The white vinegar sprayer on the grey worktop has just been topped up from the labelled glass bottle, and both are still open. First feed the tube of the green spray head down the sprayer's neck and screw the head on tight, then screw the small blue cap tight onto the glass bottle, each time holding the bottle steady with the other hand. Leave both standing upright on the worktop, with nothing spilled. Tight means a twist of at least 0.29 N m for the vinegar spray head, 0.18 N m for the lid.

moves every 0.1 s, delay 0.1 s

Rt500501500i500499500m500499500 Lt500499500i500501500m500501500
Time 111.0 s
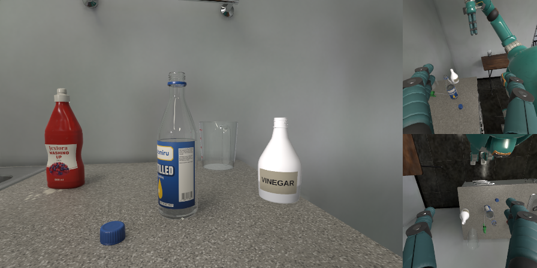C504 R533428289500600501401500485126t500425646i512574647m488574647e588407255 L430441278597513522518524405126t500575645i512426647m488426647e371503236

R498501504501497500500t500509500i500491500m500491500 L502499501498500497500t500491500i500509500m500509500
R495501511502491501500t500512500i500488500m500488500 L504498502494501494500t500492502i500503501m500503501
R491502520503484501500t500511500i500489500m500489500 L508496503489502489500t500487504i500510503m500510503
R488503528504478502500t500508499i500490499m500490499 L512494504485502484500t500498499i500504499m500504499
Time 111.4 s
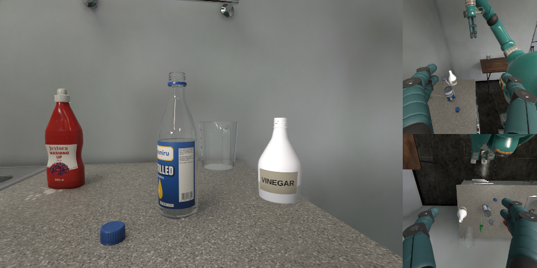C504 R531428292499600503403500476112t500435646i512564647m488564647e587407256 L432440278598508520519516403120t500568647i512431647m488431647e371504237

R486505533505475502500t500507500i500489500m500489500 L514494505483502481500i500502499m500502499
R485506534506473502500t500506500i500489500m500489500 L515493506482502479500i500500498m500500498
R485507534506472502500t500506500i500488500m500488500 L518494506481502479500t500499499i500502499m500502499
R486508534507472501500t500507500i500489500m500489500 L523496508481502479500t500498500i500502500m500502500
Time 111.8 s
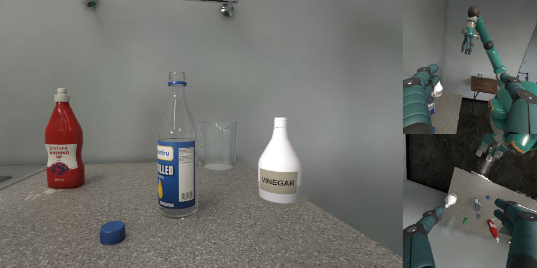C504 R524430308494599509422501437089t500444646i512550647m488550647e581411266 L439436281597482518515481403113t500566645i512436647m488436647e375513236

R487509533508472500500t500507500i500489500m500489500 L532501512482500478500t500485503i500512502m500512502
R487511532508472500500t500508500i500490500m500490500 L543507517483499478500t500499500i500501500m500501500
R487513532508472500500t500509500i500495500m500495500 L549513519487498482500t500492501i500506501m500506501
R488514532508472499500t500509500i500495500m500495500e493509512 L552517521491496486500t500506498i500496499m500496499e507508504
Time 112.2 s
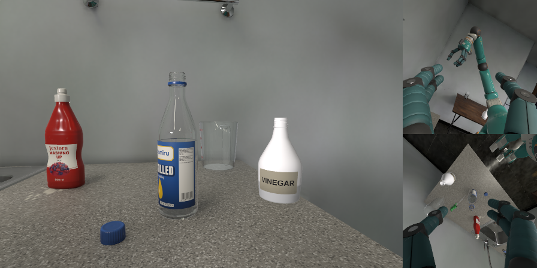C504 R519435323488598517455510411069t500452646i512539647m488539647e577415273 L457438287588459526505455411101t500559647i512441648m488441648e380523236

R488516531509473499500t500509500 L552521521494495491500t500504499e504499508
R488518529509473498500t500498500i500499500m500499500 L551525521497495495500e503492513
R489520529509472498500t500506499i500492499m500492499 L549529521499495499500e500484517
R490522529510472498500t500504500i500499500m500499500 L547533522500495502500e496473521
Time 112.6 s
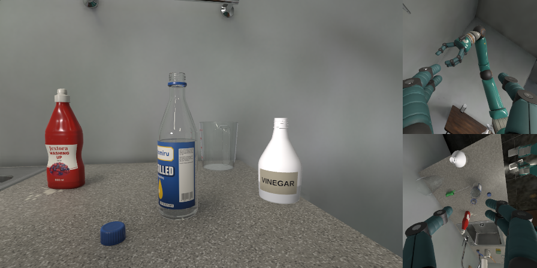C504 R514441334484596522489521403062t500458646i512537647m488537647e574418277 L476447295582452533505449414107t500563646i512439647m488439647e382522239

R490524528511473497500t500509499i500495499m500495499 L544536522500496505500e494463525
R490524527511473496500t500502500i500503500m500503500 L542538522501495508500e499460528
R491527526511474496500 L539540522502495510500e506466529
R491528525511474496500 L538542522502496512500e513474529
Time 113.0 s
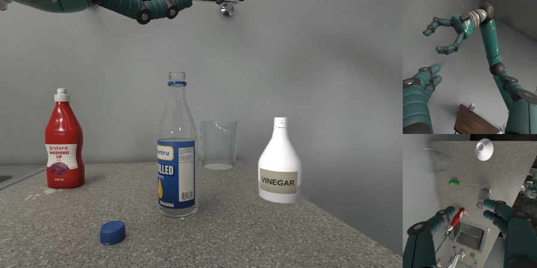C504 R509452347478593529530535411052t500464645i512533646m488533646e574425283 L496462304583458538514450414107t500563646i512439647m488439647e382510250

R493531525511474496500 L537543521502496513500e517480528
R492532524512474495500 L536543521502496514500e520480528
R493534523512474495500 L535544521502496515500e522478528
R493535522513474495500 L534544521502495516500
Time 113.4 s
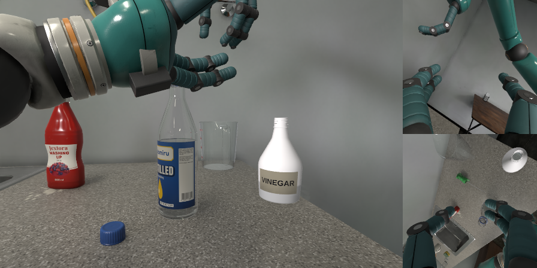C504 R506465358472590535563544436056t500463645i512536646m488536646e575433288 L512481313587472541527457414107t500563646i512439647m488439647e390502262

R495537521514475494500 L532544523501492517500
R496537520514476493500 L529544525501489519500
R496538520514476493500 L524542526500486521500
R496540519514476493500 L517539527498482522500
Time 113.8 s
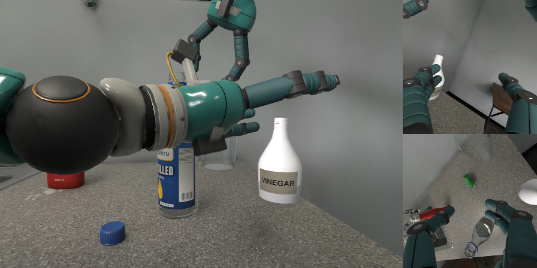C504 R503481367467585541585546474056t500463645i512536646m488536646e577443293 L526501324585494552548469418108t500563646i512438647m488438647e403489275

R496542519514477492500 L510535527498480521500
R495545519515477492500 L506531526498479520500
R492545519512482494500 L503527523498480519500
R488543519507490496500 L503523520498481517500
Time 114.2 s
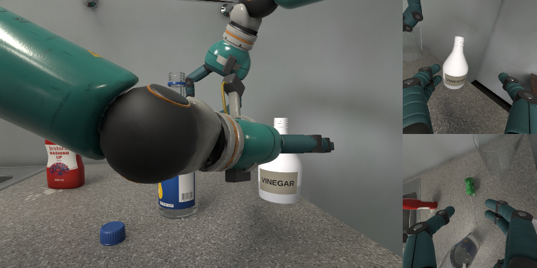C504 R501500376461580546592537514056t500463645i512536646m488536646e578454297 L530516336564518574576487437108t500563646i512438647m488438647e424472284

R489533516503496498500 L503518515498485512500
R491523511 L502512509498490508500
R495512506 L501506505499495504500
L501502502499498502500
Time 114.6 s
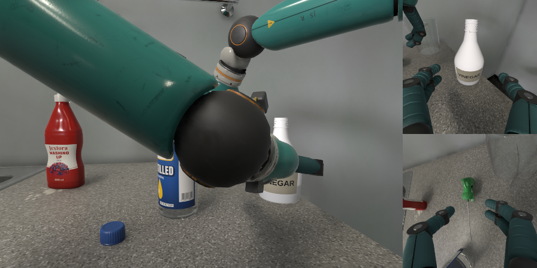C504 R497513382460579547592534521056t500463645i512536646m488536646e571464301 L530523342545528585588500453108t500563646i512438647m488438647e441467285

hold
hold
R499501501t500501500i500499500m500499500 L500501501t500498500
R495505504t500503500i500498500m500498500 L503504505t500496500i500501500m500501500
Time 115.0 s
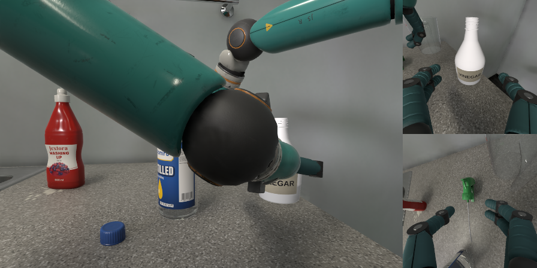C504 R497513382461579547592534521056t500463645i512536646m488536646e571464301 L530523342544530585589500454108t500563646i512438647m488438647e441467285

R491510508499500500500t500509498i500493499m500493499 L506508511t500492501i500504501m500504501
R487516512498501499500t500503500i500498500m500498500 L509510519t500498500i500501500m500501500
R485520515t500509498i500492499m500492499 L511511524t500495501i500504501m500504501
R486521513t500497501i500501501m500501501 L512510524t500492501i500507501m500507501
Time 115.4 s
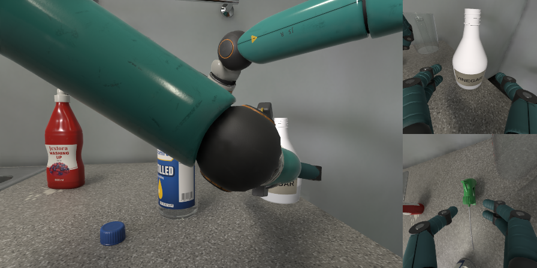C504 R492519386461580546592533519046t500469645i512532646m488532646e564468302 L534527349544530585589500454100t500558646i512440647m488440647e444470286

R489520511500500500500 L511508521t500504499i500498499m500498499
R492515509 L509505517t500506499i500498499m500498499
R494512507i500502500m500502500 L507504513i500496499m500496499
R497507504 L503502507
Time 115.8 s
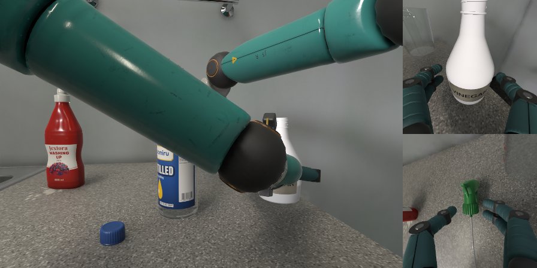C504 R488526391461580545592533519049t500466645i512532647m488532647e553475302 L538530357544530585589500454101t500559646i512441647m488441647e451475285

hold
L500500500
hold
Rt500504500i500496500m500496500 Lt500494500i500503500m500503500
Rt500505500i500495500m500495500 Li500504500m500504500
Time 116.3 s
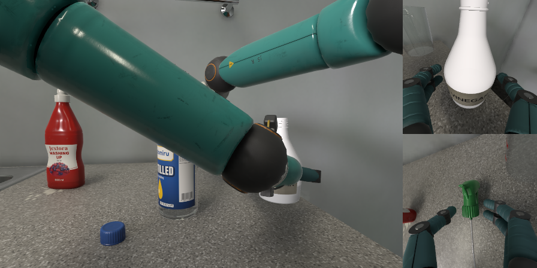C504 R487528392461580546592533519049t500467645i512532647m488532647e550477302 L539530358544530585589500454102t500560646i512441647m488441647e452476285

Rt500505500i500495500m500495500 Li500504500m500504500
Rt500505500i500495500m500495500 Li500504500m500504500
Rt500505500i500495500m500495500 Li500504500m500504500
Rt500505500i500495500m500495500 Lt500499500i500504500m500504500
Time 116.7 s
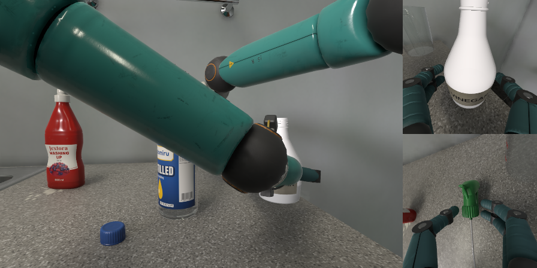C504 R487528392462580546592533519038t500472645i512527647m488527647e550476302 L539530358544530585589500454093t500555646i512445647m488445647e452476285

Rt500505500i500495500m500495500 Lt500498500i500504500m500505500
Rt500505500i500495500m500495500 Lt500497500i500505500m500505500
Rt500505500i500495500m500495500 Lt500497500i500505500m500505500
Rt500499500i500495500m500500499 Lt500497500i500505500m500505500
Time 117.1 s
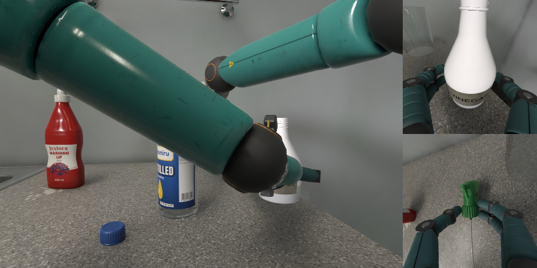C504 R487528392461580546592533519029t500477646i512522647m488523647e550476302 L539530358544530585589500454086t500553646i512450647m488450647e452476285

Rt500502500i500499500m500498500 Lt500497500i500505500m500505500
Rt500509497i500495498m500493498 Lt500497500i500505500m500505500
Rt500517494i500491497m500488497 Lt500496500i500505500m500505500
Rt500521492i500487495m500485495 Lt500496500i500501500m500505500
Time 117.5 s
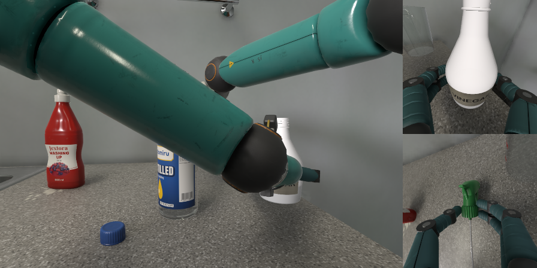C504 R487528392461580546592533519027t500477646i512520647m488522647e551476302 L539530358544530585589500454079t500551646i512455647m488455647e452476285

Rt500519493m500485495 Lt500497500i500502500m500502500
Rt500518493i500486495m500484495 Lt500489500i500508500m500507500
Lt500482499i500514499m500513499
Lt500480498i500515498m500515498
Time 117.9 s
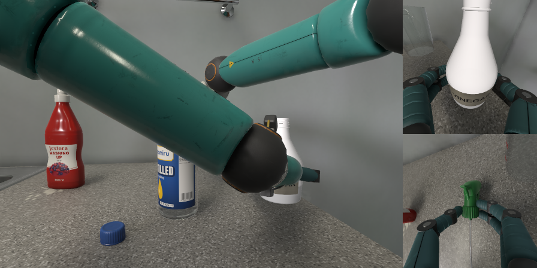C504 R487528392461580546592533519024t500479645i512519646m488522647e551476302 L539530358544530585589500454075t500549646i512456647m488457647e452476285

R500499500 Lt500479498i500517498m500517498
R502490500 Lt500479498i500517498m500517498
R504478499
R509464497502499501500
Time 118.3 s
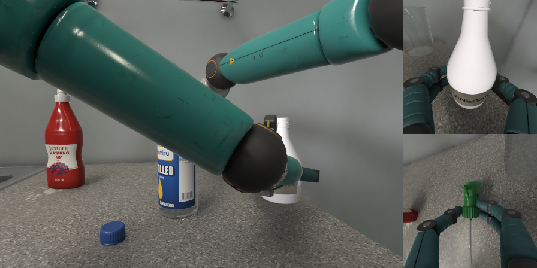C504 R488525392462580546592533519024t500479645i512519646m488522647e551476302 L539530358544530585589500454071t500547646i512458646m488459647e452476285

R515456494504497502500
R521452490507495504500
R525452486510493505500e557474491
R528453484512492506500e558477487
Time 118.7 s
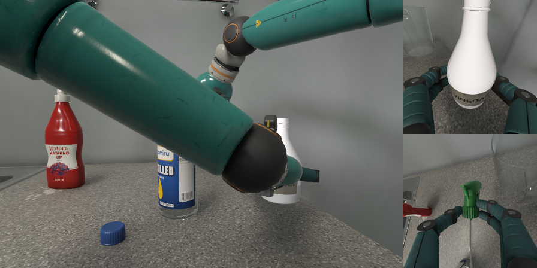C504 R495505388456575550590535527024t500479645i512519646m488522647e565466302 L539530358544530585589500454071t500546646i512459646m488459647e452476285

R528453484513492506500
R529454484513491506500
R530455483513491507500
R532458482514490507500
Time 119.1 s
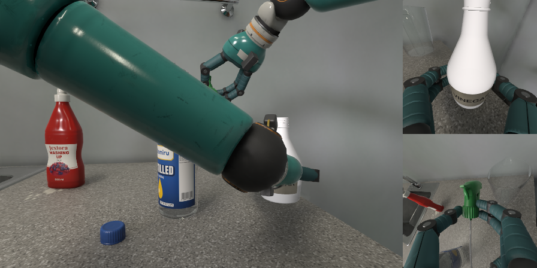C504 R507484381443559557582535545024t500479645i512519646m488522647e589457294 L539530358544530585589500454071t500546646i512459646m488459647e452476285

R534460481515489508500
R539465480517489509500
R542471478518488509500
R541480478518488509500
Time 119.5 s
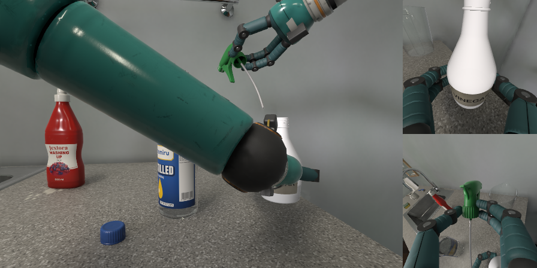C504 R523467372428537559570531565024t500479645i512519646m488522647e609460283 L539530358544530585589500454071t500546646i512459646m488459647e452476285

R539488479518488509500
R536493481517489508500
R532494484515490507500
R523496489511492506500
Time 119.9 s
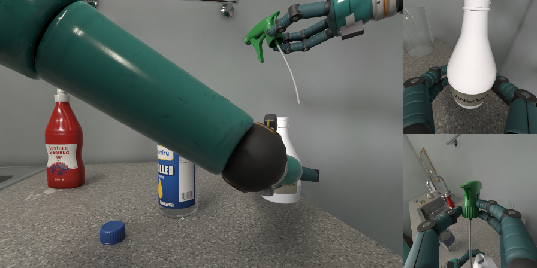C504 R539461363416513553555519582024t500479645i512519646m488522647e624471270 L539530358544530585589500454071t500546646i512459646m488459647e452476285

R515498493507495504500
R507499496504497502500
hold
hold
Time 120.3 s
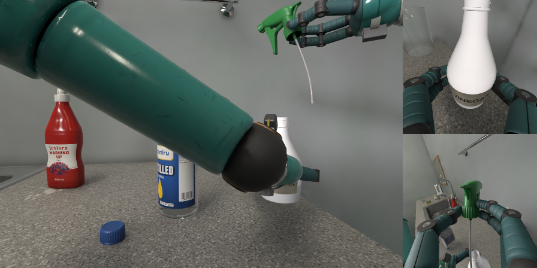C504 R545460360412504548548513587024t500479645i512519646m488522647e627480267 L539530358544530585589500454071t500546646i512459646m488459647e452476285

hold
hold
R493503501506500503500
R486505501511500506500
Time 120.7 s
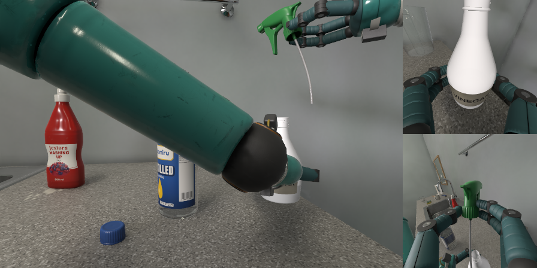C504 R544460360412501548548510587024t500479645i512519646m488522647e626482267 L539530358544530585589500454071t500546646i512459646m488459647e452476285

R483508501512501507500
R485508501512501507500
R491512500508500505500
R497515500
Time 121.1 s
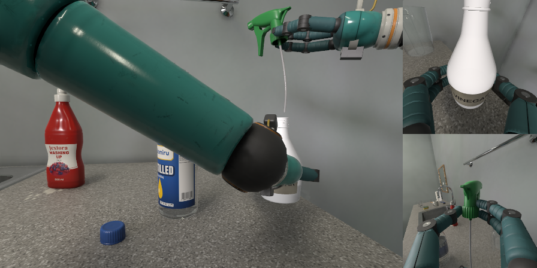C504 R538463360413486548548501588024t500479645i512519646m488522647e623493269 L539530358544530585589500454071t500546646i512459646m488459647e452476285

R500520499502500501500
R501526498503500502500e491534496
R501530497504500503500e485546494
R502532497504500504500e480550492
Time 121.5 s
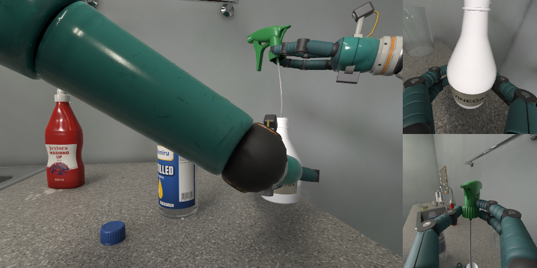C504 R538472360414482547548499588024t500479645i512519646m488522647e621505269 L539530358544530585589500454071t500546646i512459646m488459647e452476285

R503532496504500504500e477550491
R503533496505500504500e473548490
R502533497504500504500e470543490
R502530498504500503500e469536491
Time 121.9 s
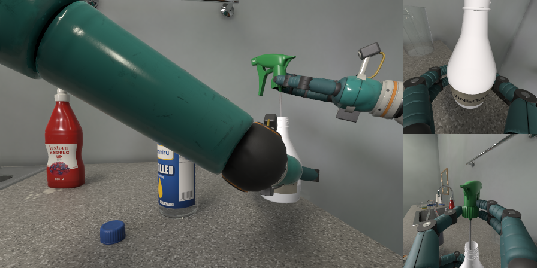C504 R540487358415474546548496587024t500479645i512519646m488522647e611526265 L539530358544530585589500454071t500546646i512459646m488459647e452476286

R501526498503500502500e473528493
R500520499e478520495
R500510500501500501500e488510498
Re496502500 Lt500479497i500516498m500516498
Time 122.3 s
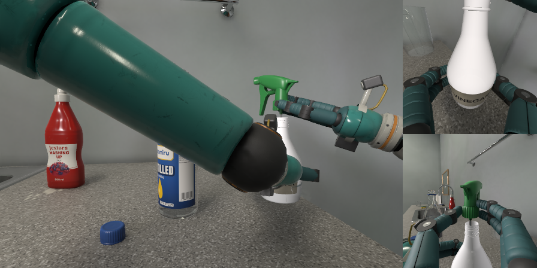C504 R540497358416470545549494587024t500479645i512519646m488522647e599539261 L539530358544530585589500454071t500546646i512459646m488459647e452476285

hold
hold
hold
hold
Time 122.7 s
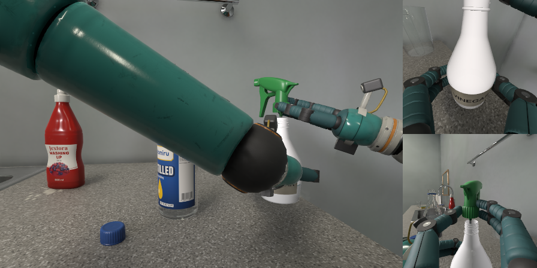C504 R540497358416469545548494587024t500479645i512519646m488522647e598540261 L539530358544530585589500454070t500546645i512458646m488459647e452476285

hold
R500501500
R501503500
R501505501i500487496m500483494
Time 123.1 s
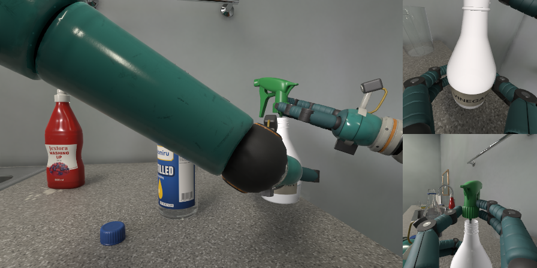C504 R540498358416469545548494587024t500479645i512519646m488522647e598540261 L539530358544530585589500454070t500546645i512458646m488459647e452476285

R501505500
R500505500
R500506500
R500506500
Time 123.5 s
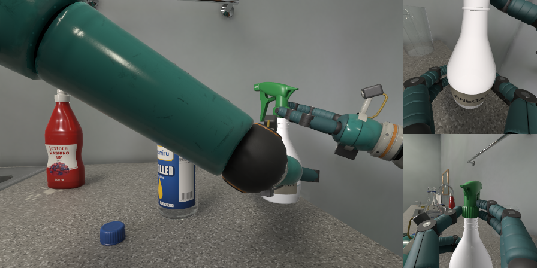C504 R540500358416469545548494587024t500479645i512519646m488522647e597540261 L539530358544530585589500454070t500546645i512458646m488459647e452476285

R500506500
R500500500
hold
hold
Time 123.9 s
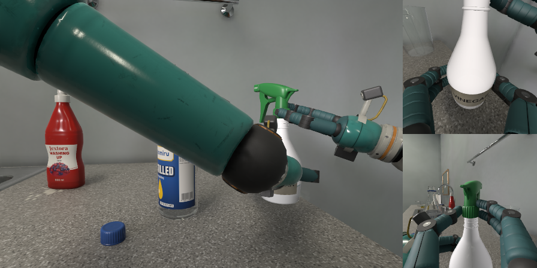C504 R540500358416469545549494587024t500479645i512519646m488522647e597541261 L539531358544530585589500454070t500546645i512458646m488459647e452476285

hold
hold
hold
Rt500513496i500491497m500487496
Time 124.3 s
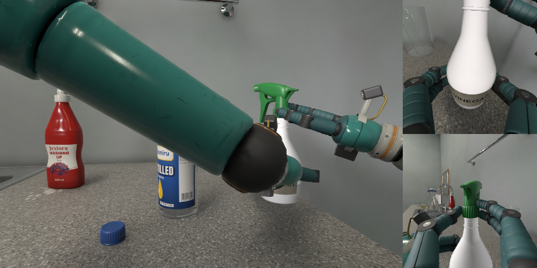C504 R540500358416469545549494587024t500479645i512519646m488522647e597541260 L539530358544530585589500454070t500546645i512458646m488459647e452476285

Rt500515494i500490496m500486495
R501501500t500517494i500488496m500484495
Rt500518493m500484494
R500502500
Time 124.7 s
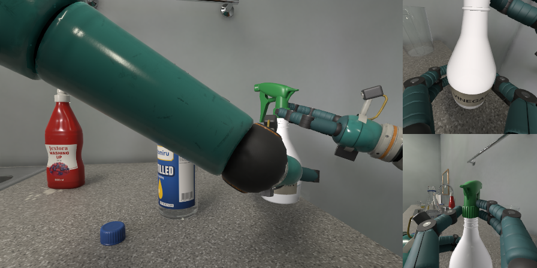C504 R540500358416469545548494587024t500479645i512519646m488522647e597541260 L539530358544530585589500454070t500546645i512458646m488459647e452476285

hold
hold
hold
R500500500
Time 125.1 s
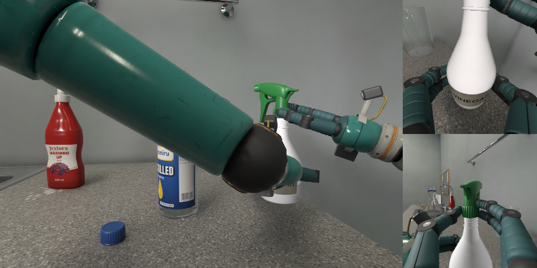C504 R540500358416469545549494587024t500479645i512519646m488522647e597541261 L539530358544530585589500454070t500546645i512458646m488459647e452476285

R500499500
R501499501
R501499501
R501499501
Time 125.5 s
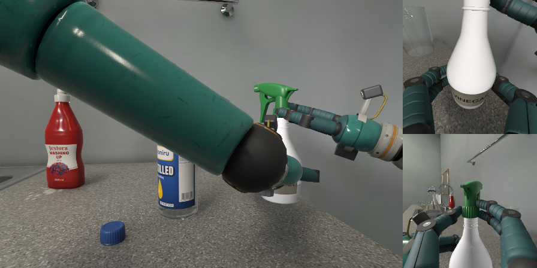C504 R540500358416469545548494587024t500479645i512519646m488521646e597540261 L539530358544530585589500454070t500546645i512458646m488459647e452476285

R501499501
R501501501
R500503500
R499505499
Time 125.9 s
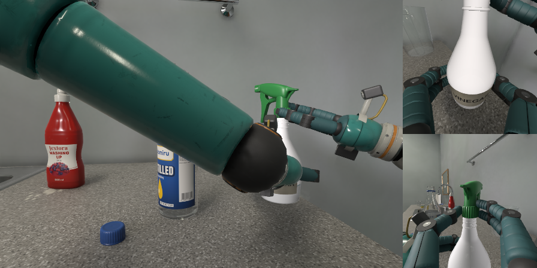C504 R541500358416469545549494587024t500479645i512519646m488521646e597540261 L539530358544530585589500454070t500546645i512458646m488459647e452476285

R500506500
R500505500e494504500
R500505500e491505500
R500506500e492504499
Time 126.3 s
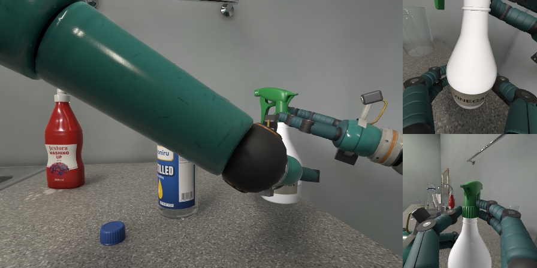C504 R541502358416469545548494587024t500479645i512519646m488521646e596541260 L539530358544530585589500454071t500546645i512458646m488459647e452476285

R500505500e496503499
R500506500e498502499
R500500500
R500499501
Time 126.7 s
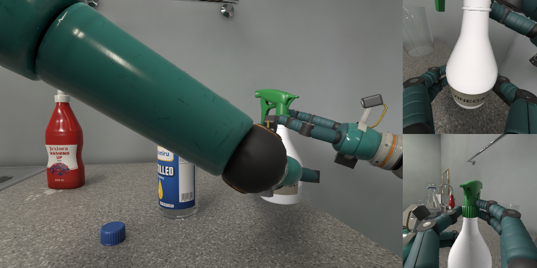C504 R541503358416469544548494587024t500479645i512519646m488521646e594543260 L539531358544530585589500454073t500548645i512457647m488458647e452476285

hold
hold
hold
hold
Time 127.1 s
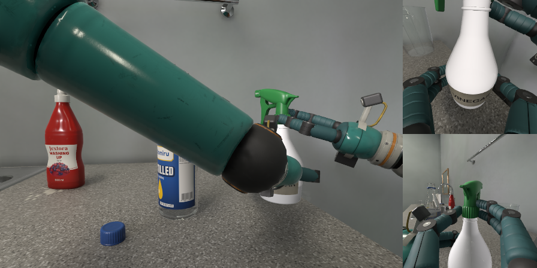C504 R541503358416469545548494587024t500479645i512519646m488521646e594543260 L539530358544530585589500454074t500548645i512457647m488457647e452476285

Rt500512496i500492497m500490497
R501501500t500503499i500498499m500497499
R501501499t500499500i500501500m500501500
R502501499499500499500t500498500i500502500m500502500
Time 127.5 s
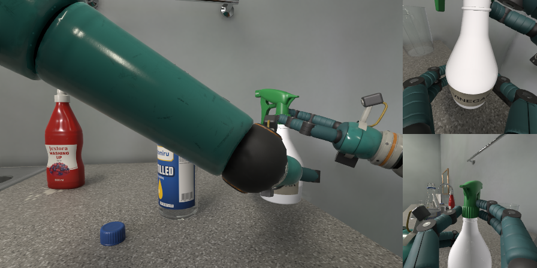C504 R541503358416469545548494587026t500478646i512519646m488522646e594543260 L539530358544530585589500454074t500548645i512457647m488457647e452476285

R502500500497500494500t500497500i500504500m500503500
R501498500494500489500t500495500i500507500m500505500
R500496499490500483500t500486499i500515500m500513500
R500495499488500478500m500511500
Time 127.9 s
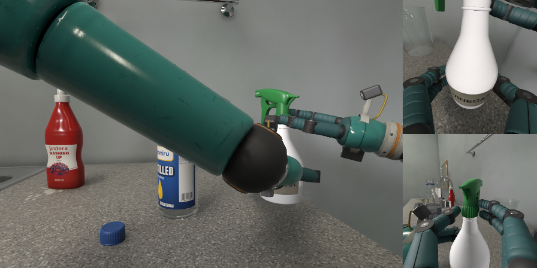C504 R541503358413482546548494588035t500473646i512524646m488526647e599539260 L539531358544530585589500454074t500548645i512457647m488457647e452476285

R500495500487500475500t500491500
R500495500485501474500t500497500
R500495500485501473500
R499495500485501473500
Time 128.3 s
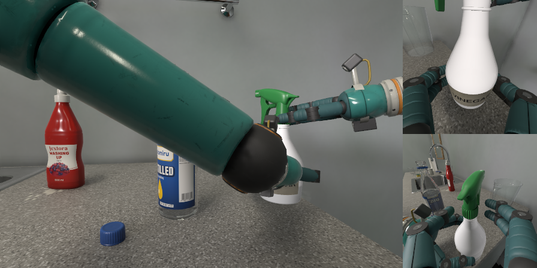C504 R541502358415525546547495588056t500462645i512536646m488535647e616518265 L539531358544530585589500454074t500548645i512457647m488457647e452476285

R499496501485501474500
R499496502485501474500
R498497502485501474500
R497497502485501473500
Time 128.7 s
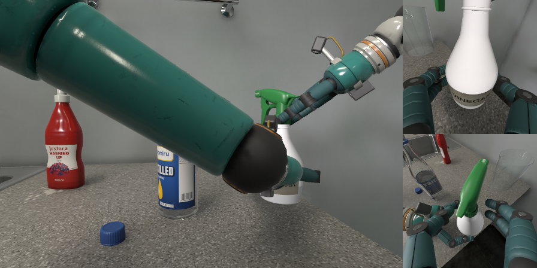C504 R541501358433565537546497589056t500463645i512536646m488536646e617495276 L539531358544530585589500454074t500548645i512457647m488457647e452476285

R496497502485500473500
R496497502485500473500
R495498501485500474500
R495498501486501475500
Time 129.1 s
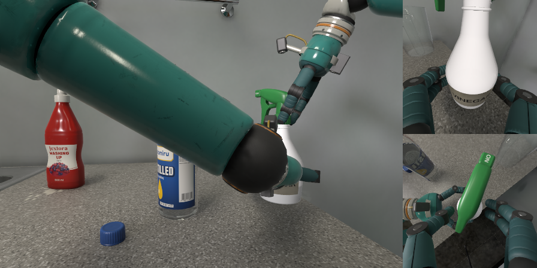C504 R540501359465592519546499589056t500463645i512536646m488536646e602480290 L539531358544530585589500454074t500548645i512457647m488457647e452476285

R496499501488500477500e454472518
R496499501490500481500e460472512
R498499501493500487500e471479506
R499500501496500492500
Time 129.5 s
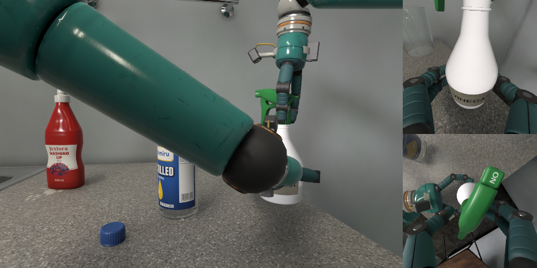C504 R540500360495600502545500589056t500463645i512536646m488536646e585467300 L539529359543530585589500455074t500548645i512457647m488457647e454475285

hold
R500501500500500499500
hold
hold
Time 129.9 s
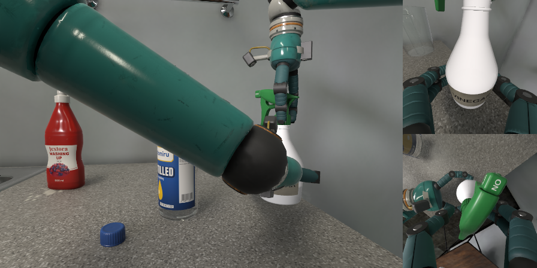C504 R540500360500600500545500589056t500463645i512536646m488536646e580464301 L539530359543530585589500455074t500548645i512457647m488457647e454475285

R497500500t500505500i500495500m500495500
R496500499e498495501
R497500499t500505500m500495500e499494500
Rt500505500i500495500m500495500
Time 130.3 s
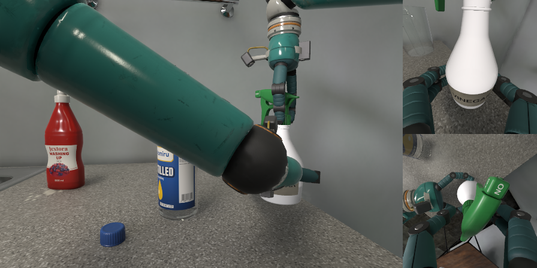C504 R539500360501600500545500589048t500467645i512532646m488532647e579463301 L539530359543530585589500455074t500548645i512457647m488457647e454475285

Rt500505500i500495500m500495500
Rt500505500i500495500m500495500
Rt500505500i500495500m500495500
Rt500505500i500495500m500495500
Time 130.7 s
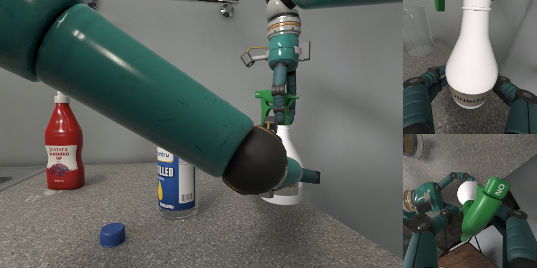C504 R539500360500600500545500589038t500472645i512527646m488527647e579463300 L539530359543530585589500455074t500548645i512457647m488457647e454475285

Rt500505500i500495500m500495500
Rt500505500i500495500m500495500
Rt500505500i500495500m500495500
Rt500505500i500495500m500495500
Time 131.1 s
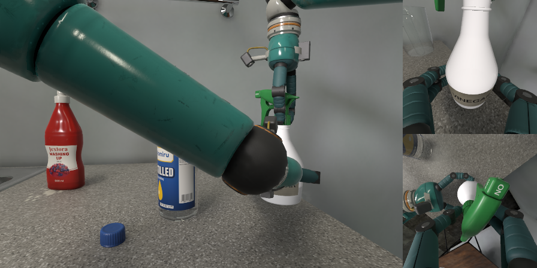C504 R539500360500600500545500589028t500477645i512522646m488522647e579463300 L539530359543530585589500455074t500548645i512457647m488457647e454475285

Rt500502499i500499499m500498499
Rt500512496i500492497m500491497
Rt500521491i500485494m500484494
Rt500525488i500481493m500481492
Rm500480492
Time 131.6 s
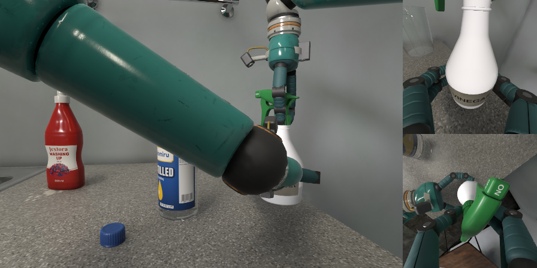C504 R539500360500600500545500589024t500480645i512520646m488520646e579463300 L539530359543530585589500455074t500548645i512457647m488457647e454475285

R500499500500504500500t500524489i500481493
R500500500500514500500
R500501500500525500500
R499501500500535500500
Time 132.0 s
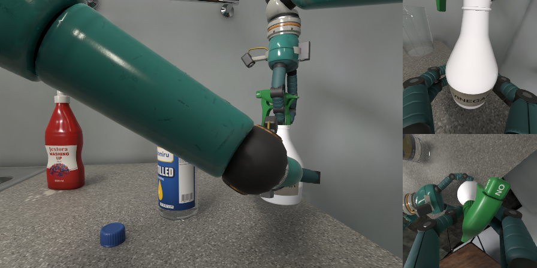C504 R539500360500600500553500585022t500481645i512520646m488520646e579463300 L539530359543530585589500455074t500548645i512457647m488457647e454475285

R499502501500542499500
R500502501500544499500
R500501500500545500500
R500501500500545500500
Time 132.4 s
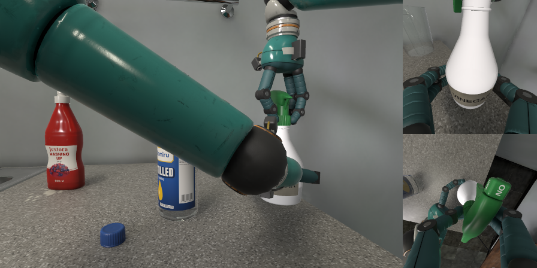C504 R539501360501600500591499541022t500481645i512520646m488520646e579463301 L539530359543530585589500455074t500548645i512457647m488457647e454475285

R500501501500545499500
R500501501501545499500
R500501500501545500500
R501501500500544500500
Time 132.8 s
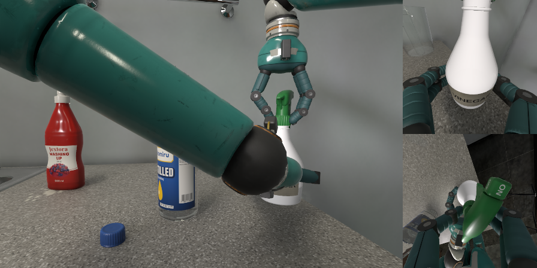C504 R539501360501600500597499475022t500481645i512520646m488520646e578463301 L539530359543530585589500455074t500548645i512457647m488457647e454475285

R501501500500544500500
R500501501500545499500
R500501500500545499500
R500501500500544499500
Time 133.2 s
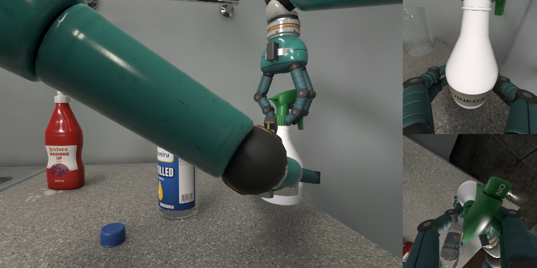C504 R539501361500600500561500421022t500481645i512520646m488520646e578463301 L539530359543530585589500455074t500548645i512457647m488457647e454475285

R501502500501544500500
R501501500501545500500
R500501500500545500500
R500501500500545499500
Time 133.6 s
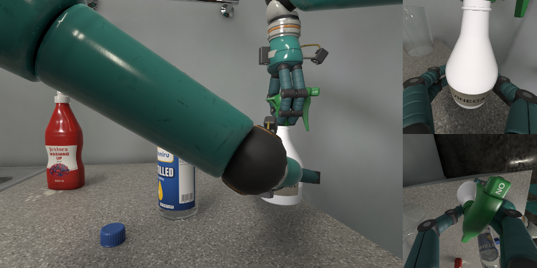C504 R539501361500600500491500400022t500481645i512520646m488520646e579463301 L539530359543530585589500455074t500548645i512457647m488457647e454475285

R500501500500545499500
R500501500500544500500
R500501500500544500500
R500501499500545499500
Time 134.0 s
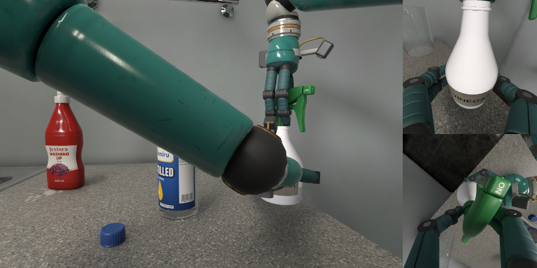C504 R539501361500600500437500422022t500481645i512520646m488520646e579463301 L539530359543530585589500455074t500548645i512457647m488457647e454475285

R500501499501545499500
R500501500501545500500
R500501500500544500500
R500501500500544500500
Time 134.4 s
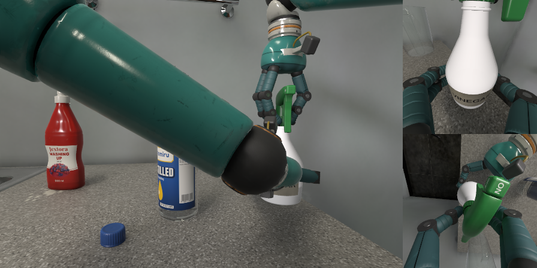C504 R540501360500600500401500486022t500481645i512520646m488520646e579463301 L539530359543530585589500455074t500548645i512457647m488457647e454475285

R500501499500545499500
R500501499500544499500
R500501500500531500500
R500501500500513500500
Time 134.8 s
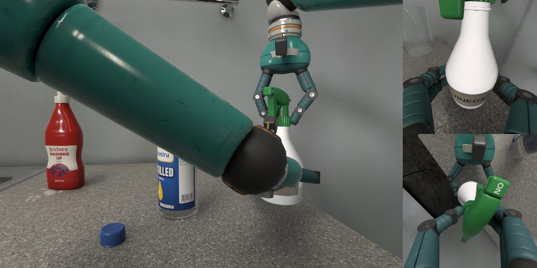C504 R540501360500600500412501548022t500481645i512520646m488520646e580463301 L539530359543530585589500455074t500548645i512457647m488457647e454475285

R500501500
hold
Rt500521491i500483494m500481493
Rt500510497i500492498m500491498
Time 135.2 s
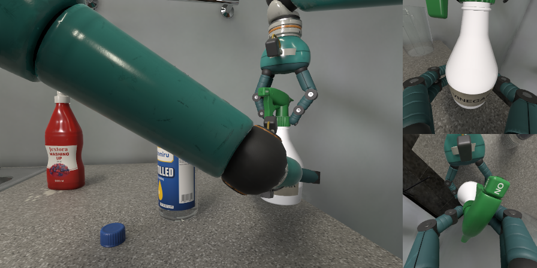C504 R540501360500600500415500553022t500481645i512520646m488520646e580463301 L539530359543530585589500455074t500548645i512457647m488457647e454475285

R500501501500498500500t500499500i500501500m500501500
R500501501500494500500t500498500i500502500m500502500
R500501500500490500500t500498500i500503500m500503500
R500501500500480500500t500497500i500504500m500504500
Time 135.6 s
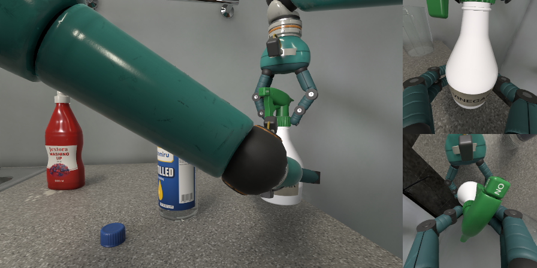C504 R539501360500600500412500548027t500478645i512521646m488521646e580463301 L539530359543530585589500455074t500548645i512457647m488457647e454475285

R500500501500469500500t500493500i500508500m500508500
R500500501500459500500t500492500i500506500
R500500501499451500500t500494500m500505500
R500500500499448500500i500502500
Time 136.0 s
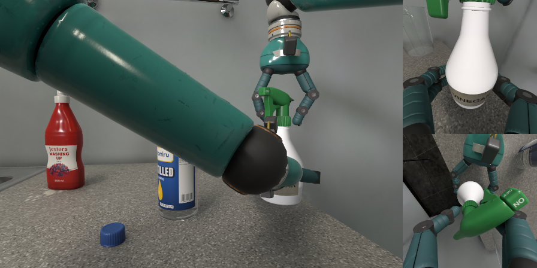C504 R540501360501600500400501499040t500471645i512528646m488528646e579463301 L539530359543530585589500455074t500548645i512457647m488457647e454475285

R499500500500447501500
R499500500500446501500
R500500501499446500500
R499500501499446500500
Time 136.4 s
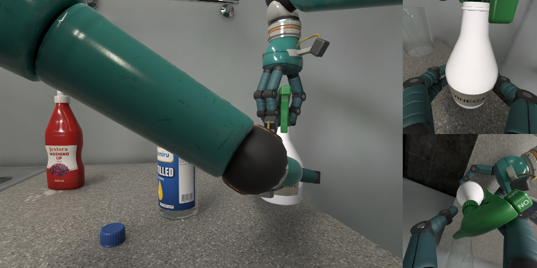C504 R539501360500600500431500428043t500469645i512529646m488529646e579463301 L539530359543530585589500455074t500548645i512457647m488457647e454475285

R499500500500446501500
R499500500500446501500
R500500500500446500500
R499500500500446500500
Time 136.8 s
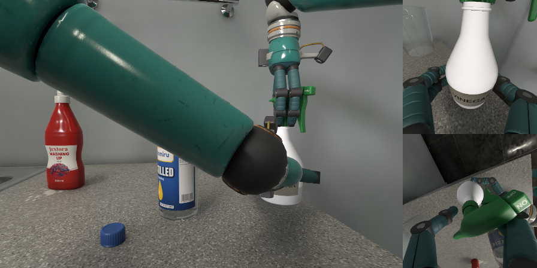C504 R539501361500600500495500400043t500469645i512529646m488530646e579463301 L539530359543530585589500455074t500548645i512457647m488457647e454475285

R499500499499446501500
R499500499499446501500
R500500499500446500500
R500500500500446500500
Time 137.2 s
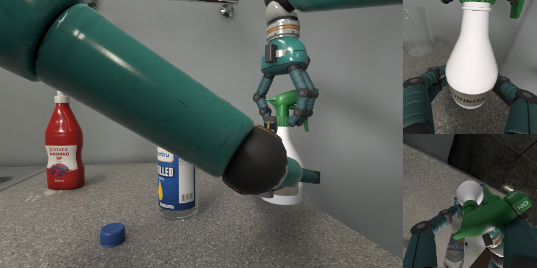C504 R539501360500600499568499427043t500469645i512529646m488530646e579463301 L539530359543530585589500455074t500548645i512457647m488457647e454475285

R500500500499446501500
R499500499499446501500
R500500499500446501500
R500500499500446500500
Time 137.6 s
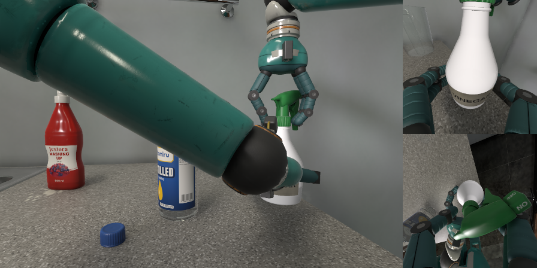C504 R539501360500600499600500499043t500469645i512529646m488530646e579463301 L539530359543530585589500455074t500548645i512457647m488457647e454475285

R501500499500446500500
R500500499500446501500
R501500500499446501500
R501500500499446500500
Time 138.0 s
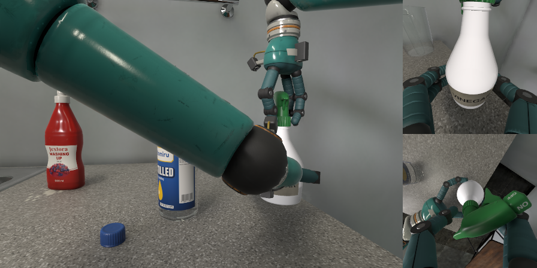C504 R539501360500600500570500572043t500469645i512529646m488530646e580463300 L539530359543530585589500455074t500548645i512457647m488457647e454475285

R500500500500447500500
R501500500500446501500
R501500500499447501500
R501500500499462500500
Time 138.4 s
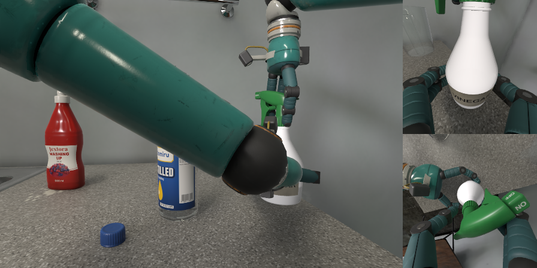C504 R539501360500600500497500600043t500469645i512529646m488530646e580463300 L539530359543530585589500455074t500548645i512457647m488457647e454475285

R500500500500484500500
hold
R500500500500500500500
Rt500501500i500499500m500499500
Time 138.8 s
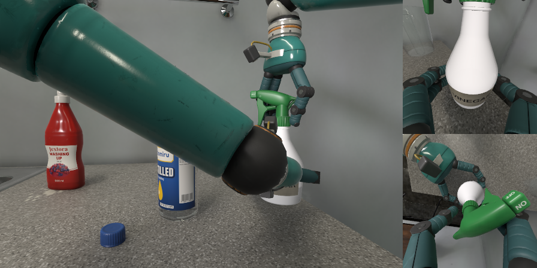C504 R539501360500600500463500593043t500469645i512529646m488530646e580463300 L539530359543530585589500455074t500548645i512457647m488457647e454475285

Rt500505500i500496500m500495500
hold
Rt500505500i500496500
Rt500505500i500496500m500496500
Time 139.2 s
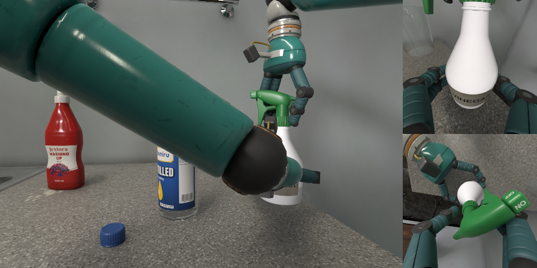C504 R539501360500600500463501593036t500473645i512526646m488526646e580463300 L539530359543530585589500455074t500548645i512457647m488457647e454475285

Rt500504500i500496500m500496500
Rt500504500i500496500m500496500
Rt500504500i500496500m500496500
Rt500499500i500496500m500496500
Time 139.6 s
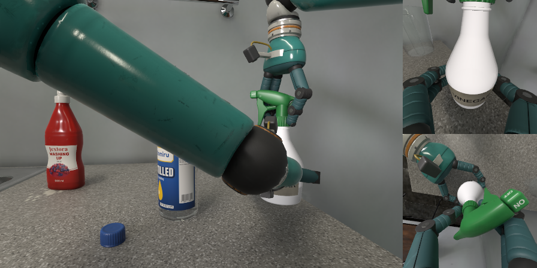C504 R539501360500600500463501593028t500477645i512523646m488522646e580463300 L539530359543530585589500455074t500548645i512457647m488457647e454475285

Rt500499500i500496500m500501500
Rt500507498i500496499m500496499
Rt500518494i500491497m500489497
Rt500523491i500486495m500484495
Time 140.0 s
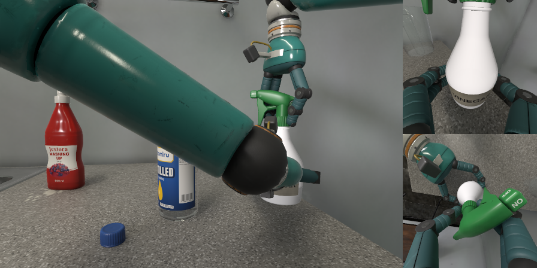C504 R539501360500600500463500593027t500477645i512520646m488521646e580463300 L539530359543530585589500455074t500548645i512457647m488457647e454475285

Rt500518493i500488496m500487495
Rt500518493i500487496m500485495
Ri500486496
Rt500519492i500486495m500484495
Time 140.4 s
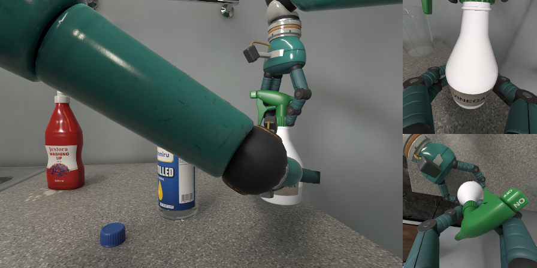C504 R539501360500600500463500593023t500480645i512520646m488520646e580463300 L539530359543530585589500455074t500548645i512457647m488457647e454475285

Ri500485495
R500501500500507500500t500520491m500483494
R500501500500518500500i500485494
R500502500500529500500t500521491i500484494
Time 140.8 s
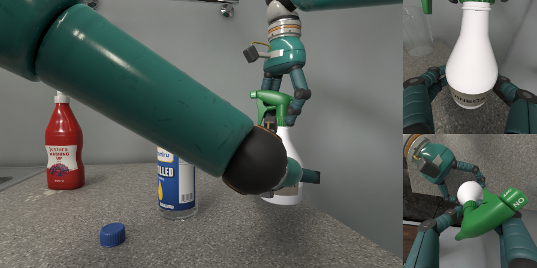C504 R539501360500600500467500594023t500480645i512520646m488520646e580463300 L539530359543530585589500455074t500548645i512457647m488457647e454475285

R499502500500538499500m500482494
R499501500500543499500t500523490i500483494m500481493
R500501500500544499500t500524489i500482493m500480492
R500501500501544500500
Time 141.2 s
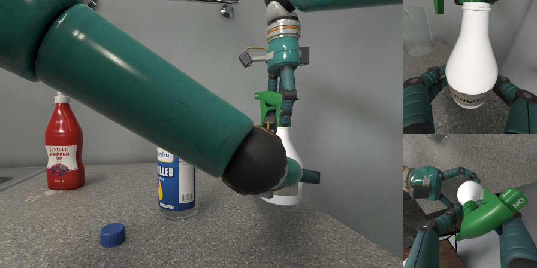C504 R539501360501600500527500596022t500480645i512519646m488520646e579463301 L539530359543530585589500455074t500548645i512457647m488457647e454475285

R500501501501544500500
R500501501500544500500
R500501500500544499500
R500501500500544499500
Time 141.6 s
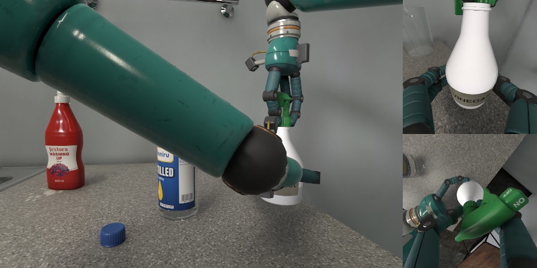C504 R539502360500600500575500566022t500480645i512519646m488520646e580463300 L539530359543530585589500455074t500548645i512457647m488457647e454475285

R500501501500544500500
R500501501500544500500
R500501500500544499500
R500501500500544499500
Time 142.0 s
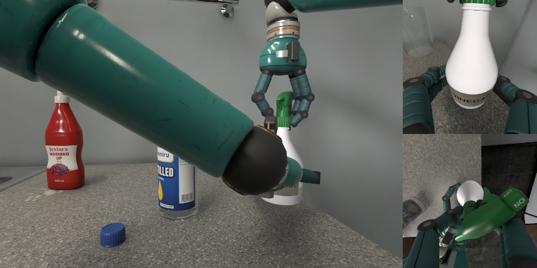C504 R539502360500600500600500506022t500480645i512519646m488520646e579463301 L539530359543530585589500455074t500548645i512457647m488457647e454475285

R500501501501544500500
R500501501501544500500
R500501500500544499500
R500501500500544499500
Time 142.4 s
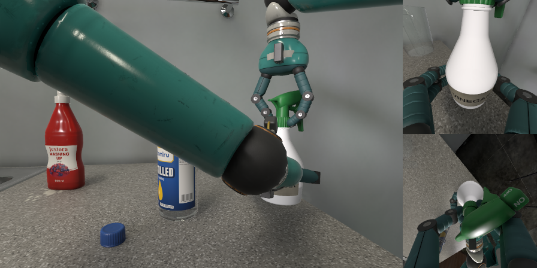C504 R539502361500600500583500444022t500480645i512519646m488520646e579463301 L539530359543530585589500455074t500548645i512457647m488457647e454475285

R500501500500544500500
R500501500500544500500
R500501500500544499500
R500501500500544499500
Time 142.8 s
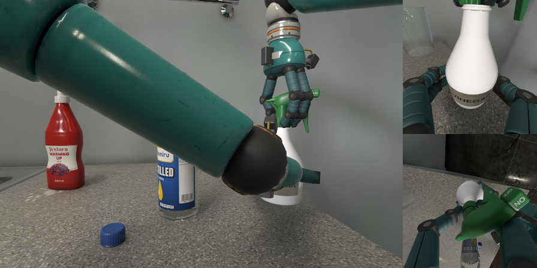C504 R539502361500600500531500405022t500480645i512519646m488520646e579463301 L539530359543530585589500455074t500548645i512457647m488457647e454475285

R500501500501544500500
R500501500501543500500
R500500500500538500500
R500500500500532500500
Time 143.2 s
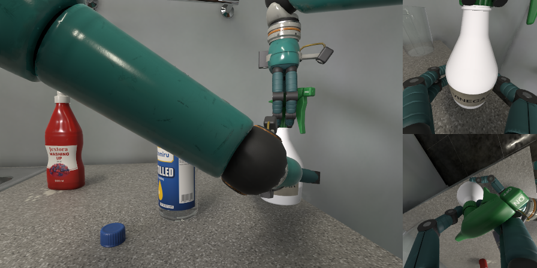C504 R539502361500600500466500406022t500480645i512519646m488520646e579463300 L539530359543530585589500455074t500548645i512457647m488457647e454475285

R499501500500524500500
R500501500500517500500
R500501500500514500500
R500501500500514500500
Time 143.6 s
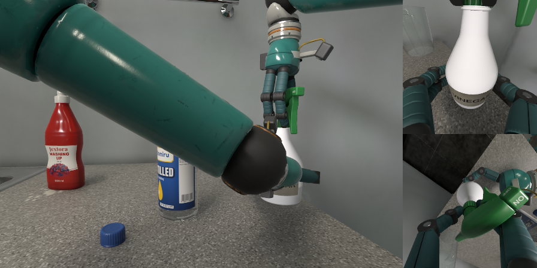C504 R539502361500600500434500425022t500480645i512519646m488520646e579463300 L539530359543530585589500455074t500548645i512457647m488457647e454475285

R500501500500513500500
R500501500500513499500
R500501500500511499500
R499501500500508500500
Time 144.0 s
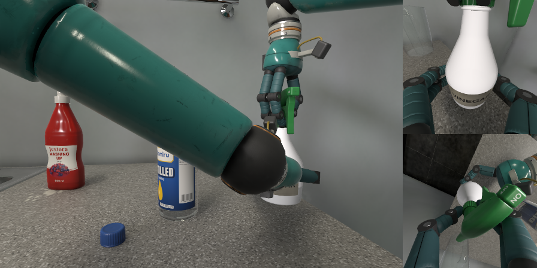C504 R540502361501600500420500439022t500480645i512519646m488520646e579463300 L539530359544530585589500454074t500548645i512457647m488457647e454475285

R500501500500505500500
R500501500500505500500
R500501501500505500500
R500501501500505500500
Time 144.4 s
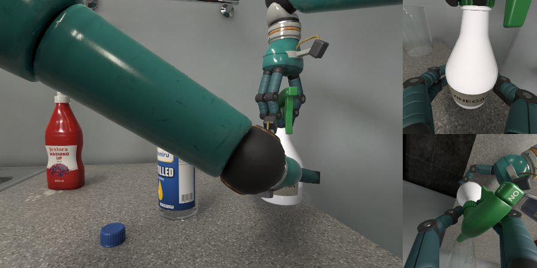C504 R540502360501600500415500447022t500480645i512519646m488520646e579463300 L539530359544530585589500454074t500548645i512457647m488457647e454475285

R500501500500505500500
R500501500500505500500
R500501500500505500500
R500501500500505500500
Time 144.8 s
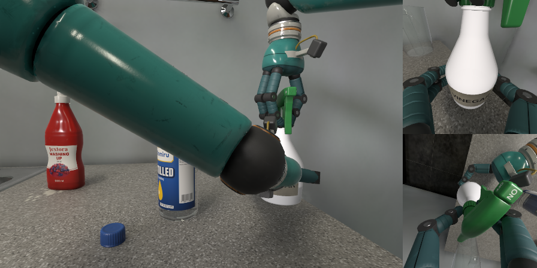C504 R540502360501600499412500452022t500480645i512519646m488520646e580463300 L539530359544530585589500454074t500548645i512457647m488457647e454475285

R500501500500505500500
R500501501500505500500
R500501501500506500500
R499501500500506500500
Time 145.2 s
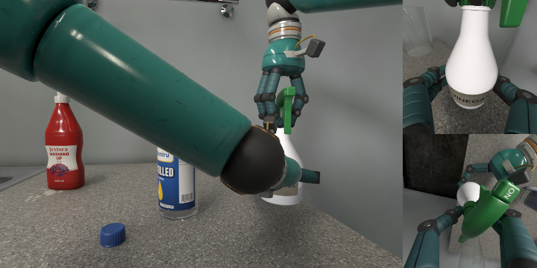C504 R540502360500600499409500458022t500480645i512519646m488520646e580463300 L539530359544530585589500454074t500548645i512457647m488457647e454475285

R499501500501505500500
R500501501501505500500
R500501501500505500500
R500500500500500500500 L500500500500500500500
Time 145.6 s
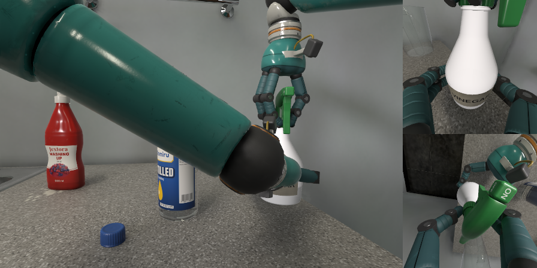C504 R540502360500600500407500464022t500480645i512518646m488521646e580463300 L539530359544530585589500454074t500548645i512456647m488457647e454475285

hold
hold
hold
hold
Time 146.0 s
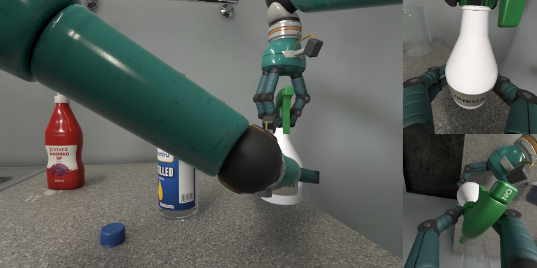C504 R540502360500600500407500464022t500480645i512518646m488521646e580463300 L539530359545530584588500453074t500548645i512457647m488457647e453475285

Rt500520492i500486495m500482494 Lt500480498i500516498m500516498
R500499500t500509497i500494498m500492498 L499500499t500492500i500507500m500507500
Rt500499500i500501500m500501500 Lt500501500i500499500m500499500
Rt500498500i500502500m500502500 Lt500502500i500498500m500498500
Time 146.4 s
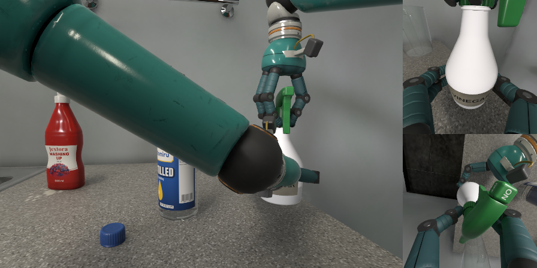C504 R540502360500600500407500464023t500480645i512518646m488521646e580463300 L539530359545530584588500453075t500549645i512456647m488457647e453475285

R500499501t500497500i500503500m500503500 L500500499t500503500i500497500m500497500
R500498501t500497500i500504500m500503500 L500500499t500503500i500496500m500496500
R499498500t500489500i500512500m500510500 L499500499t500509500i500488500m500488500
R500497500t500482500i500522500m500517500 L499499498m500488500
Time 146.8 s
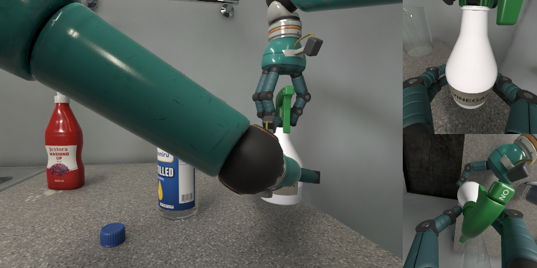C504 R540501360500600500407500464029t500477645i512522646m488524647e580462300 L539530359544530585589500454081t500552645i512453647m488454647e453475285

R500495500t500475500i500527500m500524500 L499499498
R500493500t500473500i500528500m500527500 L498499496t500502500
R500489500t500480500i500519500 L495495489
R500484500 L490489481
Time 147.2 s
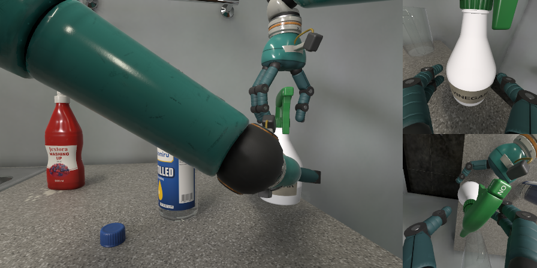C504 R539499360500600500407500464077t500453646i512548647m488547647e579461300 L538529358544530585589500454099t500559645i512443647m488443647e452474285

R499478499 L484483471498498499500
R499473499e491479497 L480482462494494496500
R499462499500498500500e487470494 L481485460486485491500
R498454498502494500500e486468492 L484492464478476486500
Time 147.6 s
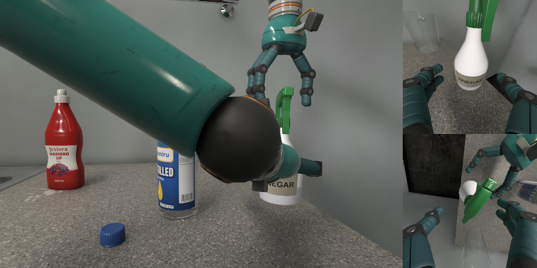C504 R539490360500600500407500464099t500442646i512558646m488558647e576455299 L532523346542532585590496457100t500559645i512443647m488442647e444466285

R493465493508482501500 L485497468475473483500
R488481487513470501500 L485497472475473483500
R487496483515462500500 L479498471475472481500
R486502482516459498500 L470495470476471479500
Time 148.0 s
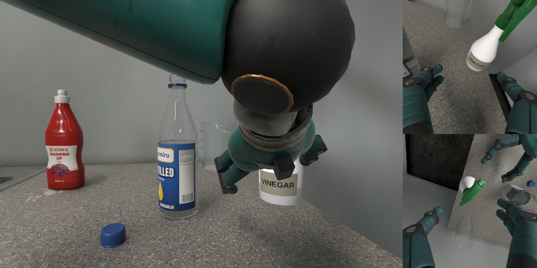C504 R536476356498599513423507436099t500441646i512558646m488558647e584447295 L524521330518557580593463505100t500559645i512442647m488442647e441463284

R484508482518459495500 L459494469477472478500
R484511481519460493500 L453493470480473477500
R485513481519461490500 L449491473482472477500
R486514481519462488500 L449491477483471478500
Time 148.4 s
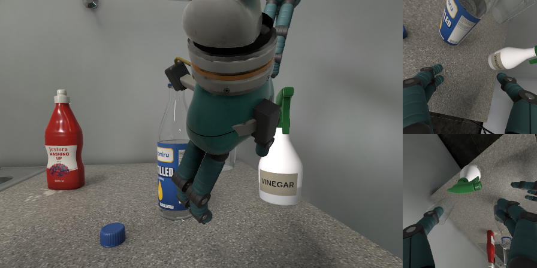C504 R529479349491592537475534409099t500441646i512558646m488558647e597450291 L505518316511576565564445554100t500559645i512442647m488442647e422466281

R487517481520462486500 L452493485482468480500
R487518481521463486500 L457494493481465483500
R488518482521464486500 L466495503480464487500
R488518483521464485500 L472496511480463491500
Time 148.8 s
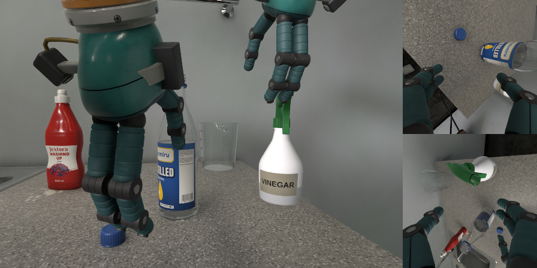C504 R523486341482580558533560427099t500441646i512558646m488558647e606454287 L485515310507588547513453587100t500559645i512442647m488442647e407467275

R488519483522463485500 L477497517479463493500
R488519484522463485500 L480497520479463494500
R489520486523464485500 L483498520481466496500
R490521489523465486500 L486499518483471497500
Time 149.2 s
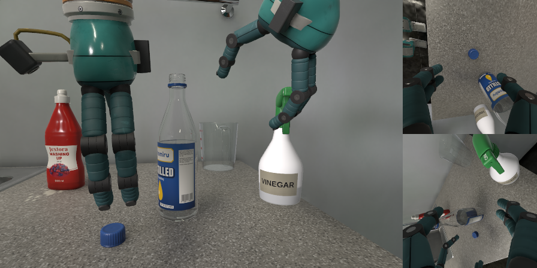C504 R518492335466566567571565472099t500441646i512558646m488558647e612458284 L476514315499598521465480591100t500559645i512442647m488442647e408468276

R490522493524465486500 L490499513488479497500
R490523496525465486500e517511487 L493499508492486498500
R491524498526465487500 L496500504496493499500
R491524501526466488500
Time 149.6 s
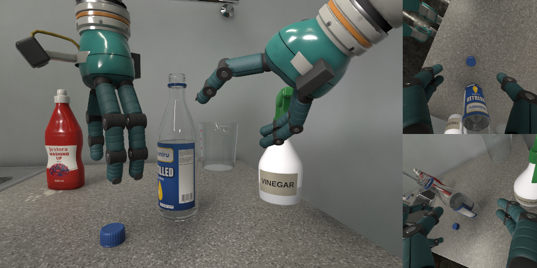C504 R512503331441549564580542543099t500441646i512558646m488558647e620466277 L471514321500600500435500576100t500559645i512442647m488442647e412469278

R492523503524469489500
R493521503522473490500e503515500
R495515503517480493500e501514501
R497510502511487496500e499508502
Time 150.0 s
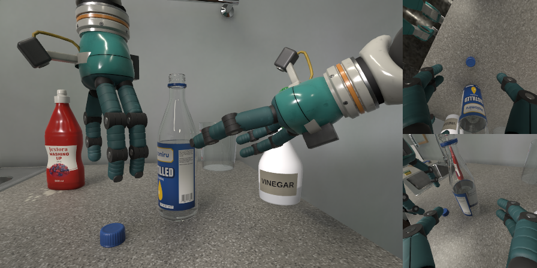C504 R509511332424541551559511580099t500441646i512558646m488558647e622470277 L471514321500600500434500575100t500559645i512442647m488442647e411469278

R498502501506493498500e499501501
hold
hold
hold
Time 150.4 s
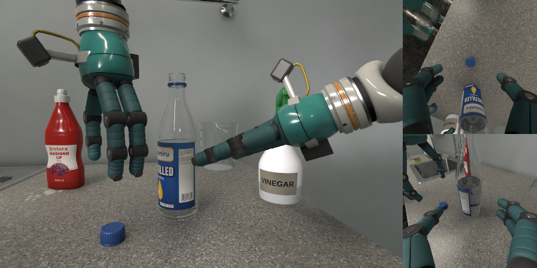C504 R508513332420539545549500587099t500441646i512558646m488558647e622472277 L471513321500600500434500575100t500559645i512442647m488442647e411469278

R493503504t500503500i500497500m500498500 L500509501t500495501i500502500m500502500
R486506508t500505500i500495500m500496500e489511512 L500519501t500486501i500510500m500510500
R479509513t500504500e483518517 L500528501i500511500m500511500
R475510516t500502500i500498500m500499500e479519520 L500530501t500491500i500511500m500511500
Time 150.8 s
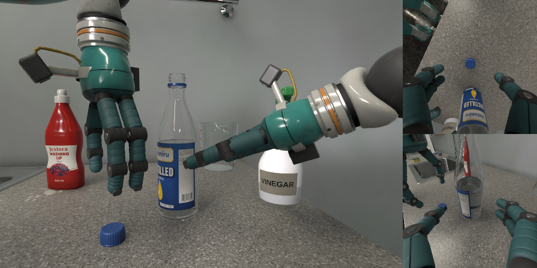C504 R504515335420539545549500587094t500444646i512555646m488556647e619474280 L471519322500600500434500575087t500552646i512447647m488447647e411471278

R475512515t500509501i500492501m500493501e478518519 L500531500i500511500m500511500
R477510513t500499500i500498500m500499500e479514516 L499527500t500498500i500511500m500511500
R482507510t500507500i500492500m500492500e483510512 L500520500t500496500i500512500m500512500
R487507507t500497499i500503500m500501499e487508508 L500516499t500493500i500505500m500505500
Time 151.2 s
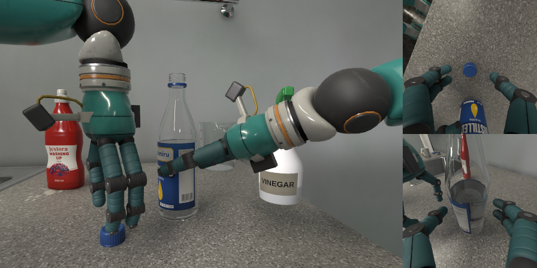C504 R493520341420539545549500587085t500448646i512549647m488551647e608482289 L471532322500600500434500575066t500545646i512462647m488462647e410478278

R493504504e493505504 L501508499t500492500i500505500m500505500
Rt500496500e498502501 L500502500t500500499i500501500m500501500
Lt500496499i500507499m500507499
Rt500499500 Lt500496500i500502500m500502500
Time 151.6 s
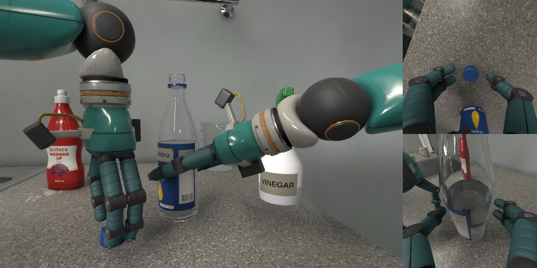C504 R491521342420539545549500587089t500446646i512552647m488552646e607484290 L471535321500600500434500575057t500540645i512466647m488466647e410480278

Rm500501500 Lt500495500
Li500501500m500501500
Rt500506500i500496500m500495500 L500501501t500498500i500499500m500499500
Rt500505500 L499502503
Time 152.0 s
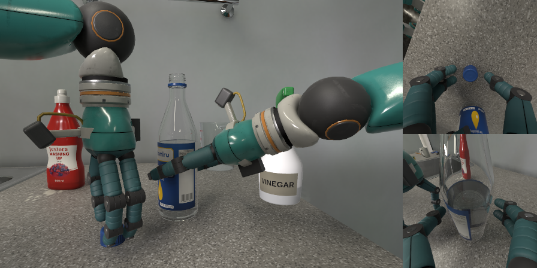C504 R491521342420539545549500587088t500447646i512552647m488552646e607484290 L471535322500600500434500575050t500535645i512468647m488468647e410480278

Ri500496500m500495500 L499504504
Rt500502500i500496500m500495500 L499505502
Ri500496500m500495500 L500505500
Rt500502500i500496500m500495500 L500505500
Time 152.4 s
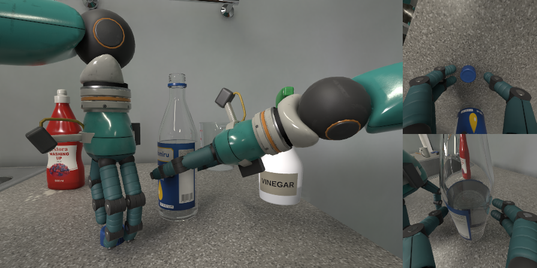C504 R491521342420539545549500587079t500451646i512548647m488547646e607484290 L471536323500600500434500575050t500534646i512467647m488467647e411480278

Rt500503500i500495500m500495500 L500505500
Rt500503500i500495500m500495500 L500505500
Rt500503500i500495500m500495500 L500505500
Rt500503500i500495500m500495500 L500500500
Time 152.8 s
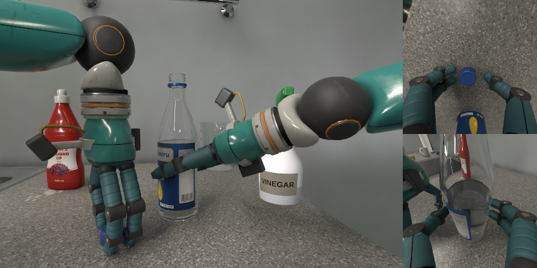C504 R491521342420539545549500587070t500454646i512542647m488540646e607483290 L471538323500600500434500575050t500534646i512467646m488467646e411482278

Rt500505500i500495500m500495500
Ri500495500m500495500
Rt500505500i500495500m500501500
Rt500505500i500495500
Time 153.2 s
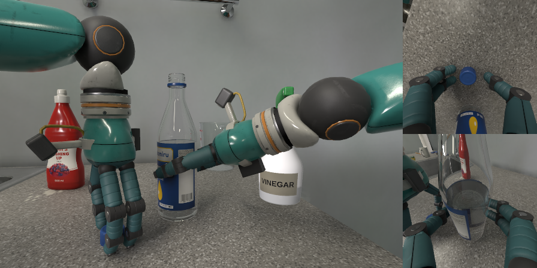C504 R491521342420539545549500587062t500458646i512538647m488537647e607484290 L471538323500600500434500575050t500534646i512467647m488467647e411482278

Rt500501500i500499500m500499500
Rt500505499i500496499m500495499 Lt500497500i500503500m500502500
Rt500512498i500490498m500489499 Lt500495500i500505500m500505500
Rt500519497i500485497m500485498 Lt500495500
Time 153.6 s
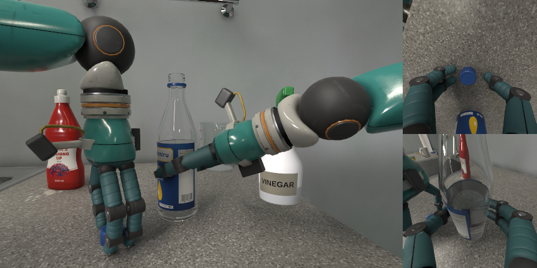C504 R491521342420539545549500587061t500460645i512537647m488537646e607484290 L471538323500600500434500575048t500533646i512468647m488467647e411482278

Rt500518497 Lt500495500i500505500m500505500
Rt500519497i500484498m500485498 Lt500495500i500505500m500505500
Lt500495500i500505500m500505500
Lt500495500i500505500m500505500
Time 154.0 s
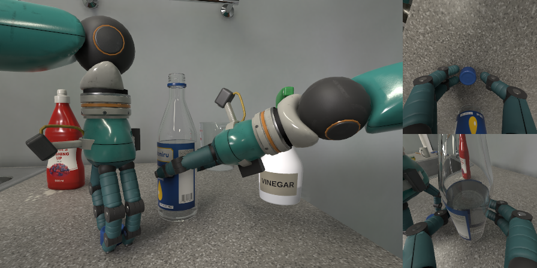C504 R491521342420539545549500587058t500461645i512536647m488536646e607484290 L471538323500600500434500575037t500527646i512474647m488473647e411482278

Lt500495500i500505500m500505500
Lt500495500i500505500m500505500
Lt500495500i500505500m500505500
Lt500499500i500505500m500502500
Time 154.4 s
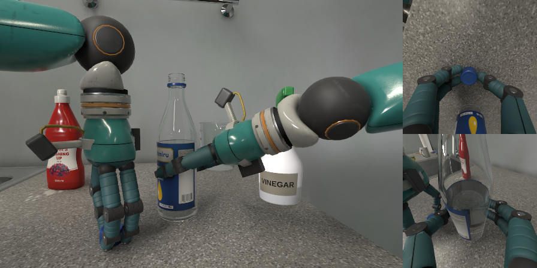C504 R491521342420539545549500587058t500461645i512535647m488536646e607484290 L471538323500600500434500575026t500522646i512479647m488478647e411482278

Lt500498499i500501499
Lt500491497i500506498m500507498
Lt500484494i500510496m500511496
Lt500487495i500509497m500510496
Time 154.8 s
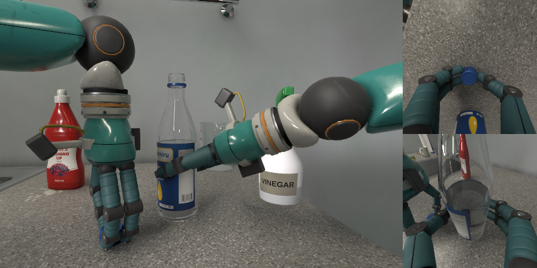C504 R491521342420539545549500587058t500461645i512535647m488536646e607484290 L471538323500600500434500575024t500521645i512481646m488479647e411482278

Lt500488496i500509497m500510497
hold
hold
L501492499
L501482499500498500500
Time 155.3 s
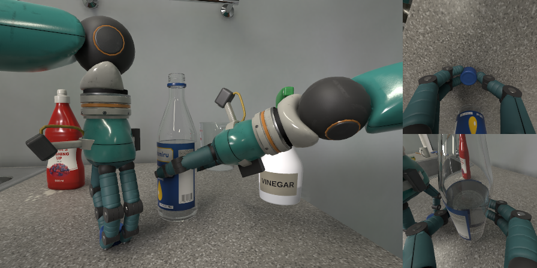C504 R491521342420539545549500587058t500461645i512535647m488536646e607484290 L471538323500600500434500575023t500520645i512481646m488479646e411482278

L500472499500494500500
L500465498500488501500
L501458498500477501500
L502454498500467500500
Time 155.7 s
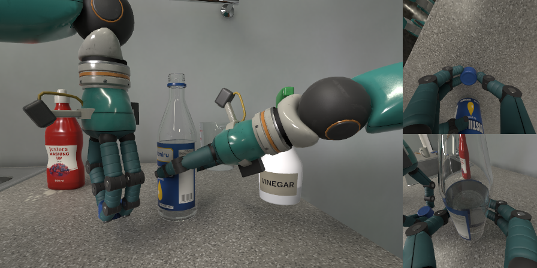C504 R491521342420539545549500587058t500461645i512535647m488536646e607484290 L471525322500600500424499565023t500520645i512481646m488479646e411474278

L503453498500458500500e505472500
L503453498500452500500t500487495i500510497m500511496e506464498
L503453498501449500500t500486495i500511497m500513496e506460496
L503453498501448500500t500484494i500512496m500514496e508463495
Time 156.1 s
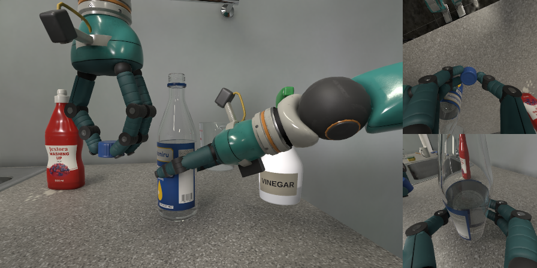C504 R491521342420539545549500587058t500461645i512535647m488536646e607484290 L472504321500600500400500506022t500520645i512481646m488479646e413459277

L504453499500448500500i500513496e511461493
L506453500500447500500i500512496e515461493
L511456501500448500500m500514495e520467495
L517460502500448500500e527467495
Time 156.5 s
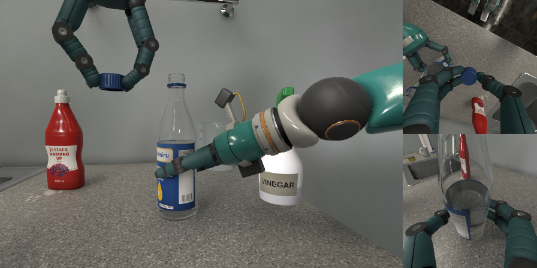C504 R491521342420539545549500587058t500461645i512535647m488536646e607484290 L474484320500600500425500434022t500520645i512482646m488480647e420443274

R500496499 L522470505501448500500e530469494
R500493498 L524483506501448500500e529480497
R498492494 L519494505501448500500e524490501
R496493491 L513499504501448500500e516492499
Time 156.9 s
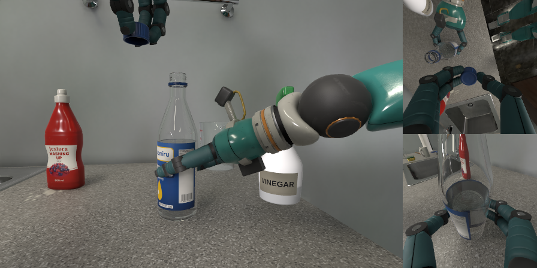C504 R491520342420539545549500587058t500461645i512535647m488536647e607483290 L483473322500600500493500400022t500520645i512482646m488480646e432434273

R495496488 L509501503501448500500
R497498488 L507502502500448500500
R497496490 L506499502501448500500
R497500491 L506500501501448500500e508493497
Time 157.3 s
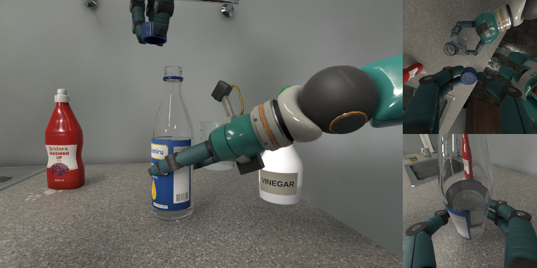C504 R489518337420539545549500587058t500461645i512535647m488536647e607485289 L487473324499600500565500424022t500520645i512482646m488480646e436431273

R498503493e500512498 L506501501501448500500e509492496
R499503497e500513497 L506501501501449500500e509493497
R501505499e500509498 L507501502501452499500e509495498
R500503500e500504500 L506500502500458499500e509496498
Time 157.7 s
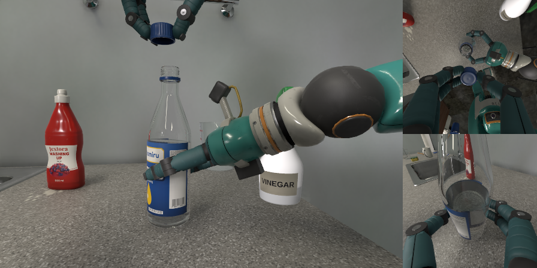C504 R489520335420539545549500587058t500461645i512535647m488536647e607489288 L490473324499600501600501491022t500520645i512482646m488480646e440429271

Re500502500 L506500502500469500500
R500500499 L506500501500480500500
R501500499 L504500501500490500500
L501501500
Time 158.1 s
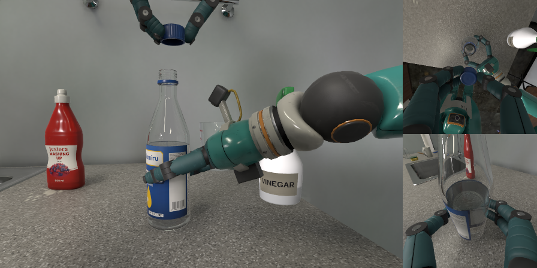C504 R488521335420539545549500587058t500461645i512535647m488536647e607490288 L492473325499600500595500530022t500520645i512482646m488480646e443428271

hold
hold
L498501506500498500500
L496503513500496500500
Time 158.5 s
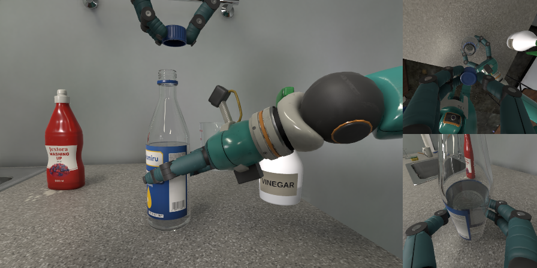C504 R488521335420539545549500587058t500461645i512535647m488536647e607490288 L493473325499600500595501532022t500520645i512482646m488480646e444428271

L494504517500494500500
L493504518501494500500
L494505516501495500500
L495507513500495500500
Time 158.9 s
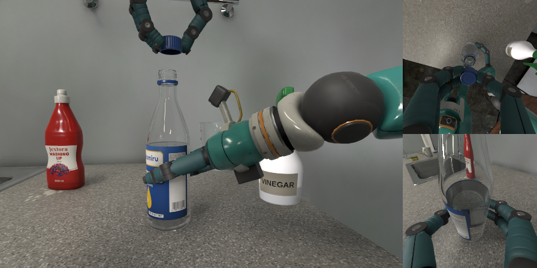C504 R488521335420539545549500587058t500461645i512535647m488536647e607490288 L490475333500600500591500540022t500520645i512482646m488480646e448433274

L497508508
L499506503
L500503500
hold
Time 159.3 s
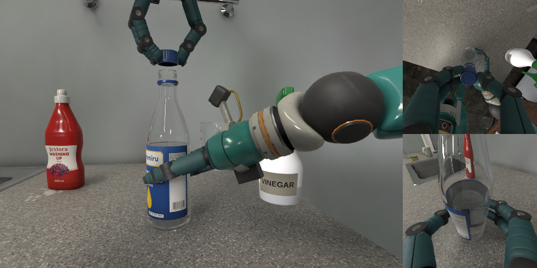C504 R488521335420539545549500587058t500461645i512535647m488536647e607490288 L489478336500600500590500544022t500520645i512482646m488480646e448435275

hold
hold
hold
L501501500
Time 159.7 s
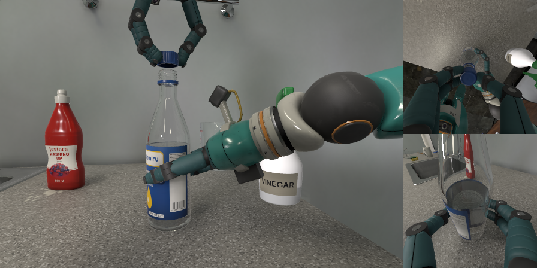C504 R488521335420539545549500587058t500461645i512535647m488536647e607490288 L489478336500600500590500544022t500520645i512482646m488480646e448435275

L501503500
L500505500
L499505500
L500505500
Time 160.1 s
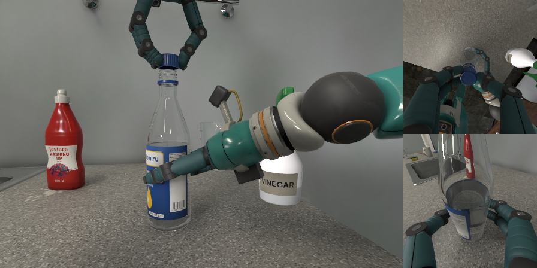C504 R488521335420539545549500587058t500461645i512535647m488536647e607490288 L489479336500600500590500544022t500520645i512482646m488480646e448435275

L501505500
L501505500
L500505500
L500504500
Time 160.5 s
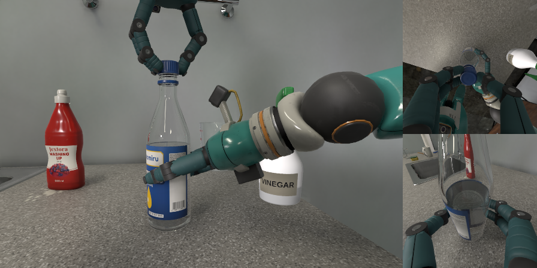C504 R488521335420539545549500587058t500461645i512535647m488536647e607490288 L489482336500600500590500544022t500520645i512482646m488480646e446436275

L500504500
L500505500
hold
R500499500 L500500500
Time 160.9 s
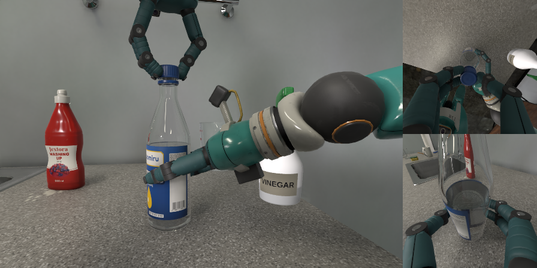C504 R488521335420539545549500587058t500461645i512535647m488536647e607490288 L489483336500600500590500544022t500520645i512482646m488480646e446436276

hold
hold
R501499500
hold
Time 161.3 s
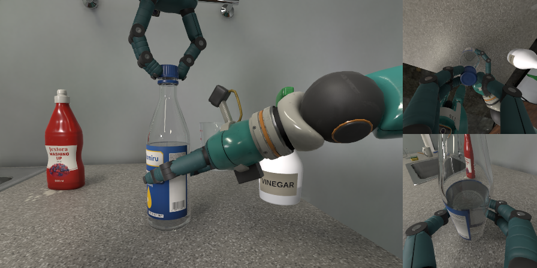C504 R488521335420539545549500587058t500461645i512535647m488536647e607490288 L489483336500600500590500544022t500520645i512482646m488480646e446436276

hold
L501500500500503500500t500479491i500515494m500518493
L501500500500513500500t500476489i500517493m500520492
L500501500500524500500
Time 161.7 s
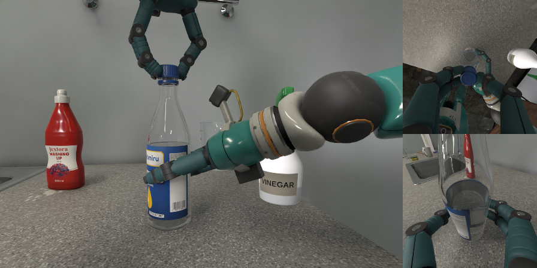C504 R489521335420539545549500587058t500461645i512535647m488536647e607490288 L489483336500600500592500540021t500520645i512482646m488480646e446436276

L500502499500534500500m500520492
L500502499500541500500
L500502499499544500500
L500502499499544500500
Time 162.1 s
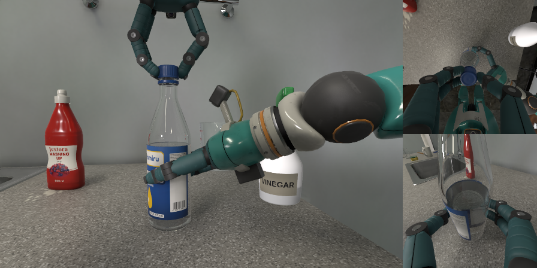C504 R489521335420539545549500587058t500461645i512535647m488536647e607490288 L489483335500600500599500488021t500519645i512482646m488480646e445439277

L500501500500544500500
L499501499500544500500
L499501499500544500500
L499501499499544500500
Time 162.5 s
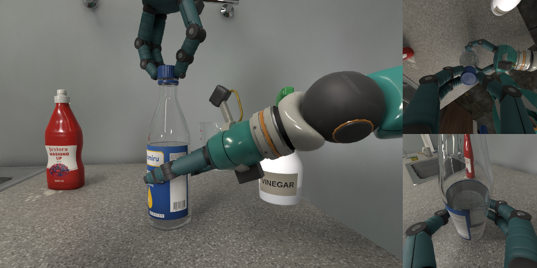C504 R489521335420539545549500587058t500461645i512535647m488536647e607490288 L489483335500600500576500435021t500519645i512482646m488480646e444440278

L499501499499543500500
L500501500500543500500
L499501500500544500500
L499501499500544500500
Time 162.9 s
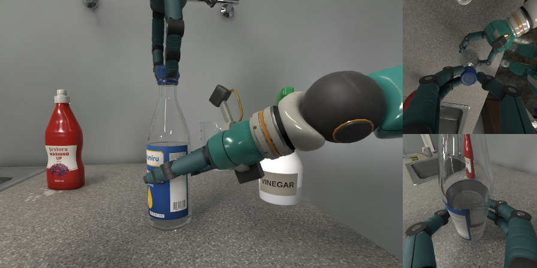C504 R489521335420539545549500587058t500461645i512535647m488536647e607490288 L489483335500600500522500402021t500519645i512482646m488480646e443443279

L499501500500544500500
L499500500500544500500
L500500500499544500500
L499500500499543500500
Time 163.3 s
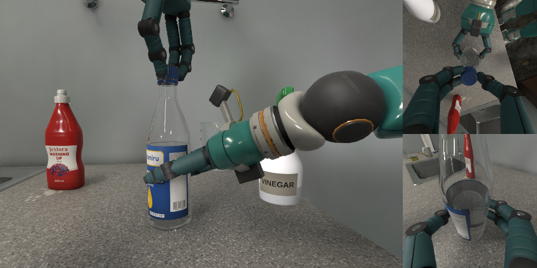C504 R489521335420539545549500587058t500461645i512535647m488536647e607490288 L489483335500600500457500410021t500519645i512482646m488480646e442445279

L499500500500543500500
L499501500500544500500
L500501500500544500500
L500501501500544500500
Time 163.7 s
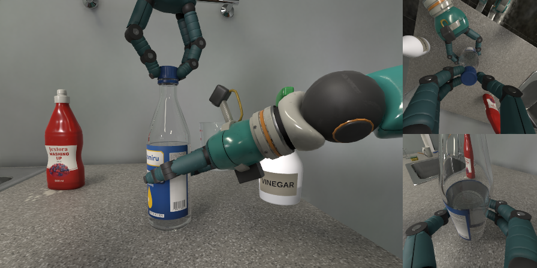C504 R489521335420539545549500587058t500461645i512535647m488536647e607490288 L488484335500600500408500462021t500519645i512482646m488480646e442447280

L500501501500544501500
L500501501500544501500
L500501500499544500500
L500501501499542500500
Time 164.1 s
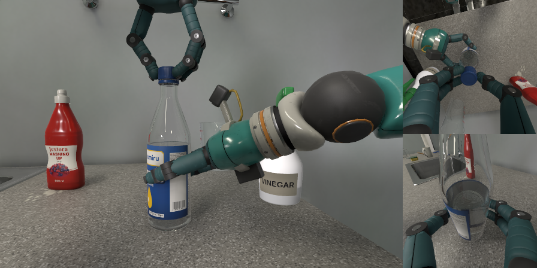C504 R489521335420539545549500587058t500461645i512535647m488536647e607490288 L488484335500600500404500526021t500519645i512482646m488480646e442449281

R500499500 L500501501500535500500
L500501500500528500500
L500501500500520500500
L500501501500515500500
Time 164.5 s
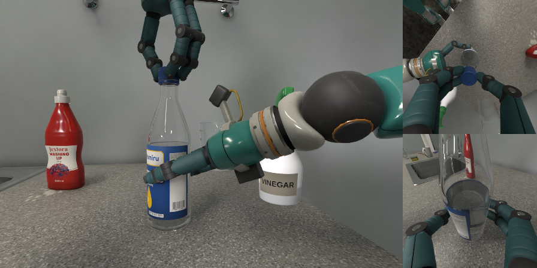C504 R489521335420539545549500587058t500461645i512535647m488536647e607490288 L488484335500600500427500569021t500519645i512482646m488480646e442450281

L500501501500514500500
L500501500500513500500
L500501500500509500500
L500501500500506501500
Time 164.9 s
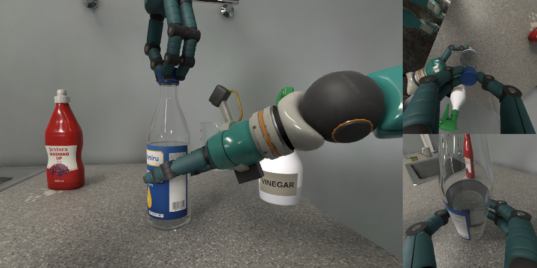C504 R489521335420539546550500587058t500461645i512535647m488536647e607490288 L488484335500600500440500580021t500519645i512482646m488480646e443450281

L501501500500505501500
L501501500500505500500
R500499500500500500500 L500500500500500500500
hold
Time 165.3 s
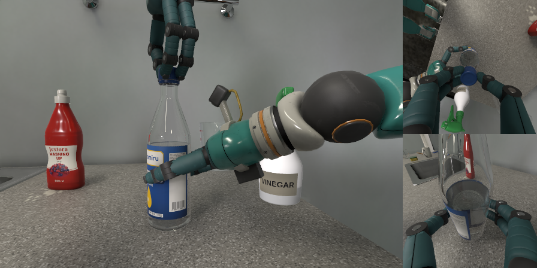C504 R489521335420539546550500587058t500461645i512535647m488536647e607490288 L488484335500600500447500585021t500519645i512482646m488480646e443450281

hold
hold
hold
Rt500518497i500485497m500486498 Li500516495m500519493
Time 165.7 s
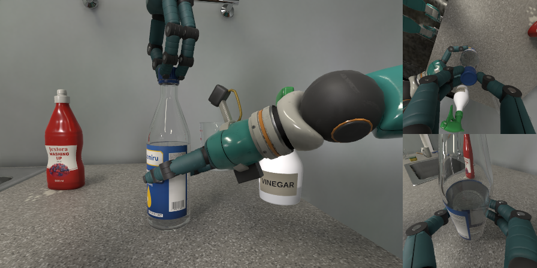C504 R488521335420539546550501586058t500461645i512535647m488536647e607490288 L488484335500600500445500584021t500519645i512482646m488480646e443450281

R501501500t500509499i500493499m500493499 Lt500489496i500508498m500510497
Rt500499500i500501500m500501500 L500501500t500501500i500500501m500500501
R501501499t500498500i500502500m500502500 Lt500502500i500499500m500499500e499495498
Rt500497500i500503500m500503500 Lt500503500i500497500m500497500
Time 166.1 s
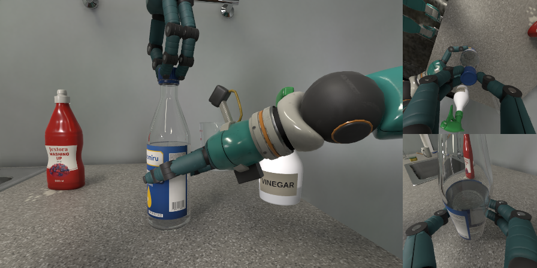C504 R489521335420539546550500587060t500460646i512536647m488536647e607491288 L488484335500600500445500584023t500520645i512482646m488480646e443450281

R501501499t500497500i500504500m500504500 L500500500t500503499i500496499m500496499
R502501499t500492500i500511500m500509500 L500499500t500509500i500490500m500490500
R503499499t500485500i500517500m500516500 L500497500t500517500i500479500m500483500
R504497498t500482500i500520499m500520500 L500494500t500519501i500477500m500482501
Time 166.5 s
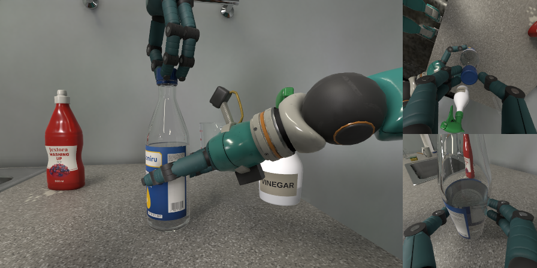C504 R489521335420539546550500587073t500453646i512543647m488543647e608490288 L488484335499600500445500584036t500527645i512475646m488473646e443449281

R507495495t500487500m500515500 L500488499i500485500
R511492493 L500482497502500499500m500493500
R515490492 L498482490507500498500
R516489490i500501500 L494485483511500497500
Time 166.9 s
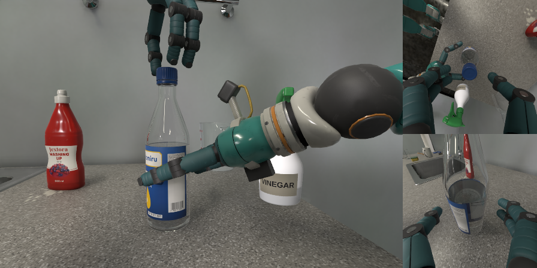C504 R492519333420539546550500587104t500439646i512560647m488560647e611488286 L488479335500600501445499584068t500543646i512457646m488458647e443446280

R519487488 L491488478514500495500e450493490
R524484486 L491491476515500494500
R526483486 L492492474516500494500
R523485487 L492492474516501494500
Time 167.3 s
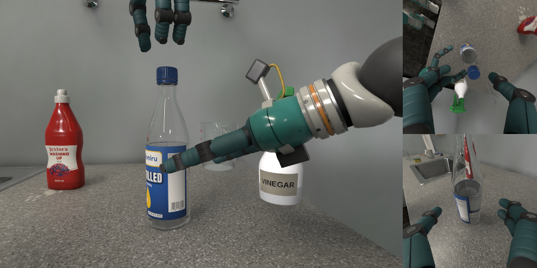C504 R501513328420539546550500587105t500438646i512561646m488560647e619481280 L485473327506597521444486582069t500544646i512457646m488457647e424444276

R519488489 L492494476514501495500
R514490491 L494496481511500496500
R509494495 L497497489506500498500
R504497498 L499499496502500499500
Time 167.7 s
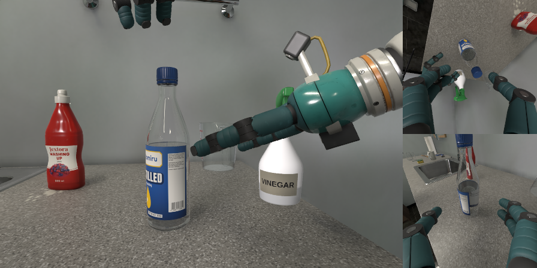C504 R510508323420539546550500587105t500438646i512561646m488560647e626474272 L482470317513590542443472577069t500544646i512457646m488457647e408444269

hold
R500500501
hold
hold
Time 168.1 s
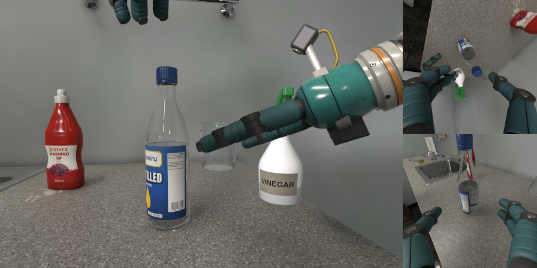C504 R510507322420539546550500587105t500438646i512561646m488560647e627473270 L482470316514589544443471577069t500544646i512457646m488457647e407444268

hold
L500500500
hold
hold
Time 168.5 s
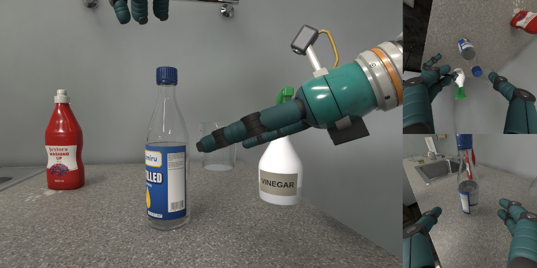C504 R511507322420539546550500587105t500438646i512561646m488560647e627473270 L482470316514589544443471577069t500544646i512457646m488457647e407444268

hold
hold
hold
hold
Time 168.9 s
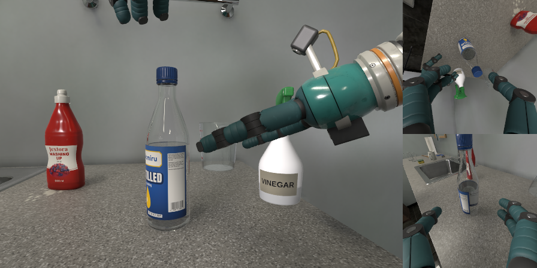C504 R511507322420539546550500587105t500438646i512561646m488560647e627473270 L482470316514589544443471577069t500544646i512457646m488457647e407444268

done
